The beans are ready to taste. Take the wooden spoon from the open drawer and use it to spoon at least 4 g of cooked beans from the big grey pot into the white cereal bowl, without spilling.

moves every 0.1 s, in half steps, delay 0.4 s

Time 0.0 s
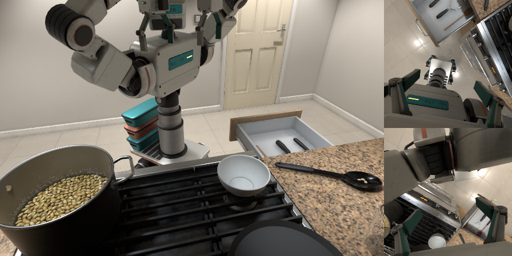C531 R467544472500600500555500584144e417518417 L517546497500600500445500416144e555507568

hold
R500500500502502501500 L503500505
R500500503506502505492 L508500512
R502500507513506513500 L517500529
R506502512520510519492 L531502548
R510502516530516530500 L544502569
R516504518538522539492 L556502587
R526504519546526545500e550534471 L562502599
R536508516549526547493e551540469 L565502601
R547512515551528549500e548544469 L565502604
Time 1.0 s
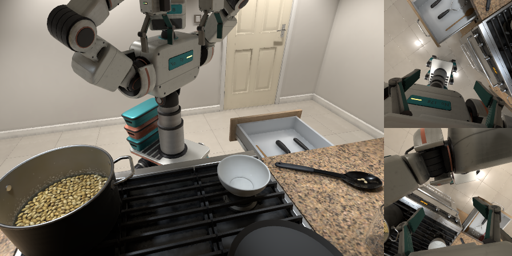C531 R467544472494600506557498582127e419519416 L520546501500600500445500416144e558507572

R558518514552530547492 L565500604
R567524513550532546500 L564500606
R575530515550534543492 L563500603
R581536517550536540500e530558473 L560502598
R587542519548538539492e526558475 L556502589
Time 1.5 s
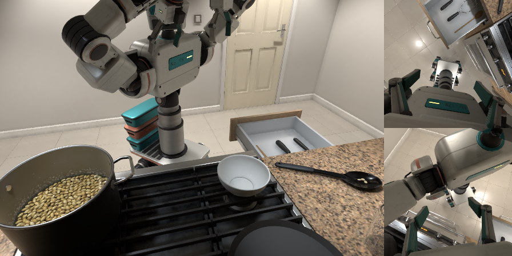C531 R473545476469586540572494569112e429526410 L532546521500600499445499416144e570509592

R592544520547542538500e519558477 L548500577
R593546522544544535493e515556479 L538500564
R595548523541548536500e509552482 L528500548
R598548522538548536492 L519500531
R600548522535550536500 L512500517
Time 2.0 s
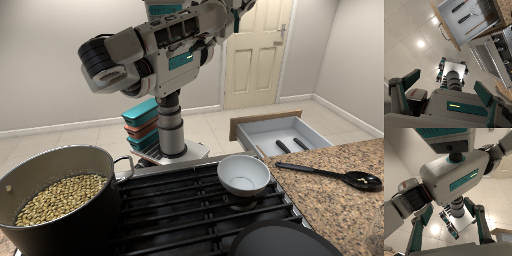C531 R487550479459556572587498550092e438538404 L544547541500600499445499416144e576514615

R603546519534552535492
R604546515531554535500
R604544512529556537492e493538489 L499500502
R605546508525556539500e493530492
R606546503524556540492e497524495
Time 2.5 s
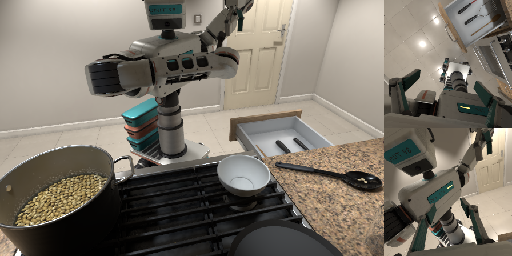C531 R509561485479517596597515519072e442550400 L552547553500600499445499416144e576516626

R605548498520556542500
R603550493519554544493
R600554488516554544500
R598558484515554545492
R594560479511554547500e504512498
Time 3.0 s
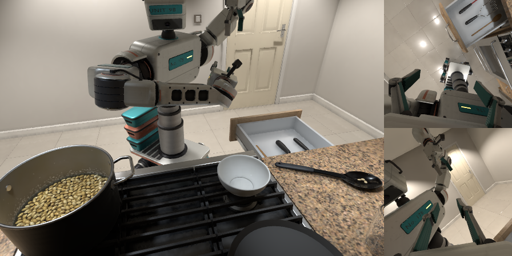C531 R532571487516495599590542487047e443558398 L552547553500600500445500416144e576516626

R590562475508554548492e510508500
R584568473505552551500
R576572469501550552500
R570576467498550553500
R565576465496548553500
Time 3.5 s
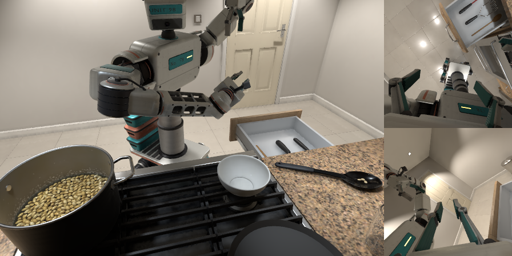C531 R554583484554495584561571465032e444563397 L552547553500600500445500416144e576516626

R559580463492548555500
R554578456489546555500
R549578452486546556500
R544576448482546555500
R540576445479544555500
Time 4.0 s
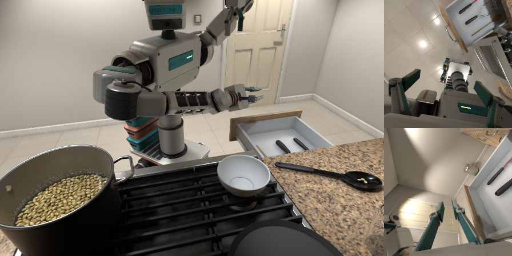C531 R570599478578520560515587452024e449566398 L552547553500600500445500416144e576516626

R535576444477544556500
R529574441475544557500
R524574442475544557500
R518570443472542557500
R513568443472542557500
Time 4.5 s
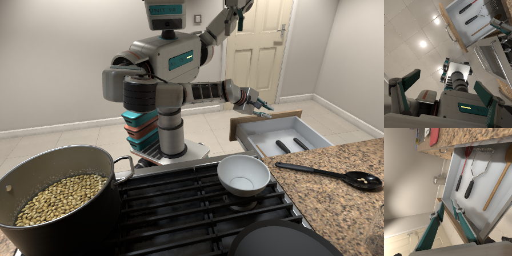C531 R581616468577556530463577448024e462561403 L552547553500600500445500416144e576516626

R506562448470542556500
R498560455469542554500
R495550465471538549500
R493542477476532542500
R494530485481522533500
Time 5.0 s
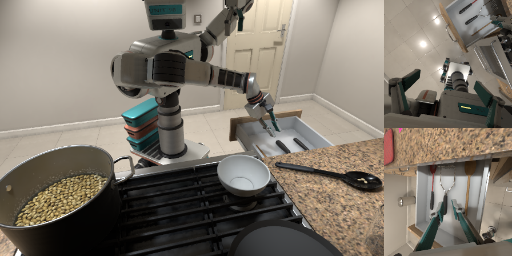C531 R586631457554584500425548454024e484548418 L552547553500600500445500416144e575516626

R493520492487516523500
R497510495490508512500
hold
R500502500
hold
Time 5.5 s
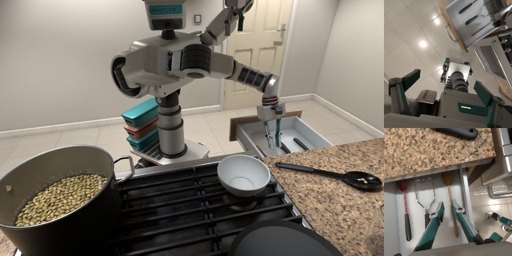C531 R585644448514595471404506474024e503550438 L552547553500600500445500416144e575516626

hold
R501508498
R502516494
R504532488e501536486
R507546482
R509558476
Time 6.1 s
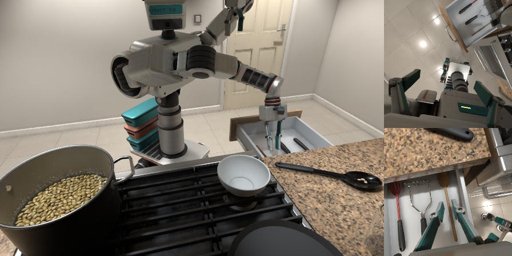C531 R584645448508594466403500477024e506551443 L552547553500600500445500416144e576516626

R510562475500498500500
R509558479
R508548483
R506534487
R503522493
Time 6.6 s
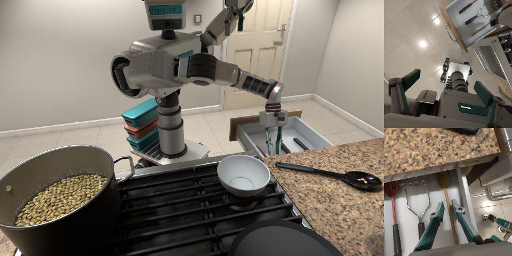C531 R585652445508594466403500478024e507558441 L552547553500600500445500416144e576516626

R501512496
hold
hold
hold
hold
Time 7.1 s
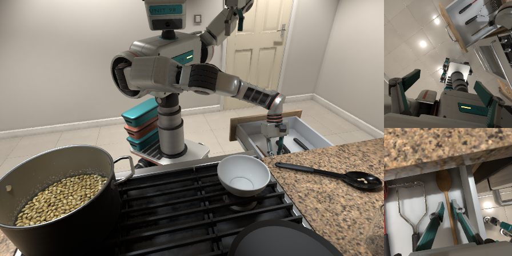C531 R587662441508594467403500477024e508566441 L552547553500600500445500416144e576516626

R500504500500498500500
R502508501
R502512501502498501500
R502514501
R500514500
R500514500
R500512500
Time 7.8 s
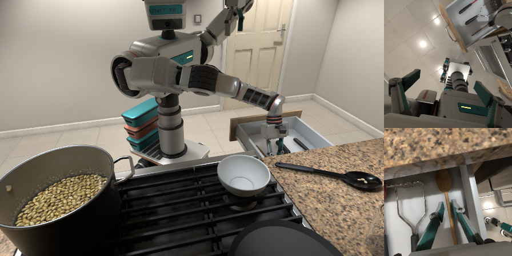C531 R587663441508594467403500476024e508567440 L552547553500600500445500416144e576516626

R500512500
R500512500
R500514500
R500514500
R500500500
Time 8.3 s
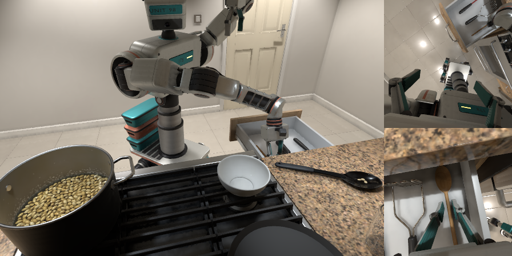C531 R587666441508594467403499476024e509569441 L552547553500600500445500416144e576516626

hold
hold
hold
hold
hold
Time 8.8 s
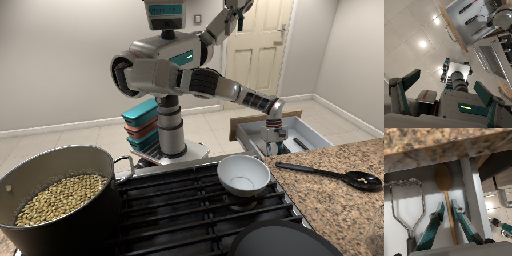C531 R587667441508594467403500476024e509570441 L552547553500600500445500416144e576516626

R498500499500500500476
hold
hold
hold
hold
hold
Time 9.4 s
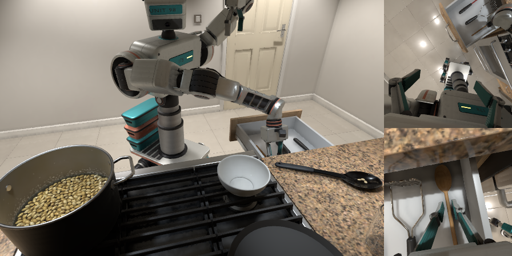C531 R587667441508594467403500476024e509570441 L552547553500600500445500416144e576516626

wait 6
R500498503
R499492507
R497482516
R495472525498500499500
R493466541
R489462555
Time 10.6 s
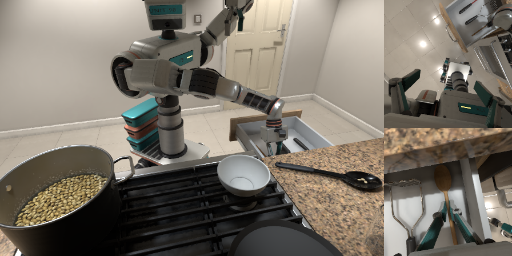C531 R587667441508594467403500476010e509570440 L552547553500600500445500416144e576516626

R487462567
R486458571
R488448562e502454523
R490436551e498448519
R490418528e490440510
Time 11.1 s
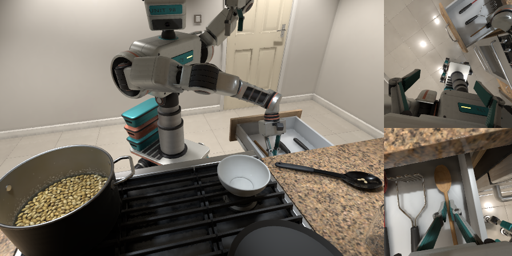C531 R586662446509594467403500475010e509565442 L552547553500600500445500416144e576516626

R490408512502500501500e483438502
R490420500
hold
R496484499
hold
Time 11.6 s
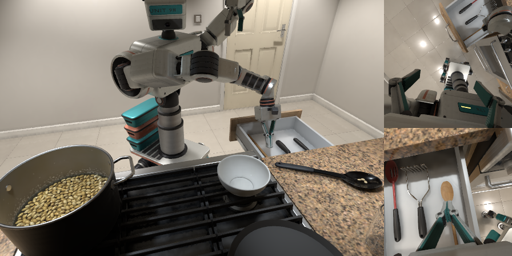C531 R583649460509594467403501475000e509555446 L552547553500600500445500416144e576516626

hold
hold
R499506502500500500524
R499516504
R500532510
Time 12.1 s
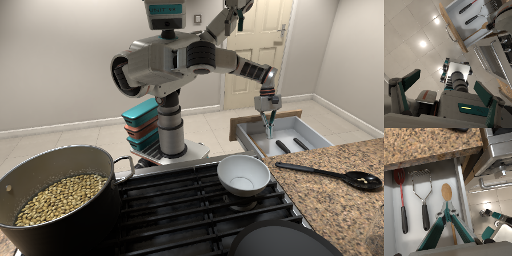C531 R582639460509594467403500475000e506548445 L552547553500600500445500416144e576516626

R500546516
R501562518
R501572521500502500500
R500572523
R500566523
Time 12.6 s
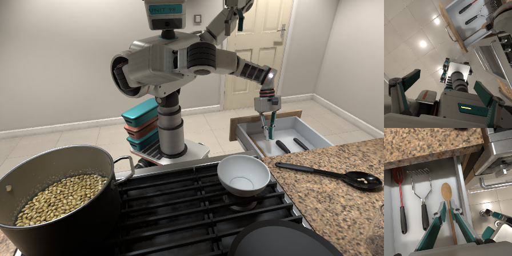C531 R582641460509594467403500475014e507549445 L552547553500600500445500416144e576516626

R498556519
R499546514e511522514
R500532510
R501520506
R500510503
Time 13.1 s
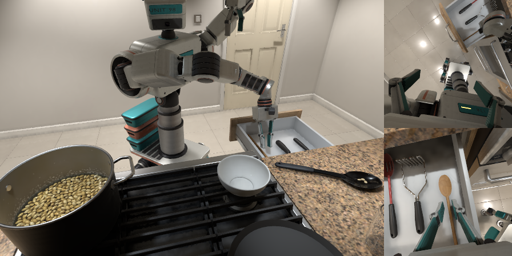C531 R582655465508594467403500476024e511558448 L552547553500600500445500416144e576516626

hold
hold
hold
hold
R500504500
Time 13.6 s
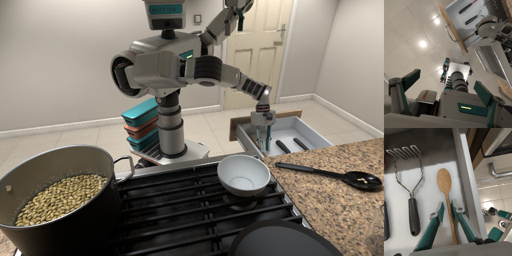C531 R582662467508594467403500476024e512562450 L552547553500600500445500416144e576516626

R500510500
R500514500
R500516500
R500514500500502500500
R500514500
R500514500
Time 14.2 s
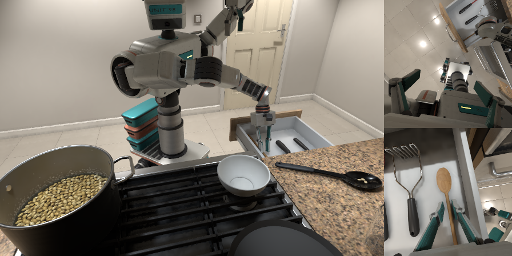C531 R582663467508594467403500476024e513562450 L552547553500600500445500416144e576516626

R500514500
R500514500
R500514500
R500500500
hold
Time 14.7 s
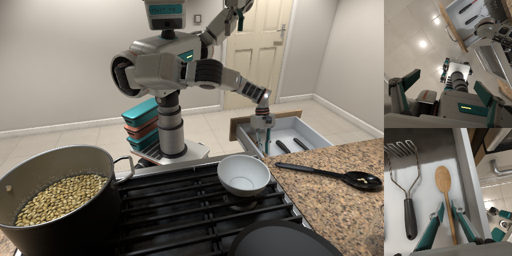C531 R582667467508594467403500477024e513565451 L552547553500600500445500416144e576516626

hold
hold
hold
hold
R500500500500500500476
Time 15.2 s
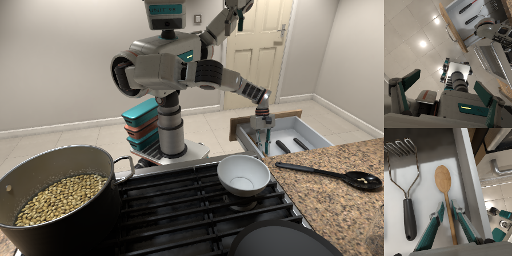C531 R582667467508594467403500477024e513565451 L552547553500600500445500416144e576516626

hold
hold
hold
hold
hold
hold
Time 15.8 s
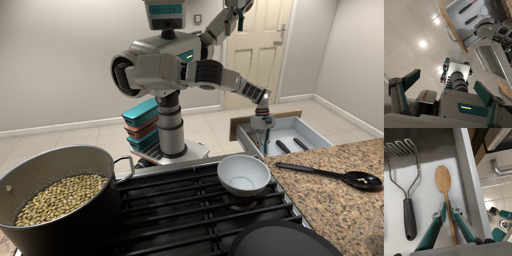C531 R582667467508594467403500477010e513565450 L552547553500600500445500416144e576516626

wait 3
R500502500
hold
hold
R501498498
R501492496
R502480494
R502468491
R503452490
R502436488497498500500
R502420491
R501410496
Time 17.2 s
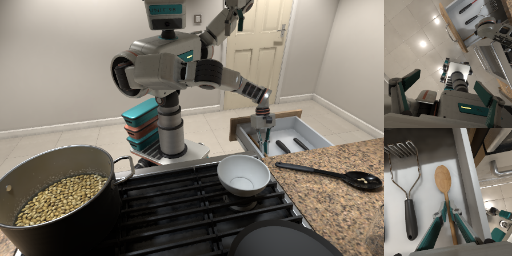C531 R582666466508594467403500477010e513564450 L552547553500600500445500416144e576516626

R498404499e483438499
R496400499e482436501
R491396495e477432497
R485394493502500501500e466432488
R473394489508490496500e447434457
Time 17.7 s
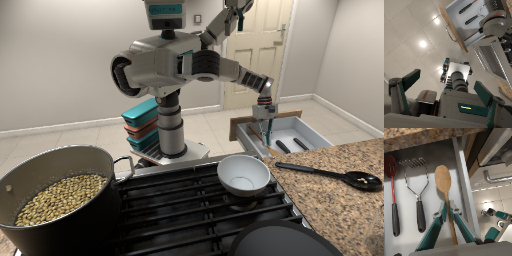C531 R582650465509594466403500476010e510556448 L552547553500600500445500416144e576516626

R464392484516480490500e421434426
R450390475523472485500e394446393
R441390468528472481500
R431400455530472478500
R423414440532474477500
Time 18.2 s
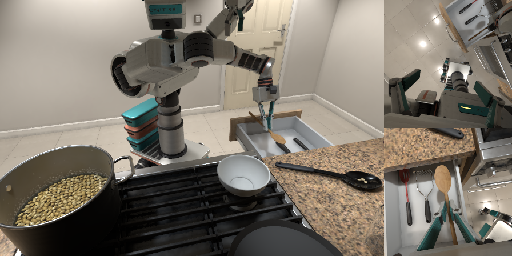C531 R579628463511594468404502473010e504542445 L552547553500600500445500416144e576516626

R414432425531478474500
R407444414530482473500
R401458409525486472500e311568403
R398466407523488472500e306574425
R392476408518492471500e304582447
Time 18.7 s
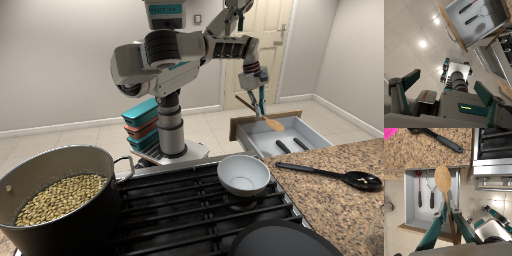C531 R566606455530595492413524457010e477535420 L552547553500600500445500416144e576516626

R388482407517496473500e306584469
R382484410511500473500
R382484414509504474500
R378482419503508474500
R376482425500510474500
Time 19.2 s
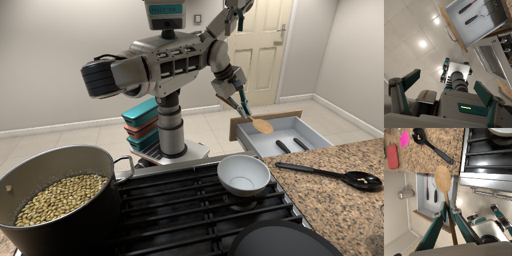C531 R544598435550586511425550455010e437549400 L552547553500600500445500416144e576516626

R370480431496512476500
R368478437495514478500
R366472443492518481500
R365468447490522484500e382582592
R363464456489526488500
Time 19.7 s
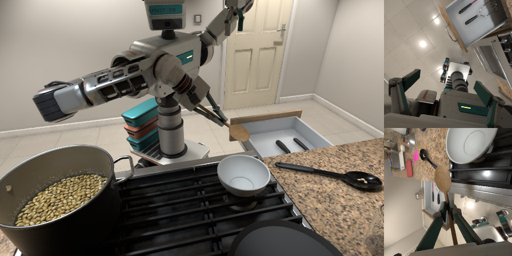C531 R518594417567573512436566461010e397567402 L552547553500600500445500416144e576516626

R362462463488528493500
R363462469490532500500
R362462473492536507500
R366466474497542513500e458512558
R371468475502544520500e465488544
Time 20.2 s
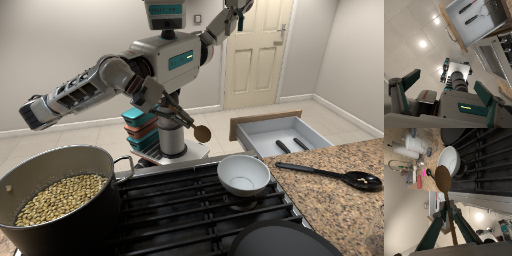C531 R490587406577563496440572465010e368585420 L552547553500600500445500416144e576516626

R381472473507548526500e475460524 Le500500500
R389474469509550530500e483438512
R398474467511550534500
R407472463509552536500
R417468459509552536500
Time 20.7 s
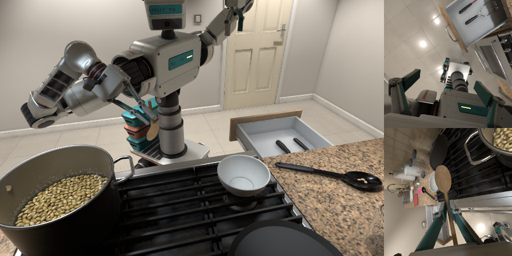C531 R464580401571566475430568478010e356592436 L552547553500600500445500416144e576516626

R428466455509552536500
R441464452506550533500e526398475
R451466453505548532500e531402474
R462468451503544531500
R471470450503542528500
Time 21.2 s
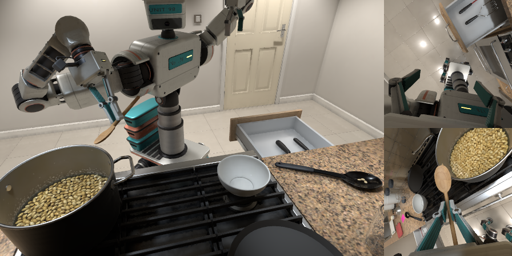C531 R441575394541581459414549512010e353576438 L552547553500600500445500416144e576516626

R478472448501540527500
R486480445499540527500
R492486440499540530500
R499494435498538532500
R504504431498536532500e586402482
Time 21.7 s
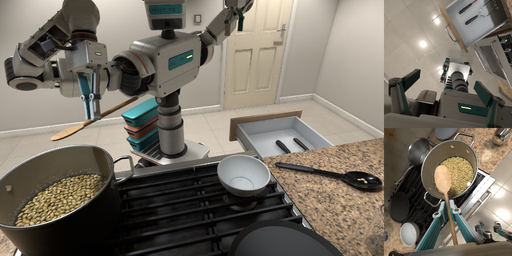C531 R430567383502589455415525547010e359554434 L552547553500600500445500416144e576516626

R507512434497532529500e589414482
R507520441497528526500
R507520454498520519500
R502518468497514513500
R501512480
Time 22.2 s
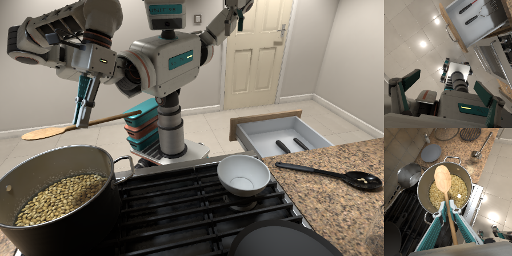C531 R429565370469586459429507570010e373531431 L552547553500600500445500416144e576516626

hold
hold
hold
R500504500
R498510499
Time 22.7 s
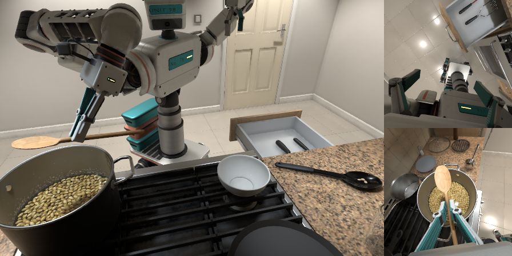C531 R430568361454581463438500578010e387522427 L552547553500600500445500416144e576516626

R500522497
R498536496
R499548494
R499556494
R499558494e490538477
R499560494e492542475
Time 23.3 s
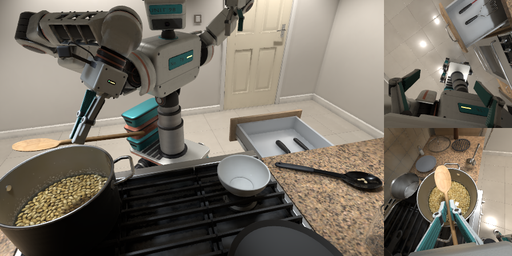C531 R430570361454581463438500578010e387523426 L552547553500600500445500416144e576516626

R499560494e492544475
R501560493
R501556493500502500500
R499550494
R498538496
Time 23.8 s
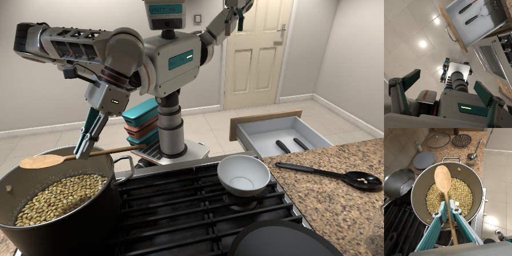C531 R430581360454581463438500578010e385529422 L552547553500600500445500416144e576516626

R500528497
hold
hold
hold
hold
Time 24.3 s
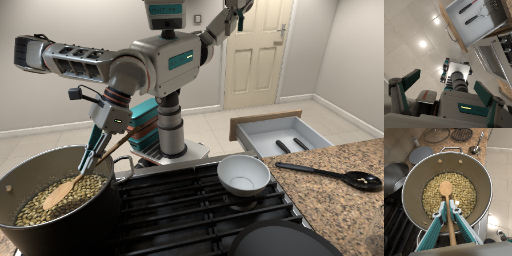C531 R430592359454581464438500579010e384536418 L552547553500600500445500416144e576516626

hold
hold
hold
hold
R503496503501500496500
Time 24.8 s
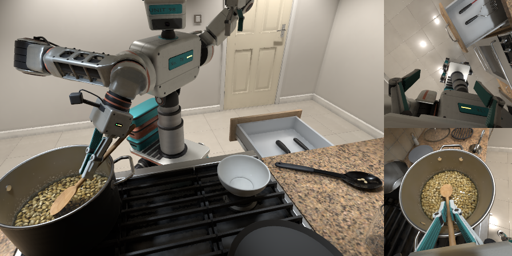C531 R430594358454581464438500579010e384537418 L552547553500600500445500416144e576516626

R506492505502502491500
R509488508504506483500
R507488508505508478500
R500498503506508477500
R493514497508506481500
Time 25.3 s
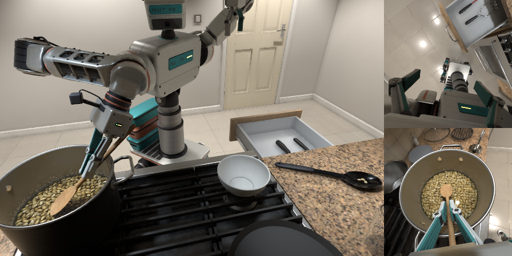C531 R430594359454581464438500579009e384537418 L552547553500600500445500416144e576516626

R484524487507504488500e477542497
R478528482
R475528480500500500500
R474522479496500505500
R474518479494500508500
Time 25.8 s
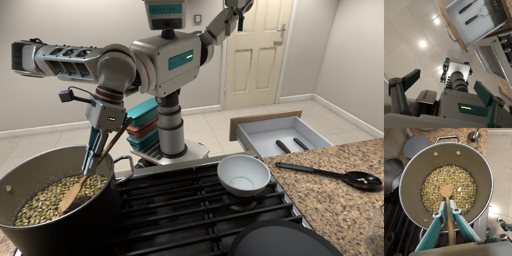C531 R431593359465588469442506582010e380540419 L552547553500600500445500416144e576516626

R471514479491500511500
R471514479491500511500
R471512479490500512500
R472512477490500512500
R470512476490500512500
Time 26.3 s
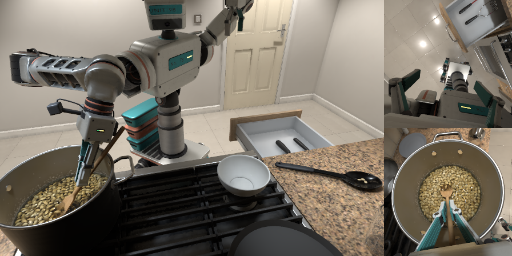C531 R426598355465589469443506582010e377546419 L552547553500600500445500416144e576516626

R472510477490500512500
R475508480490500512500
R483500486490498512500e500506497
R491492492490498512500e503502497
R498482499490500512500e507496495
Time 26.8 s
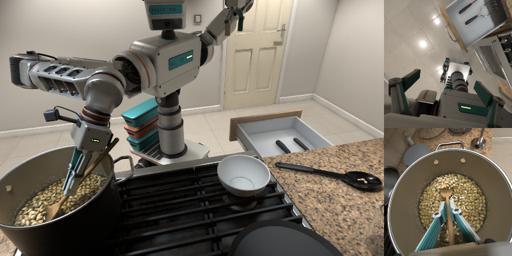C531 R420601351458583463443507582010e376548419 L552547553500600500445500416144e576516626

R503478503489500514500
R506474505489500514500
R508474506489500514500
R505472507489500514500
R508472506487500516500
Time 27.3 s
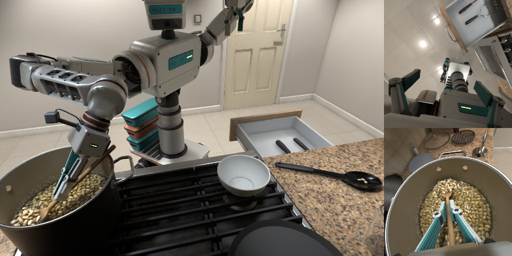C531 R416601348452577458441507581010e376548418 L552547553500600500445500416144e576516626

R508470506485500519500
R511470509485500521500
R511470509484500523500e537462496
R511468509482500522500
R515468510484500520500
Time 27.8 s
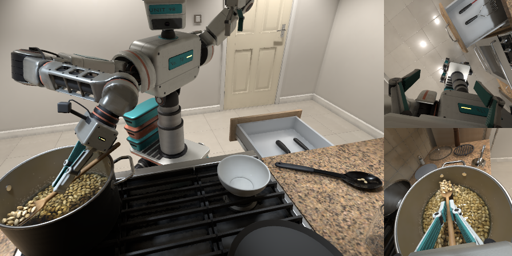C531 R417596349444568452441508580010e379544418 L552547553500600500445500416144e576516626

R517466514485500519500
R523466519486500517500
R528466523485500516500
R528470520487500513500
R526476519491500511500
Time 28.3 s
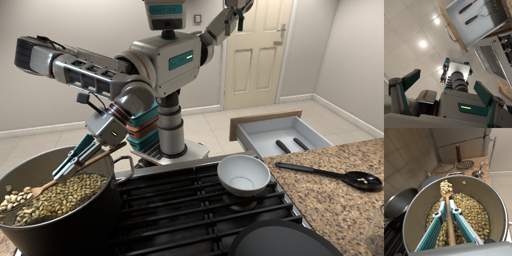C531 R420588351434550444439509579010e387535417 L552547553500600500445500416144e576516626

R517482514494500508500
R511488509
R506494505
hold
hold
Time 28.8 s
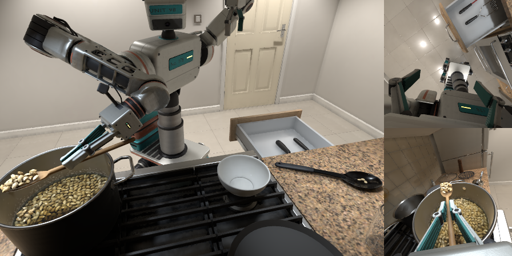C531 R425582355429538440439510578010e399523419 L552547553500600500445500416144e576516626

hold
hold
hold
hold
R500500500499500502500
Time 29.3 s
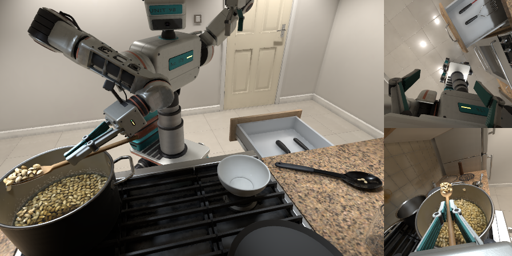C531 R427580356428535439438509578009e402520420 L552547553500600500445500416144e576516626

hold
hold
hold
hold
hold
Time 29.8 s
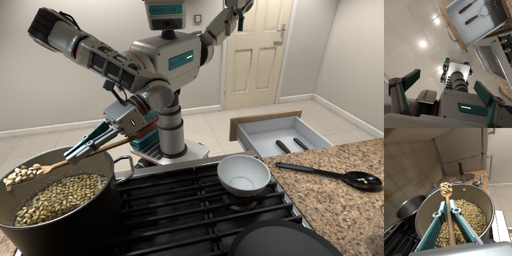C531 R427580356428535439438510578009e402520420 L552547553500600500445500416144e576516626

hold
R502496501501500496500
R502492504502500491500e480506502
R503484505503500484500e467510506
R505478507505500478500
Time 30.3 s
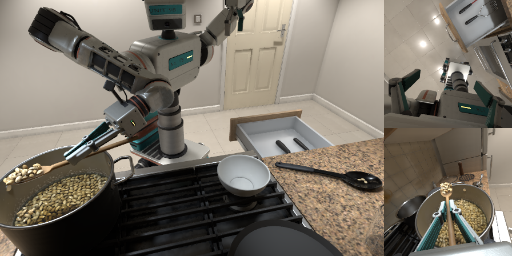C531 R427580356428534439438510578010e402520420 L552547553500600500445500416144e576516626

R505474507507500475500
R506476505512500479500
R505482504519500492500
R504490501523498506500
R504496498526496516500
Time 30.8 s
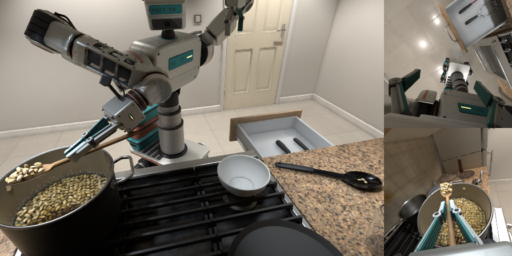C531 R427578357431540440439513578010e398521421 L552547553500600500445500416144e576516626

R503498497522496518500e531480500
R501502498511498514500
R502506501498498512500
R502514504484500510500
R503518505474500510500
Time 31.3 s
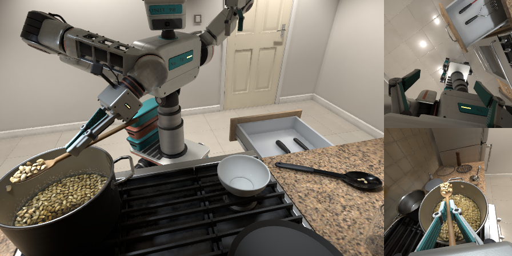C531 R428575358434552446439505579010e395522422 L552547553500600500445500416144e576516626

R502520504470500509500
R502520504472500509500
R502516501479500506500
R500510500486500504500
hold
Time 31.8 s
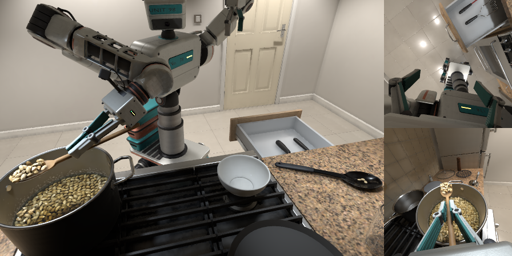C531 R429577358429544444438501579010e401518422 L552547553500600500445500416144e576516626

hold
hold
hold
hold
hold
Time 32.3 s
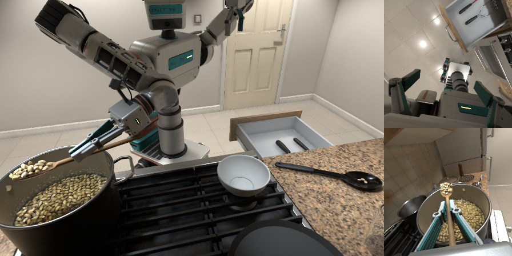C531 R429580358428532439438510578010e408515422 L552547553500600500445500416144e576516626

hold
hold
hold
hold
R504500501
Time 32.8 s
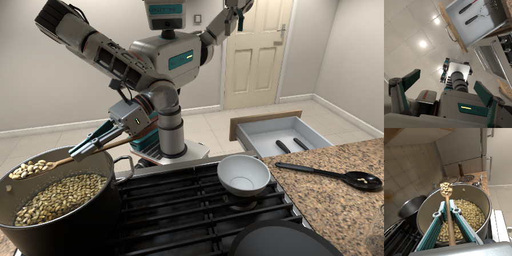C531 R429580358428532439438510578010e408515422 L552547553500600500445500416144e576516626

R510500503499498502500
R522500505499494502500
R533500506500490500500
R545500508500486500500
R556500510500482500500
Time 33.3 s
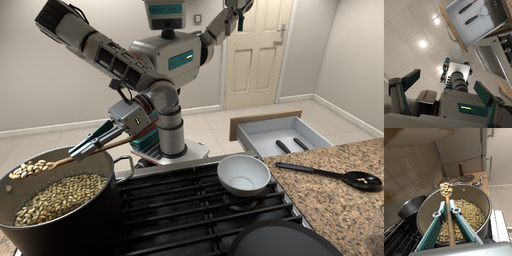C531 R429580358428532439438510578010e408515422 L552547553500600500445500416144e576516626

R570500513500478500500e522502492
R578500515500476500500
R584502514500474500500
R587502514500472500500
R588502515500470500500
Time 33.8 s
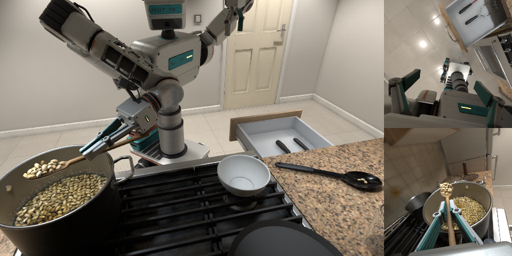C531 R436580359432531433432510573010e412514422 L552547553500600500445500416144e576516626

R586504518501470498500e522508489
R582506520500470500500e522510489
R579508523501472498500e522510489
R578512527500472500500e526508490
R577514532500472500500e529508490
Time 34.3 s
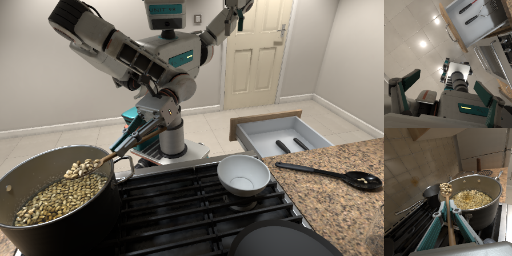C531 R454580363446531422420510559010e419514420 L552547553500600500445500416144e576516626

R573516534500472500500
R571520537501472498500e524518483
R569522538501472498500e522526476
R568526543501470498500e523526478
R567526544500470500500e531520484
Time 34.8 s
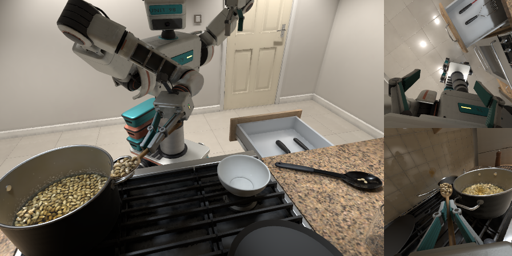C531 R472582368464531412409510541010e425516418 L552547553500600500445500416144e576516626

R566526546500470500500e534516489
R566526543501472498500
R564526542501472498500
R565526540501472498500e532536480
R565528540500472500500e528544471
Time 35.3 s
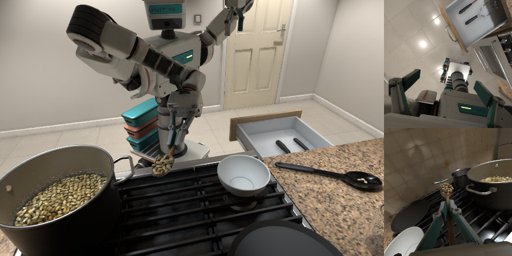C531 R486587376483532407403510521010e431519415 L552547553500600500445500416144e576516626

R565528537501472498500
R565526534501470498500
R563526536501470498500
R562526535500472500500e525532485
R560526531500474500500
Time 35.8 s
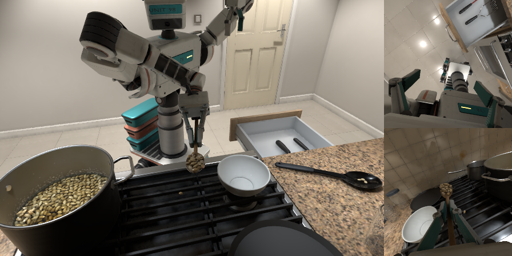C531 R499592385500532405401510503010e439524412 L552547553500600500445500416144e576516626

R554522526500476500500
R548518521501478498500
R540514520501482498500
R531514515500486500500
R527512511500488500500
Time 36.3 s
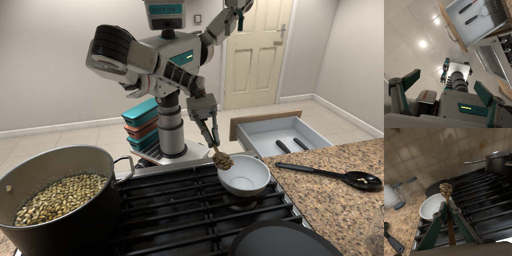C531 R513598393520533408402510483010e445531409 L552547553500600500445500416144e576516626

R519508508
R512504504500494500500
hold
R502500501500498500500
Re497510495
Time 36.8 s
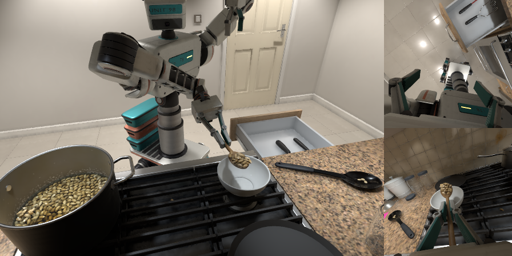C531 R522602397533533411405511469010e449535407 L552547553500600500445500416144e576516626

hold
R500500500
hold
hold
R500498500504500501500
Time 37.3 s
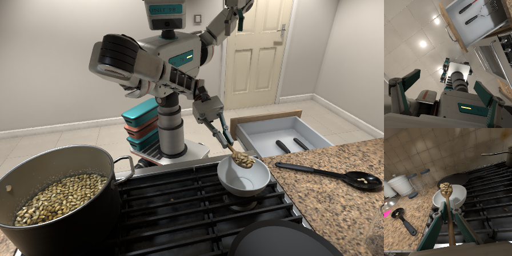C531 R524602398535533412406511467009e448536407 L552547553500600500445500416144e576516626

R500496500507500503500
R500490497518500507500
R500486497525500510500
R499482494536500513500
R502478491540500514500
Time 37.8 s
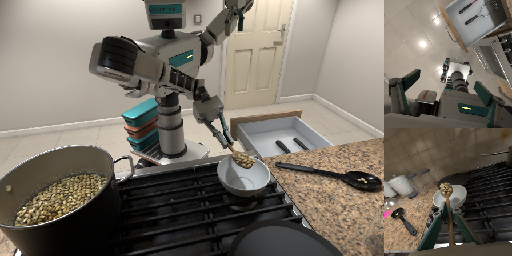C531 R524602398535533412406511467010e448537406 L552547553500600500445500416144e576516626

R504476488543498517500
R506476487543498517500e451508494
R505474484544498515500e463510495
R505474484544500515500e474506497
R507472482543500514500
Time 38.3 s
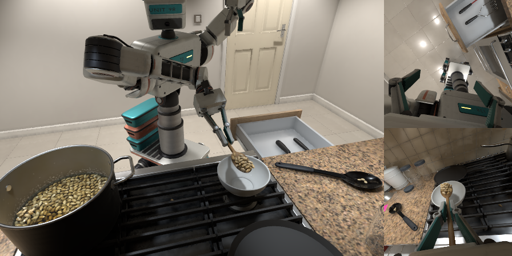C531 R524600397531552421405509469010e438535405 L552547553500600500445500416144e576516626

R507472482543500514500
R508472481538500513500
R507476482535500511500
R506484487526498509500
R503490490517500504500
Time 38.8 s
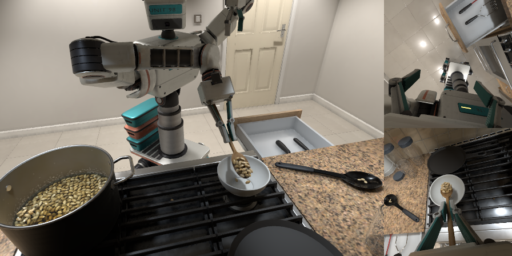C531 R525595394524576440404508471010e430536404 L552547553500600500445500416144e576516626

R502494494509500502500
hold
hold
hold
hold
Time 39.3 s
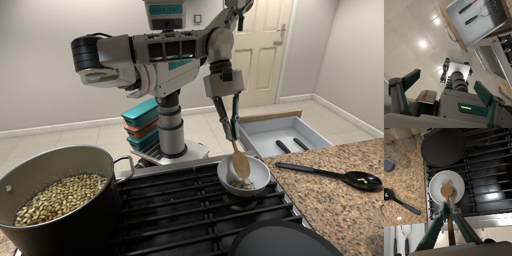C531 R526590390517591462404506473010e432535405 L552547553500600500445500416144e576516626

hold
hold
R497490503497500500500
R495478506496500499500
R487460513491502498500
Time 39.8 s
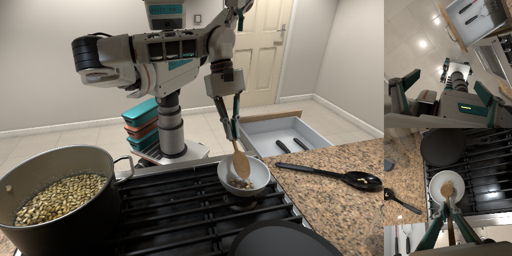C531 R527589390516592465404507473009e432535405 L552547553500600500445500416144e576516626

R476446517487506497500e481474513
R457444512484516497500e472472516
R439448502484526497500e463472517
R424460490486534499500
R415468480486538499500
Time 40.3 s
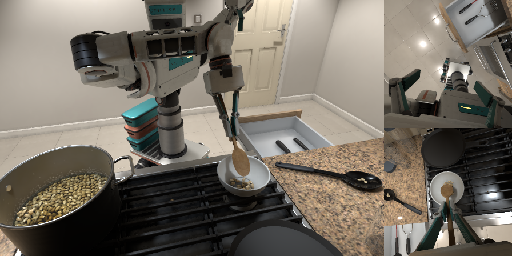C531 R526586390517591462404507473009e431534406 L552547553500600500445500416144e576516626

R411472474486542501500
R410474471486544501500
R411474469487544503500e467474522
R413474468487544503500
R414474464486544504500
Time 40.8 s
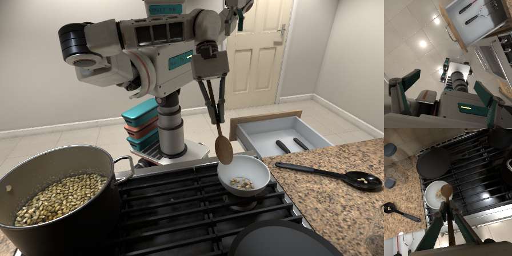C531 R513576390511586450401507490010e423528409 L552547553500600500445500416144e576516626

R413474461486544504500
R413474458488544506500
R412476457488544506500e478478524
R410478455491544505500
R410482455493544505500
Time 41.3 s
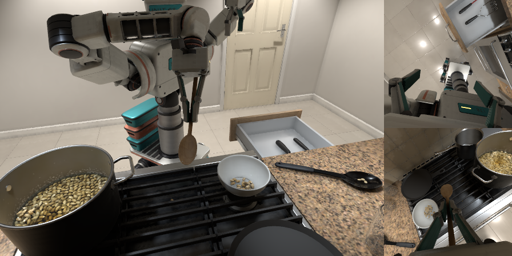C531 R495571384494580441402507520010e415523414 L552547553500600500445500416144e576516626

R407482456497544503500
R403486458499544502500
R400488458500544500500e472494516
R396492460501544498500e470498512
R392496459504544498500
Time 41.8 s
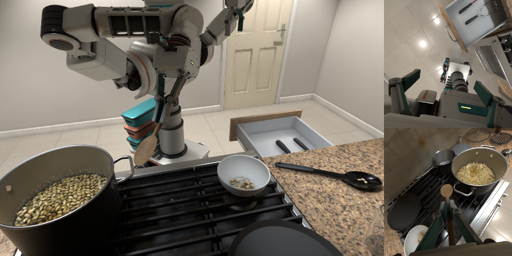C531 R476566375473575440413507549009e409518419 L552547553500600500445500416144e576516626

R391500460505542497500e468492520
R394512463504538495500
R402526465504534495500
R417550469503526497500
R431572470503518497500
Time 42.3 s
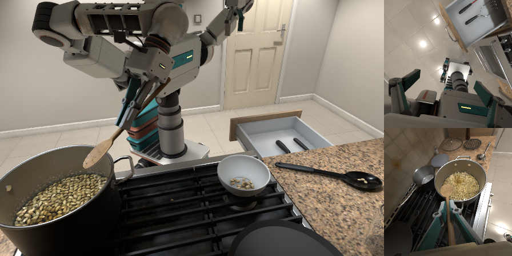C531 R455563366456576452433508574009e403517422 L552547553500600500445500416144e576516626

R446592474501510498500
R456602478e454580468
R462602480e457584468
R467592481501500498500e461582471
R468574482
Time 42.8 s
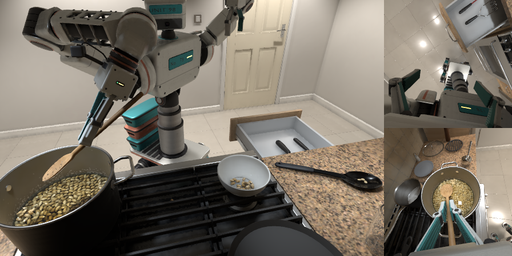C531 R435571358449579466452507587009e395521422 L552547553500600500445500416144e576516626

R470558483
R470548483
R471540485
R474536484501500498500
R477530487
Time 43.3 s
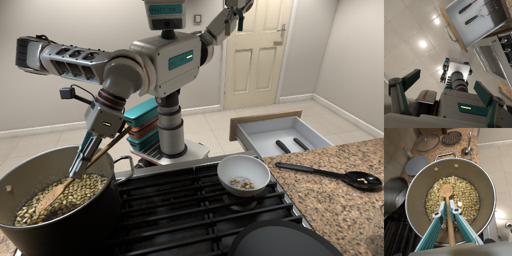C531 R426591353450580467454507588009e386537416 L552547553500600500445500416144e576516626

R482522491
R487516494
Re493514499
hold
hold
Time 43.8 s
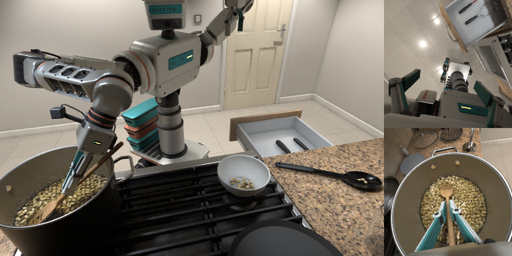C531 R421599350450581468454507588010e381546415 L552547553500600500445500416144e576516626

hold
hold
hold
hold
hold
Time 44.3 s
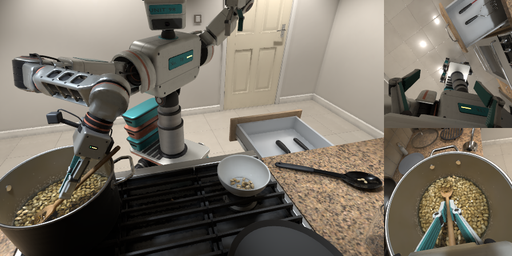C531 R419601349450581468454507588010e380549415 L552547553500600500445500416144e576516626

hold
hold
hold
hold
hold
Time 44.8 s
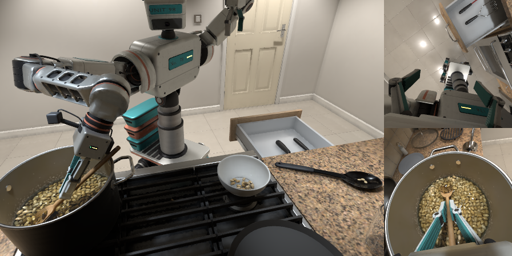C531 R419601349450581468454507588010e380549415 L552547553500600500445500416144e576516626

R500500500500500500530
hold
hold
hold
hold
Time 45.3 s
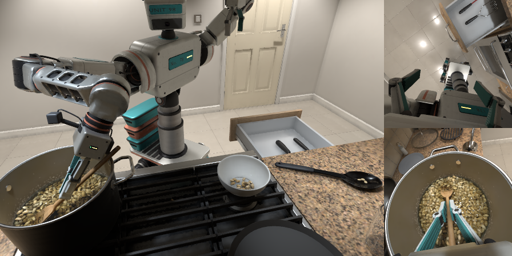C531 R419601349450581468454507588010e380549415 L552547553500600500445500416144e576516626

R500498500
R501490498
R507460501
R514428501501498498500
R526404500504494495500
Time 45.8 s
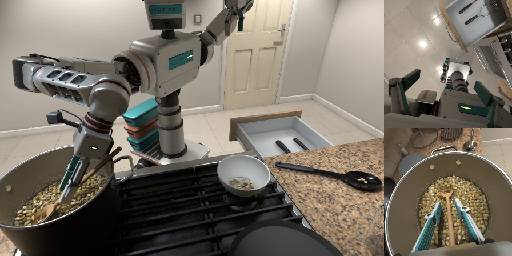C531 R419601349450581468454507588040e380549415 L552547553500600500445500416144e576516626

R535398498508492493500
R549402491512486492500e541448500
R561408488513482490500e549452496
R573424490516476487500e548464492
R578438496517470485497e545472492
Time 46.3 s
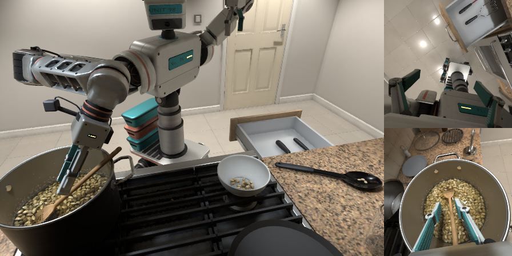C531 R421592349451581468453507588040e382543416 L552547553500600500445500416144e576516626

R580458506517464485500e533484491
R581478517517462485494e523496490
R579494526515460484500
R578504535515460484500
R577508539514458486500
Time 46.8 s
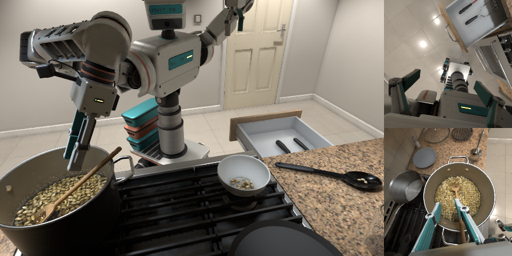C531 R434573348462588471442501581039e392532416 L552547553500600500445500416144e576516626

R577510539516458487495
R578512540517458488500
R577512539519458489500
R576516536518458491500e525510485
R573520534518460491496e528512481
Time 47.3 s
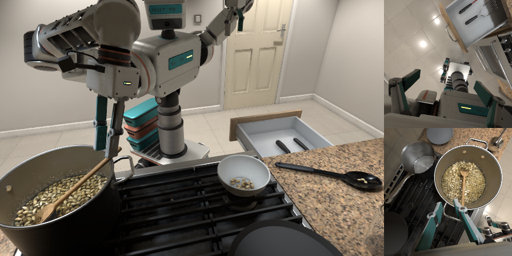C531 R451571353480594473421500561033e395533414 L552547553500600500445500416144e576516626

R567530531519462492500e526518480
R561538526521462494500
R552552522519464495500
R543564517519464495500
R534580509518468497500
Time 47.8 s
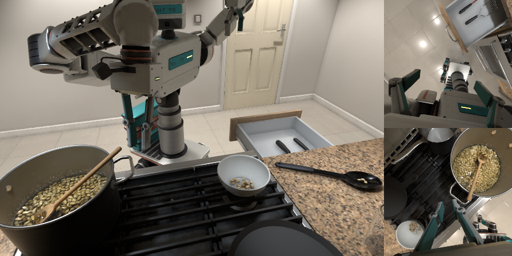C531 R467574361493598481406500534024e400534411 L552547553500600500445500416144e576516626

R525590505518468497500
R518604499520470498500
R513610497520472498500
R507610495518474499500
R505602494516478500500
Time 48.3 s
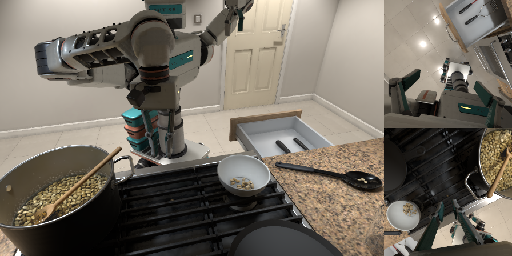C531 R478585366499600495400499507024e405539407 L552547553500600500445500416144e576516626

R504586495512482502500e515538484
R505568497510484500500e512532489
R504548498e509522492
R501532498503492500500
R500518500
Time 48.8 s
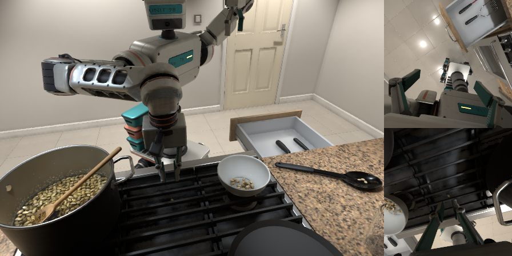C531 R481606366499600508401500488024e409548402 L552547553500600500445500416144e576516626

R500506500500498500500
hold
hold
R500500500
hold
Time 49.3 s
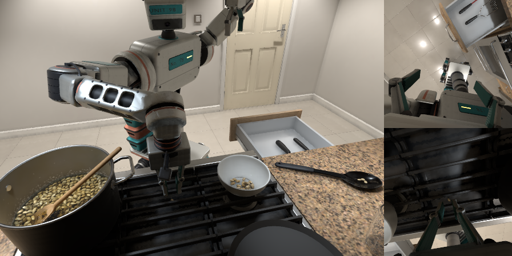C531 R482618365497599513402500478024e412552400 L552547553500600500445500416144e576516626

hold
hold
hold
hold
hold
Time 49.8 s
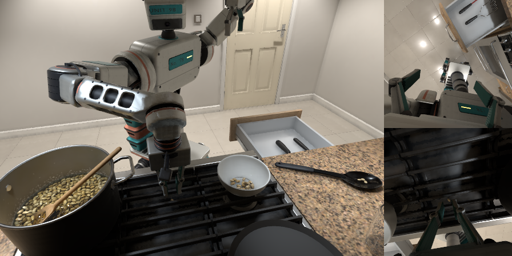C531 R482619365497599513402500478024e412552400 L552547553500600500445500416144e576516626

hold
hold
hold
R500504500
R500508500500502500500
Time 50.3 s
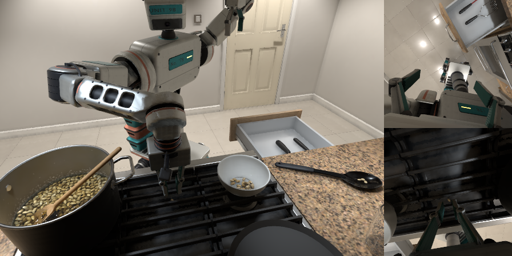C531 R482619365497599513402500478024e412552400 L552547553500600500445500416144e576516626

R499514502
R499514502
R500516503
R502514501
R500514503
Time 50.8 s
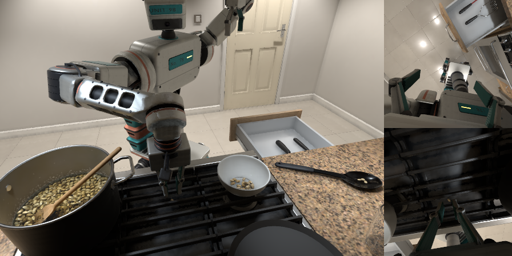C531 R482619365497599513402500478024e411552400 L552547553500600500445500416144e576516626

R499514502
R499514502
R499514502
R500514503
R500514503
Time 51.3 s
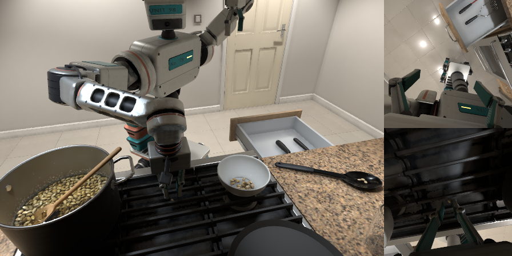C531 R482622365497599513402500479024e411553400 L552547553500600500445500416144e576516626

R500514503
R500514503
R500514503
R499514502
R499514502
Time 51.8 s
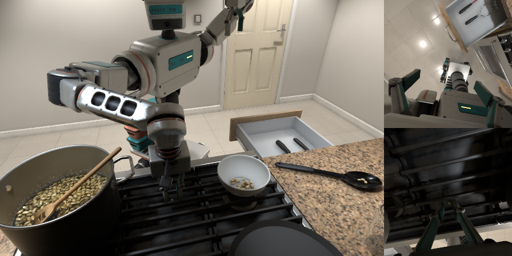C531 R481625366497599513402500479024e411555400 L552547553500600500445500416144e576516626

R499516502
R500514503
R500514503
R500514503
R499514504
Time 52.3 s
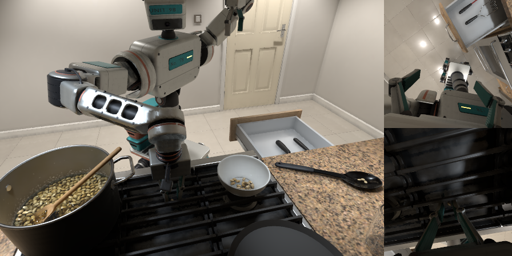C531 R481628366497599513402500479024e410556400 L552547553500600500445500416144e576516626

R499514504
R499514504
R499514502
R499512502
R499510502
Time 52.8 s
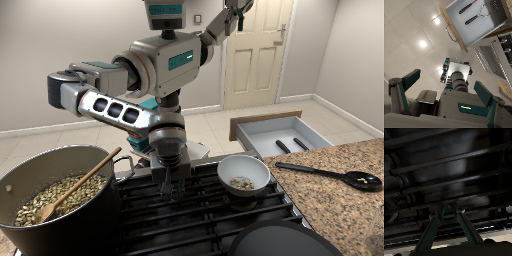C531 R481631367497599513402500479024e410557400 L552547553500600500445500416144e576516626

R500508503
hold
R500500500
hold
hold
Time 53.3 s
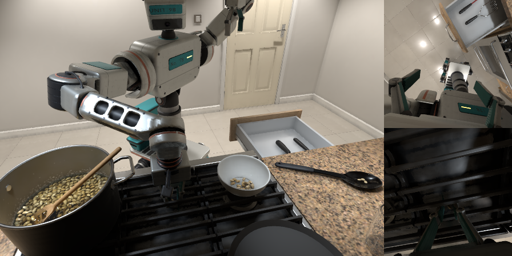C531 R481634367497599513402500479024e410558400 L552547553500600500445500416144e576516626

hold
hold
hold
hold
hold
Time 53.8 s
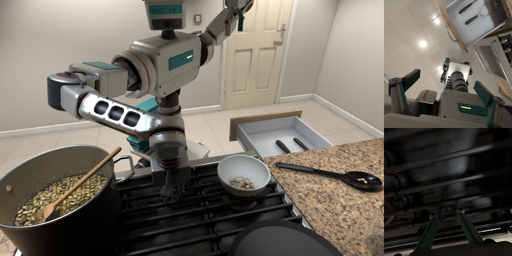C531 R481634368497599513402500479024e410558400 L552547553500600500445500416144e576516626

hold
hold
R500500500500500500494
hold
R500500503500500500497
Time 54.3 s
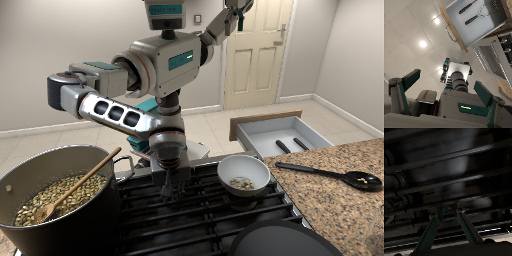C531 R481634368497599513402500479024e410558400 L552547553500600500445500416144e576516626

hold
hold
R500500500
R500500500500500500496
hold
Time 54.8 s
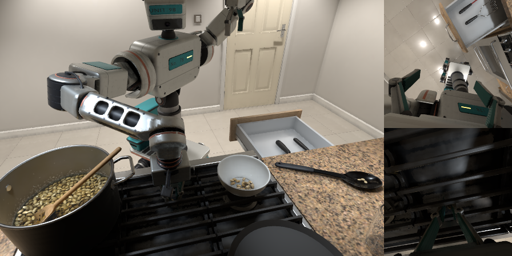C531 R481634368497599513402500479018e410558400 L552547553500600500445500416144e576516626

hold
hold
R500500500500500500496
hold
hold
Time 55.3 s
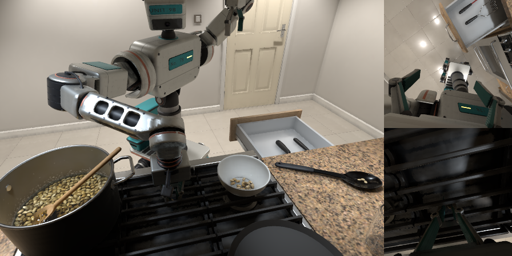C531 R481634368497599513402500479018e410558400 L552547553500600500445500416144e576516626

hold
hold
hold
R500500500500500500503
R500500500500500500503
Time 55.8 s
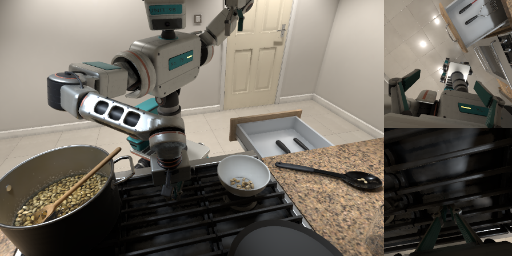C531 R481634368497599513402500479011e410558400 L552547553500600500445500416144e576516626

R500500500500500500497
hold
hold
hold
hold
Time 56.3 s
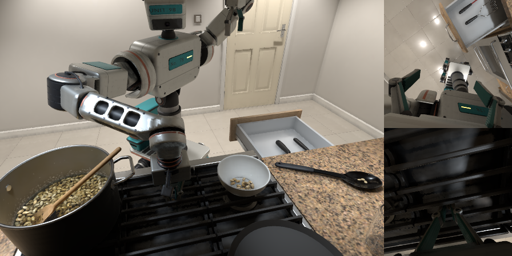C531 R481634368497599513402500479013e410558400 L552547553500600500445500416144e576516626

hold
hold
hold
hold
hold
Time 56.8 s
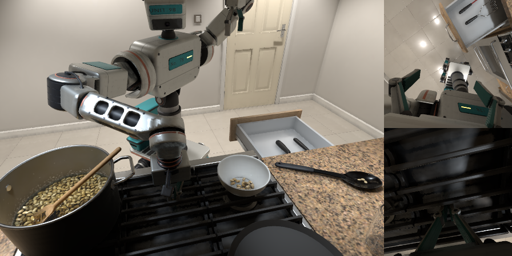C531 R481634368497599513402500479006e410558400 L552547553500600500445500416144e576516626

hold
hold
hold
hold
hold
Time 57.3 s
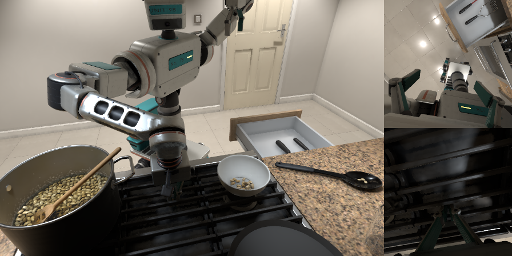C531 R481634368497599513402500479006e410558400 L552547553500600500445500416144e576516626

hold
hold
hold
hold
hold
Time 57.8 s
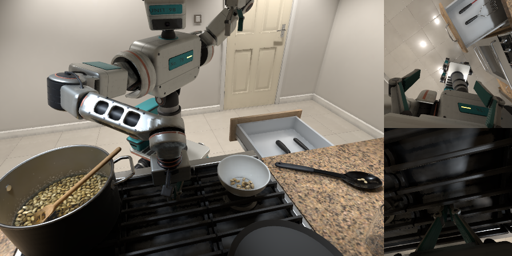C531 R481634368497599513402500479006e410558400 L552547553500600500445500416144e576516626

hold
hold
hold
hold
hold
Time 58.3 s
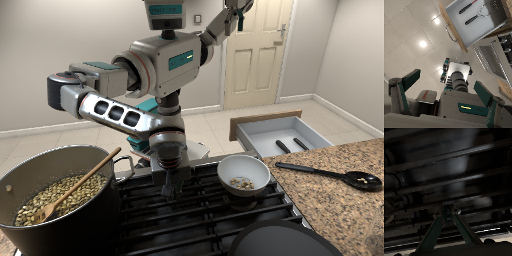C531 R481634368497599513402500479006e410558400 L552547553500600500445500416144e576516626

hold
hold
hold
hold
hold
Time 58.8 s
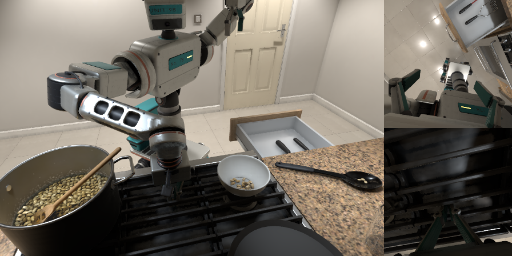C531 R481634368497599513402500479006e410558400 L552547553500600500445500416144e576516626

hold
hold
hold
hold
hold
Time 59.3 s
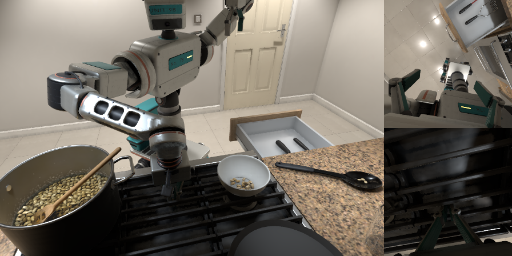C531 R481634368497599513402500479006e410558400 L552547553500600500445500416144e576516626

hold
hold
hold
hold
hold
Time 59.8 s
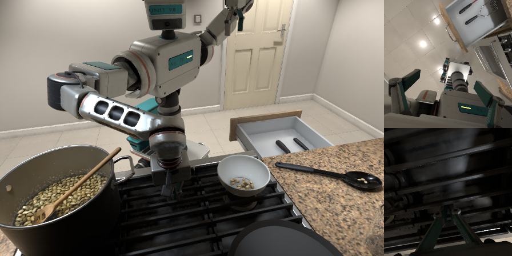C531 R481634368497599513402500479006e410558400 L552547553500600500445500416144e576516626

hold
hold
hold
hold
hold
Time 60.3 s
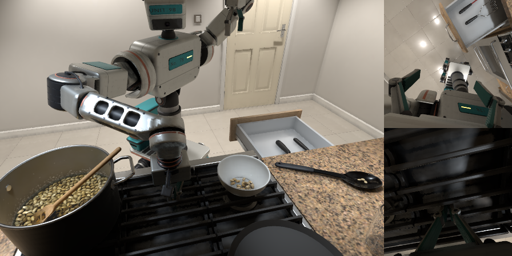C531 R481634368497599513402500479006e410558400 L552547553500600500445500416144e576516626

hold
hold
hold
hold
hold
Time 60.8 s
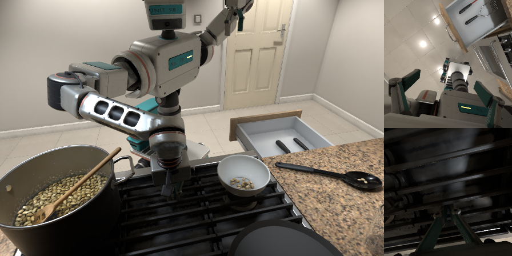C531 R481634368497599513402500479006e410558400 L552547553500600500445500416144e576516626

hold
hold
hold
hold
hold
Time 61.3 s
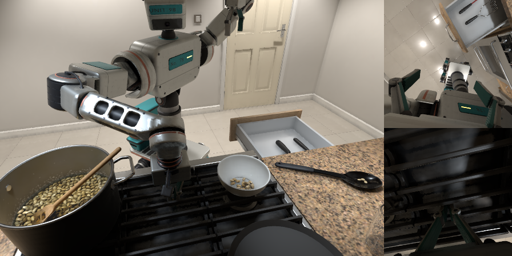C531 R481634368497599513402500479006e410558400 L552547553500600500445500416144e576516626

hold
hold
hold
hold
hold
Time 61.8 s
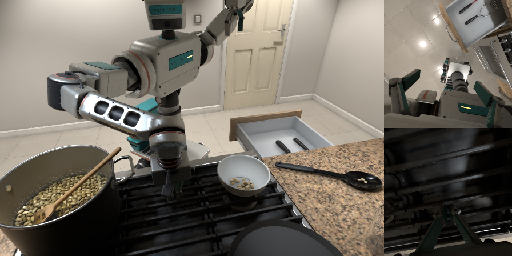C531 R481634368497599513402500479006e410558400 L552547553500600500445500416144e576516626

hold
hold
hold
hold
R501496498498500499500
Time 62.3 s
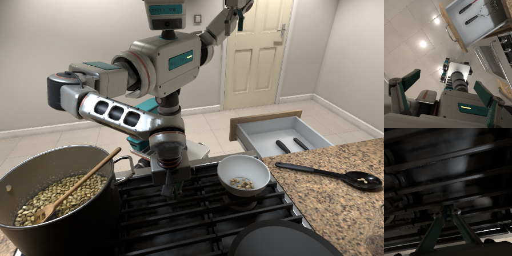C531 R481634368497599513402500479006e410558400 L552547553500600500445500416144e576516626

R501492496496500499500
R501486493490500497500
R502482491487500497500
R502476491484500497500
R502472491484500497500
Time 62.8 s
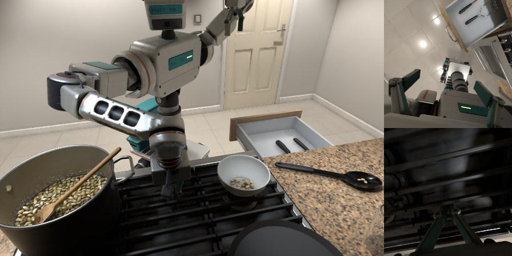C531 R481634368497599513402500479006e410558400 L552547553500600500445500416144e576516626

R499466494488500498500
R500458497491500498500
R500446497
R501436498
R501416498
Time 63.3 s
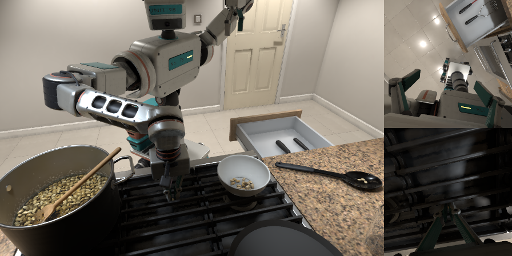C531 R481630366499600504402500479006e406557400 L552547553500600500445500416144e576516626

R501398498498502499500
R501380496497504500500e510456510
R501370496497504500500
R498370493497504500500
R492374491496504502500
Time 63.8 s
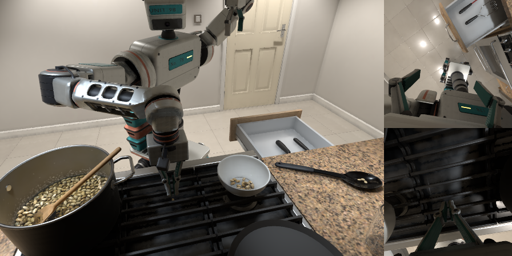C531 R481620365500600500402500479006e405554402 L552547553500600500445500416144e576516626

R476390485494506501500
R462406480
R444430470496506499500
R428448462497506500500
R410470455496508502500
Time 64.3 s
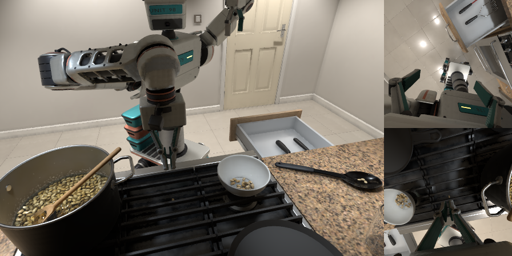C531 R481594364501600498402501482006e407543405 L552547553500600500445500416144e576516626

R398484451496508502500e455532502
R391494447496508502500
R386498444496508499500
R384500442494508501500e457532506
R385502445496508502500e461534507
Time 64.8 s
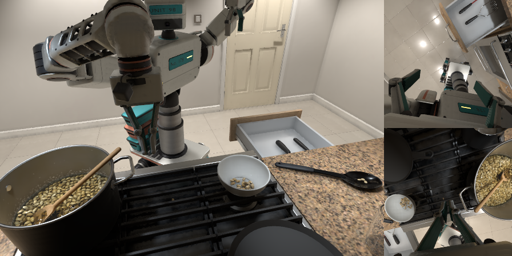C531 R469576358502600494401501486006e403539408 L552547553500600500445500416144e576516626

R388504448496506502500
R392508449496506502500
R406522454496506502500
R422536463497506503500
R445556473497504503500
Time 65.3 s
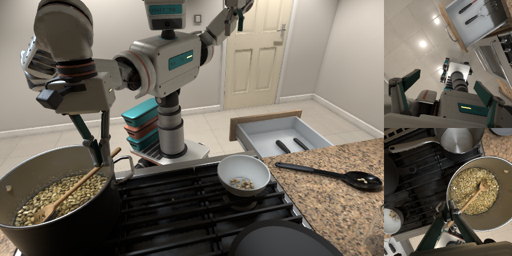C531 R445575346502600491400501492006e393547408 L552547553500600500445500416144e576516626

R464572481
R480586489
R493590497
R498584499
R502570501
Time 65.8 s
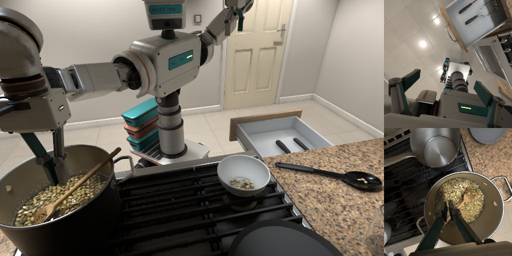C531 R427579338502599489400501496006e388556408 L552547553500600500445500416144e576516626

R500550500
R500532500
R500516500
hold
hold
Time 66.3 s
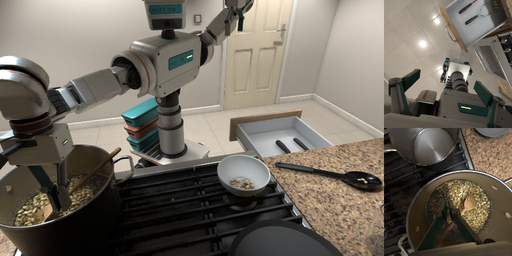C531 R423598336501599488400500497006e386574407 L552547553500600500445500416144e576516626

hold
hold
hold
hold
hold
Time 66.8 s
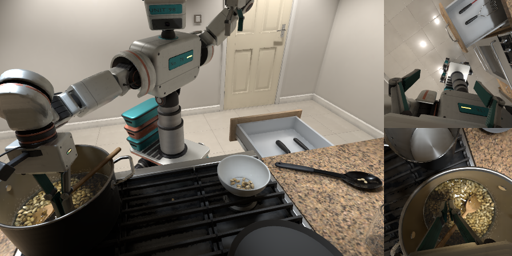C531 R424602336501599488400500497006e386578407 L552547553500600500445500416144e576516626

R500492500500500500512
R500480500500500500513
R500456500
R502432501500500500514
R503410503
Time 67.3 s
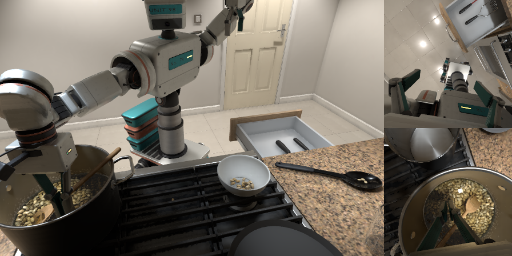C531 R423602336501599488400500497006e386578407 L552547553500600500445500416144e576516626

R511400506
R526406513
R542420521503498500500e520400514
R567442531504496501500
R585460541506494499500
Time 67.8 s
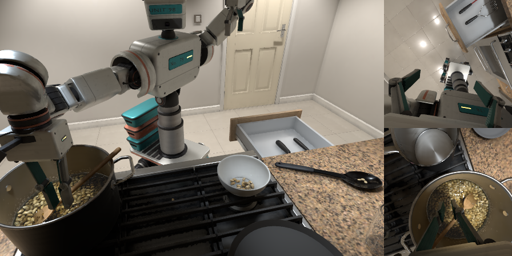C531 R424594336500599489400500497021e386568407 L552547553500600500445500416144e576516626

R606480550506492499500
R618492557508492499500
R626500561508490499500
R629502563508490499500
R627504562508490499500
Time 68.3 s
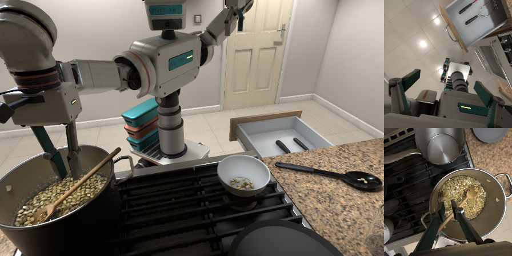C531 R434576341500600490400499495021e390547409 L552547553500600500445500416144e576516626

R621508560510492498500e562466494
R609520553510492498500e556484488
R594534546510492498500e549500483
R575554535508494499500
R554570526510494500500
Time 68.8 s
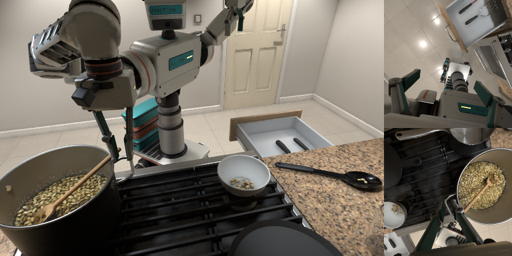C531 R460576354499600496401499488021e401536410 L552547553500600500445500416144e576516626

R533588516510496500500
R518602509508496499500
R507614503508496499500
R502616501508496499500
R500610500507498501500
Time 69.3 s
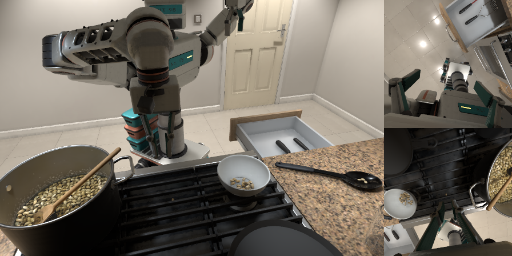C531 R479584363498600503401499483021e411535407 L552547553500600500445500416144e576516626

R499600502506498499500
R499586504
R498574506
R498564506e492532491
R498560506e491532492
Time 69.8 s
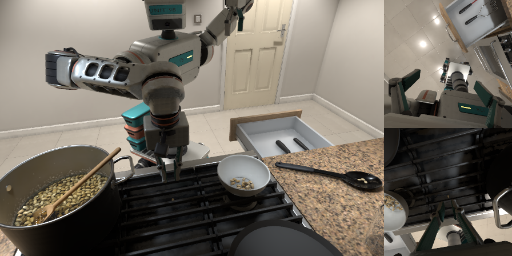C531 R481607364497600509402499480021e412544403 L552547553500600500445500416144e576516626

R498554506
R499546504
R499534504
R500522503
R499512502
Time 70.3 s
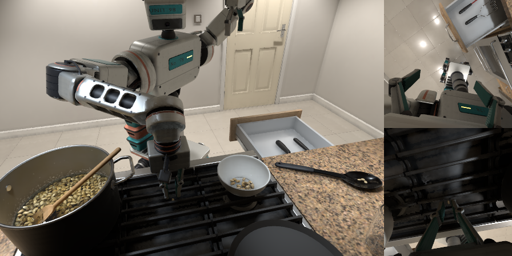C531 R481623365497599511402500479021e410551401 L552547553500600500445500416144e576516626

R500506500
hold
hold
hold
hold
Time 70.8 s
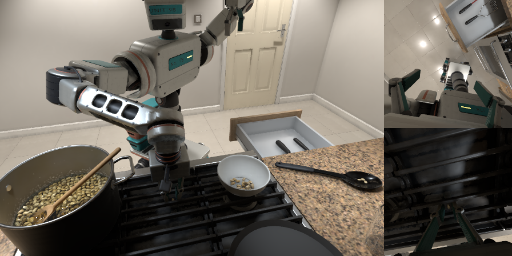C531 R481630366498599511402500480020e410554400 L552547553500600500445500416144e576516626

hold
hold
hold
R502502501
R500504503
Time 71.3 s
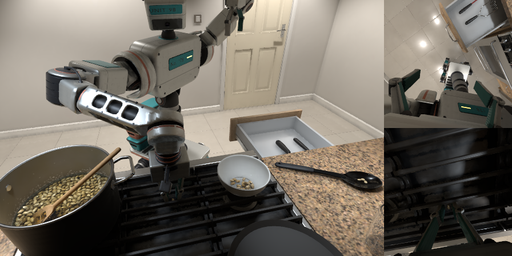C531 R481631366498599511402500480020e410554400 L552547553500600500445500416144e576516626

R500508503502500501497
R499510504
R501512506502500501496
R501512506
R501512506
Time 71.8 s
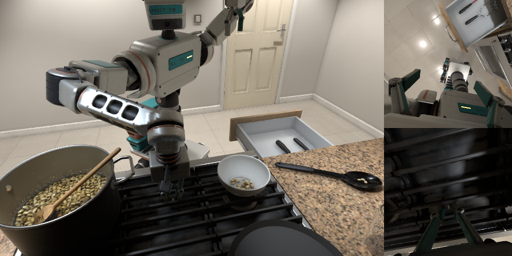C531 R481631366498599511402500480021e410554400 L552547553500600500445500416144e576516626

R499510504
R499508504
R500506503
R499504502
hold
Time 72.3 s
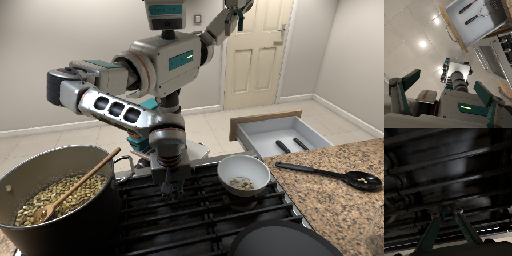C531 R481633367497599511402500480016e410555400 L552547553500600500445500416144e576516626

hold
hold
hold
hold
hold
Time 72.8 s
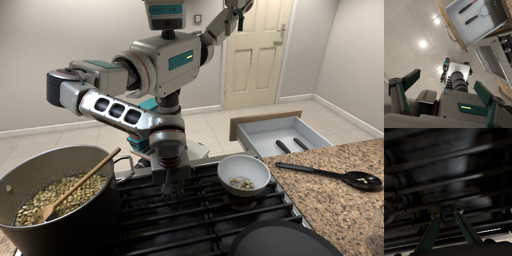C531 R481634368497599511402500480016e410555400 L552547553500600500445500416144e576516626

hold
hold
hold
hold
hold
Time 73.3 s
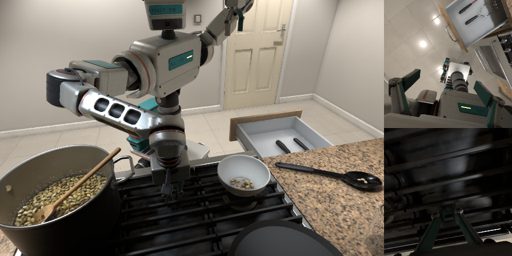C531 R481634368497599511402500480017e410555400 L552547553500600500445500416144e576516626

hold
hold
hold
R502502501
R500502503
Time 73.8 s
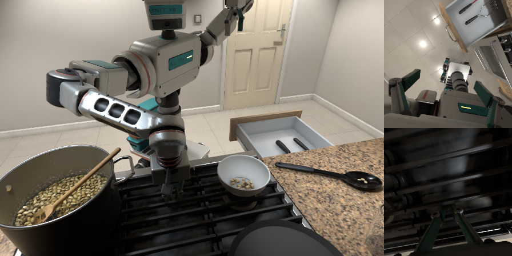C531 R481634368497599511402500480017e410555400 L552547553500600500445500416144e576516626

hold
R499502504
R500500500
hold
hold
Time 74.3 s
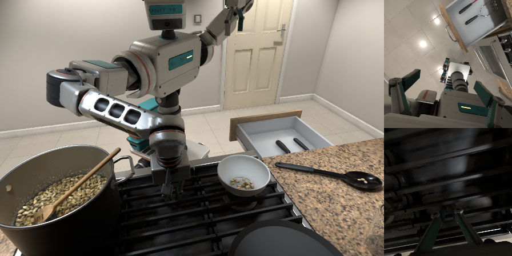C531 R481634368497599511402500480016e410555400 L552547553500600500445500416144e576516626

hold
hold
hold
hold
hold
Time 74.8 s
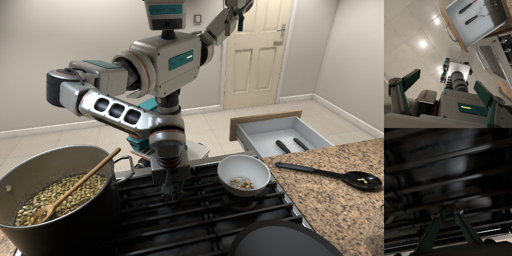C531 R481634368497599511402500480016e410555400 L552547553500600500445500416144e576516626

hold
R500500500500500500494
hold
hold
hold
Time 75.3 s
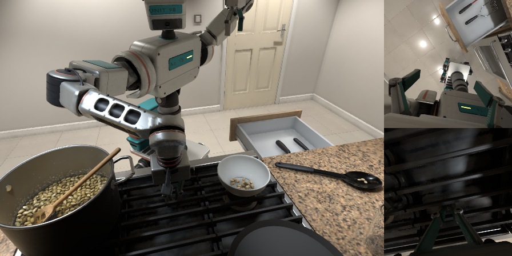C531 R481634368497599511402500480016e410555400 L552547553500600500445500416144e576516626

R500500500500500500496
hold
hold
hold
hold
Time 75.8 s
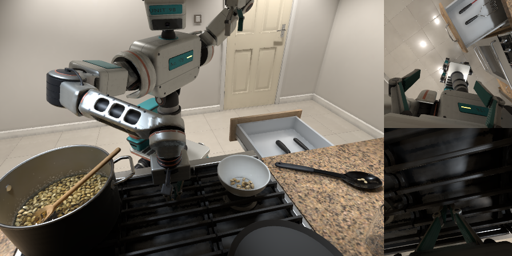C531 R481634368497599511402500480010e410555400 L552547553500600500445500416144e576516626

hold
hold
hold
hold
hold
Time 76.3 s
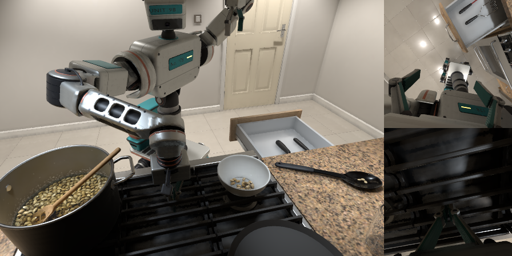C531 R481634368497599511402500480003e410555400 L552547553500600500445500416144e576516626

hold
hold
hold
hold
hold
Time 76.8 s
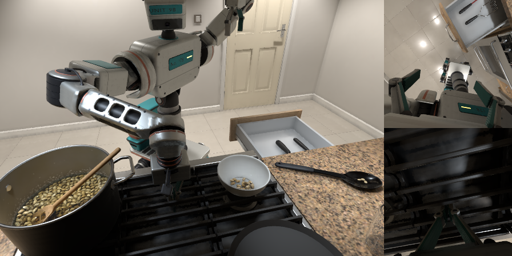C531 R481634368497599511402500480003e410555400 L552547553500600500445500416144e576516626

hold
hold
hold
hold
hold
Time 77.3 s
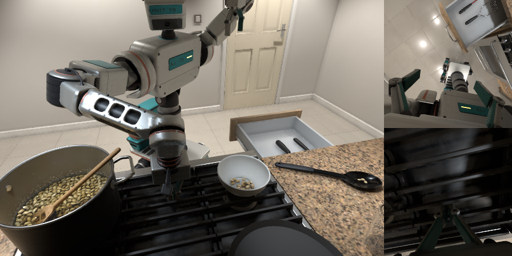C531 R481634368497599511402500480003e410555400 L552547553500600500445500416144e576516626

hold
hold
hold
hold
hold
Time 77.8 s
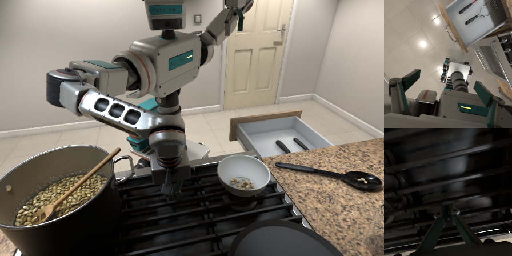C531 R481634368497599511402500480003e410555400 L552547553500600500445500416144e576516626

hold
hold
hold
hold
hold
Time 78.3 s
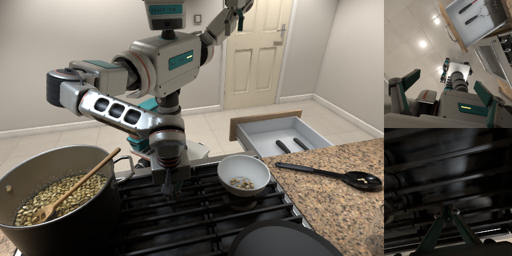C531 R481634368497599511402500480003e410555400 L552547553500600500445500416144e576516626

hold
hold
hold
hold
hold
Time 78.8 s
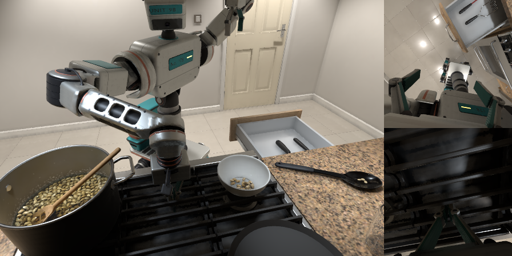C531 R481634368497599511402500480003e410555400 L552547553500600500445500416144e576516626

hold
hold
R501500498498498499500
R500500497497498497500
R501498496494498498500
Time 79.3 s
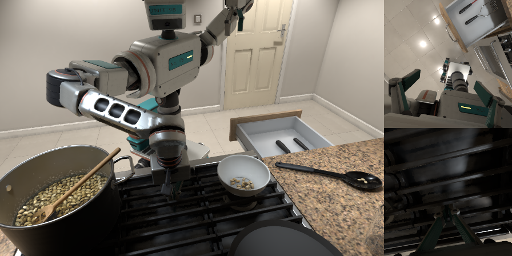C531 R481634368497599511402500480003e410555400 L552547553500600500445500416144e576516626

R502496494493500497500
R502496494491500498500
R502496494490500497500
R501496493488500498500
R501498496490500497500
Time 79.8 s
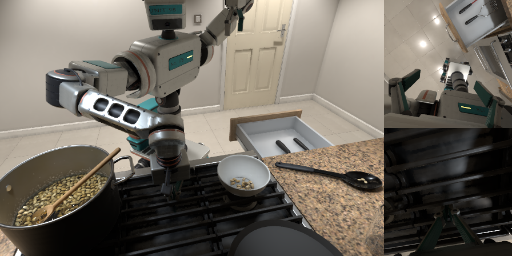C531 R481634367498599510402500479003e409556400 L552547553500600500445500416144e576516626

R501498496491500498500
hold
hold
hold
hold
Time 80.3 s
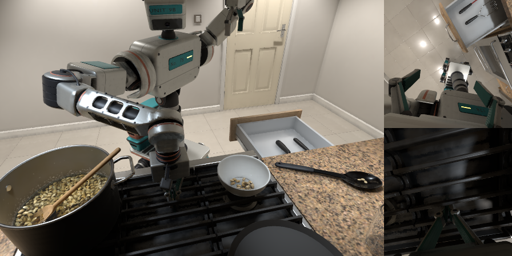C531 R481633366500600503402500479003e406556401 L552547553500600500445500416144e576516626

hold
hold
hold
R500498500500500500506
R500496500499500502516
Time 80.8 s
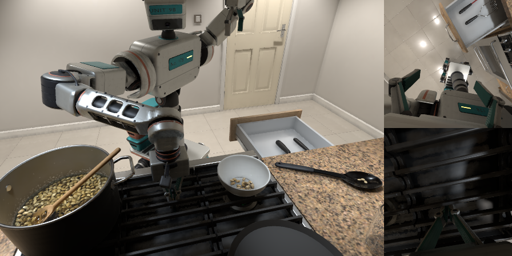C531 R481633366500600500402501479003e405557401 L552547553500600500445500416144e576516626

R499492502
R499490502499502502510
R499490502
R499492502
hold
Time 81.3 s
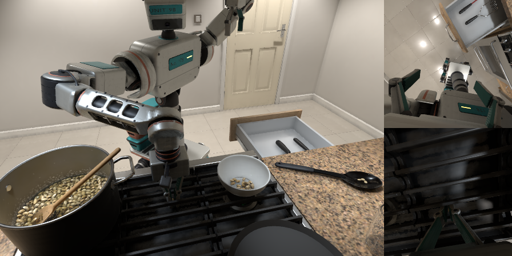C531 R481633366500600500402500479014e405557401 L552547553500600500445500416144e576516626

hold
hold
hold
hold
hold
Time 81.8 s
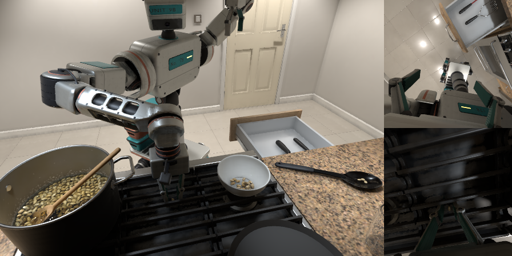C531 R481631366500600500402500479024e405556401 L552547553500600500445500416144e576516626

hold
hold
R500492500
R500482500
R500466500
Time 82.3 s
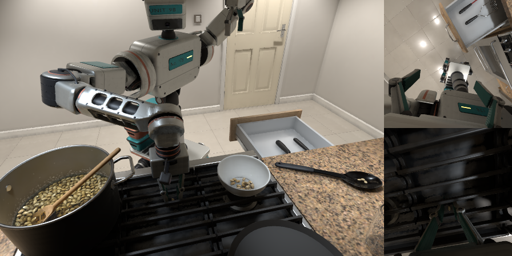C531 R481631366500600500402500479024e405556401 L552547553500600500445500416144e576516626

R502450501
R502436501
R503426503500500500514
R505418504
R507410508498500499534
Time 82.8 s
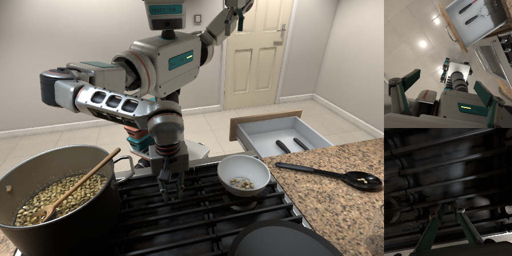C531 R481629366500600500402500479024e405555401 L552547553500600500445500416144e576516626

R510400510e507462511
R513392513496500499526
R516390515494500501500
R518392519494500501540
R520396524494500501531
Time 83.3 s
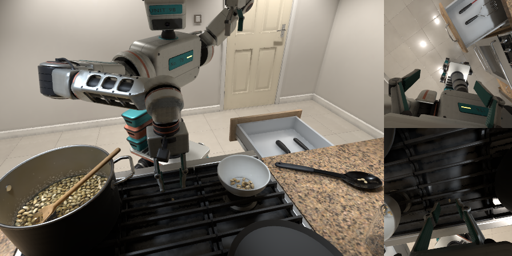C531 R482613367500600499402500479057e405549403 L552547553500600500445500416144e576516626

R521402525493500499540
R521414525
R518426522496498499516
R515446517
R510464510497500500500
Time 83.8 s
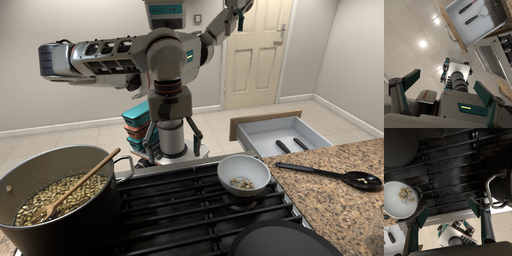C531 R485590370501600495402500479115e408538407 L552547553500600500445500416144e576516626

R505482507
hold
hold
hold
hold
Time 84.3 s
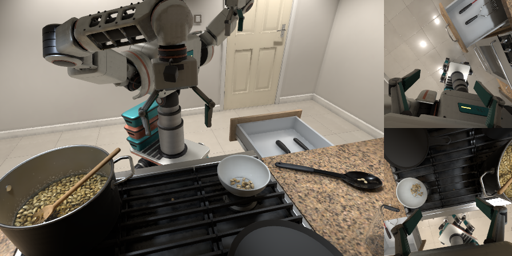C531 R489575375502600492402500479143e411528411 L552547553500600500445500416144e576516626

hold
hold
hold
hold
hold
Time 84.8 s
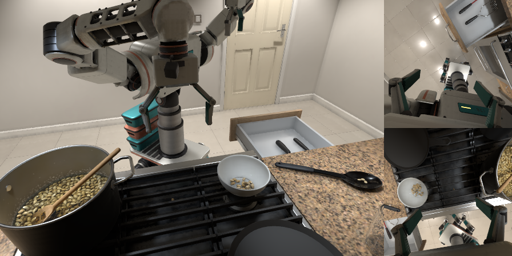C531 R489574375501600491402500479143e412527411 L552547553500600500445500416144e576516626

hold
hold
hold
hold
hold
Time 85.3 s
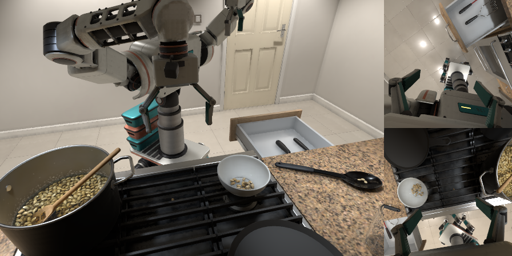C531 R489574375501600491402500479143e412528411 L552547553500600500445500416144e576516626

hold
hold
hold
hold
hold
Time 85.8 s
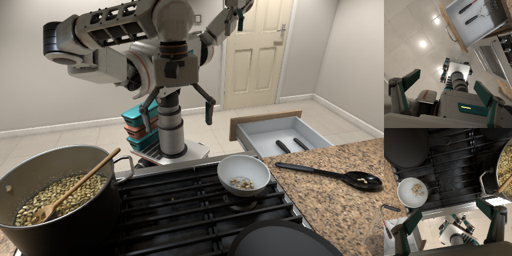C531 R489574375501600491402500479144e412528411 L552547553500600500445500416144e576516626

done
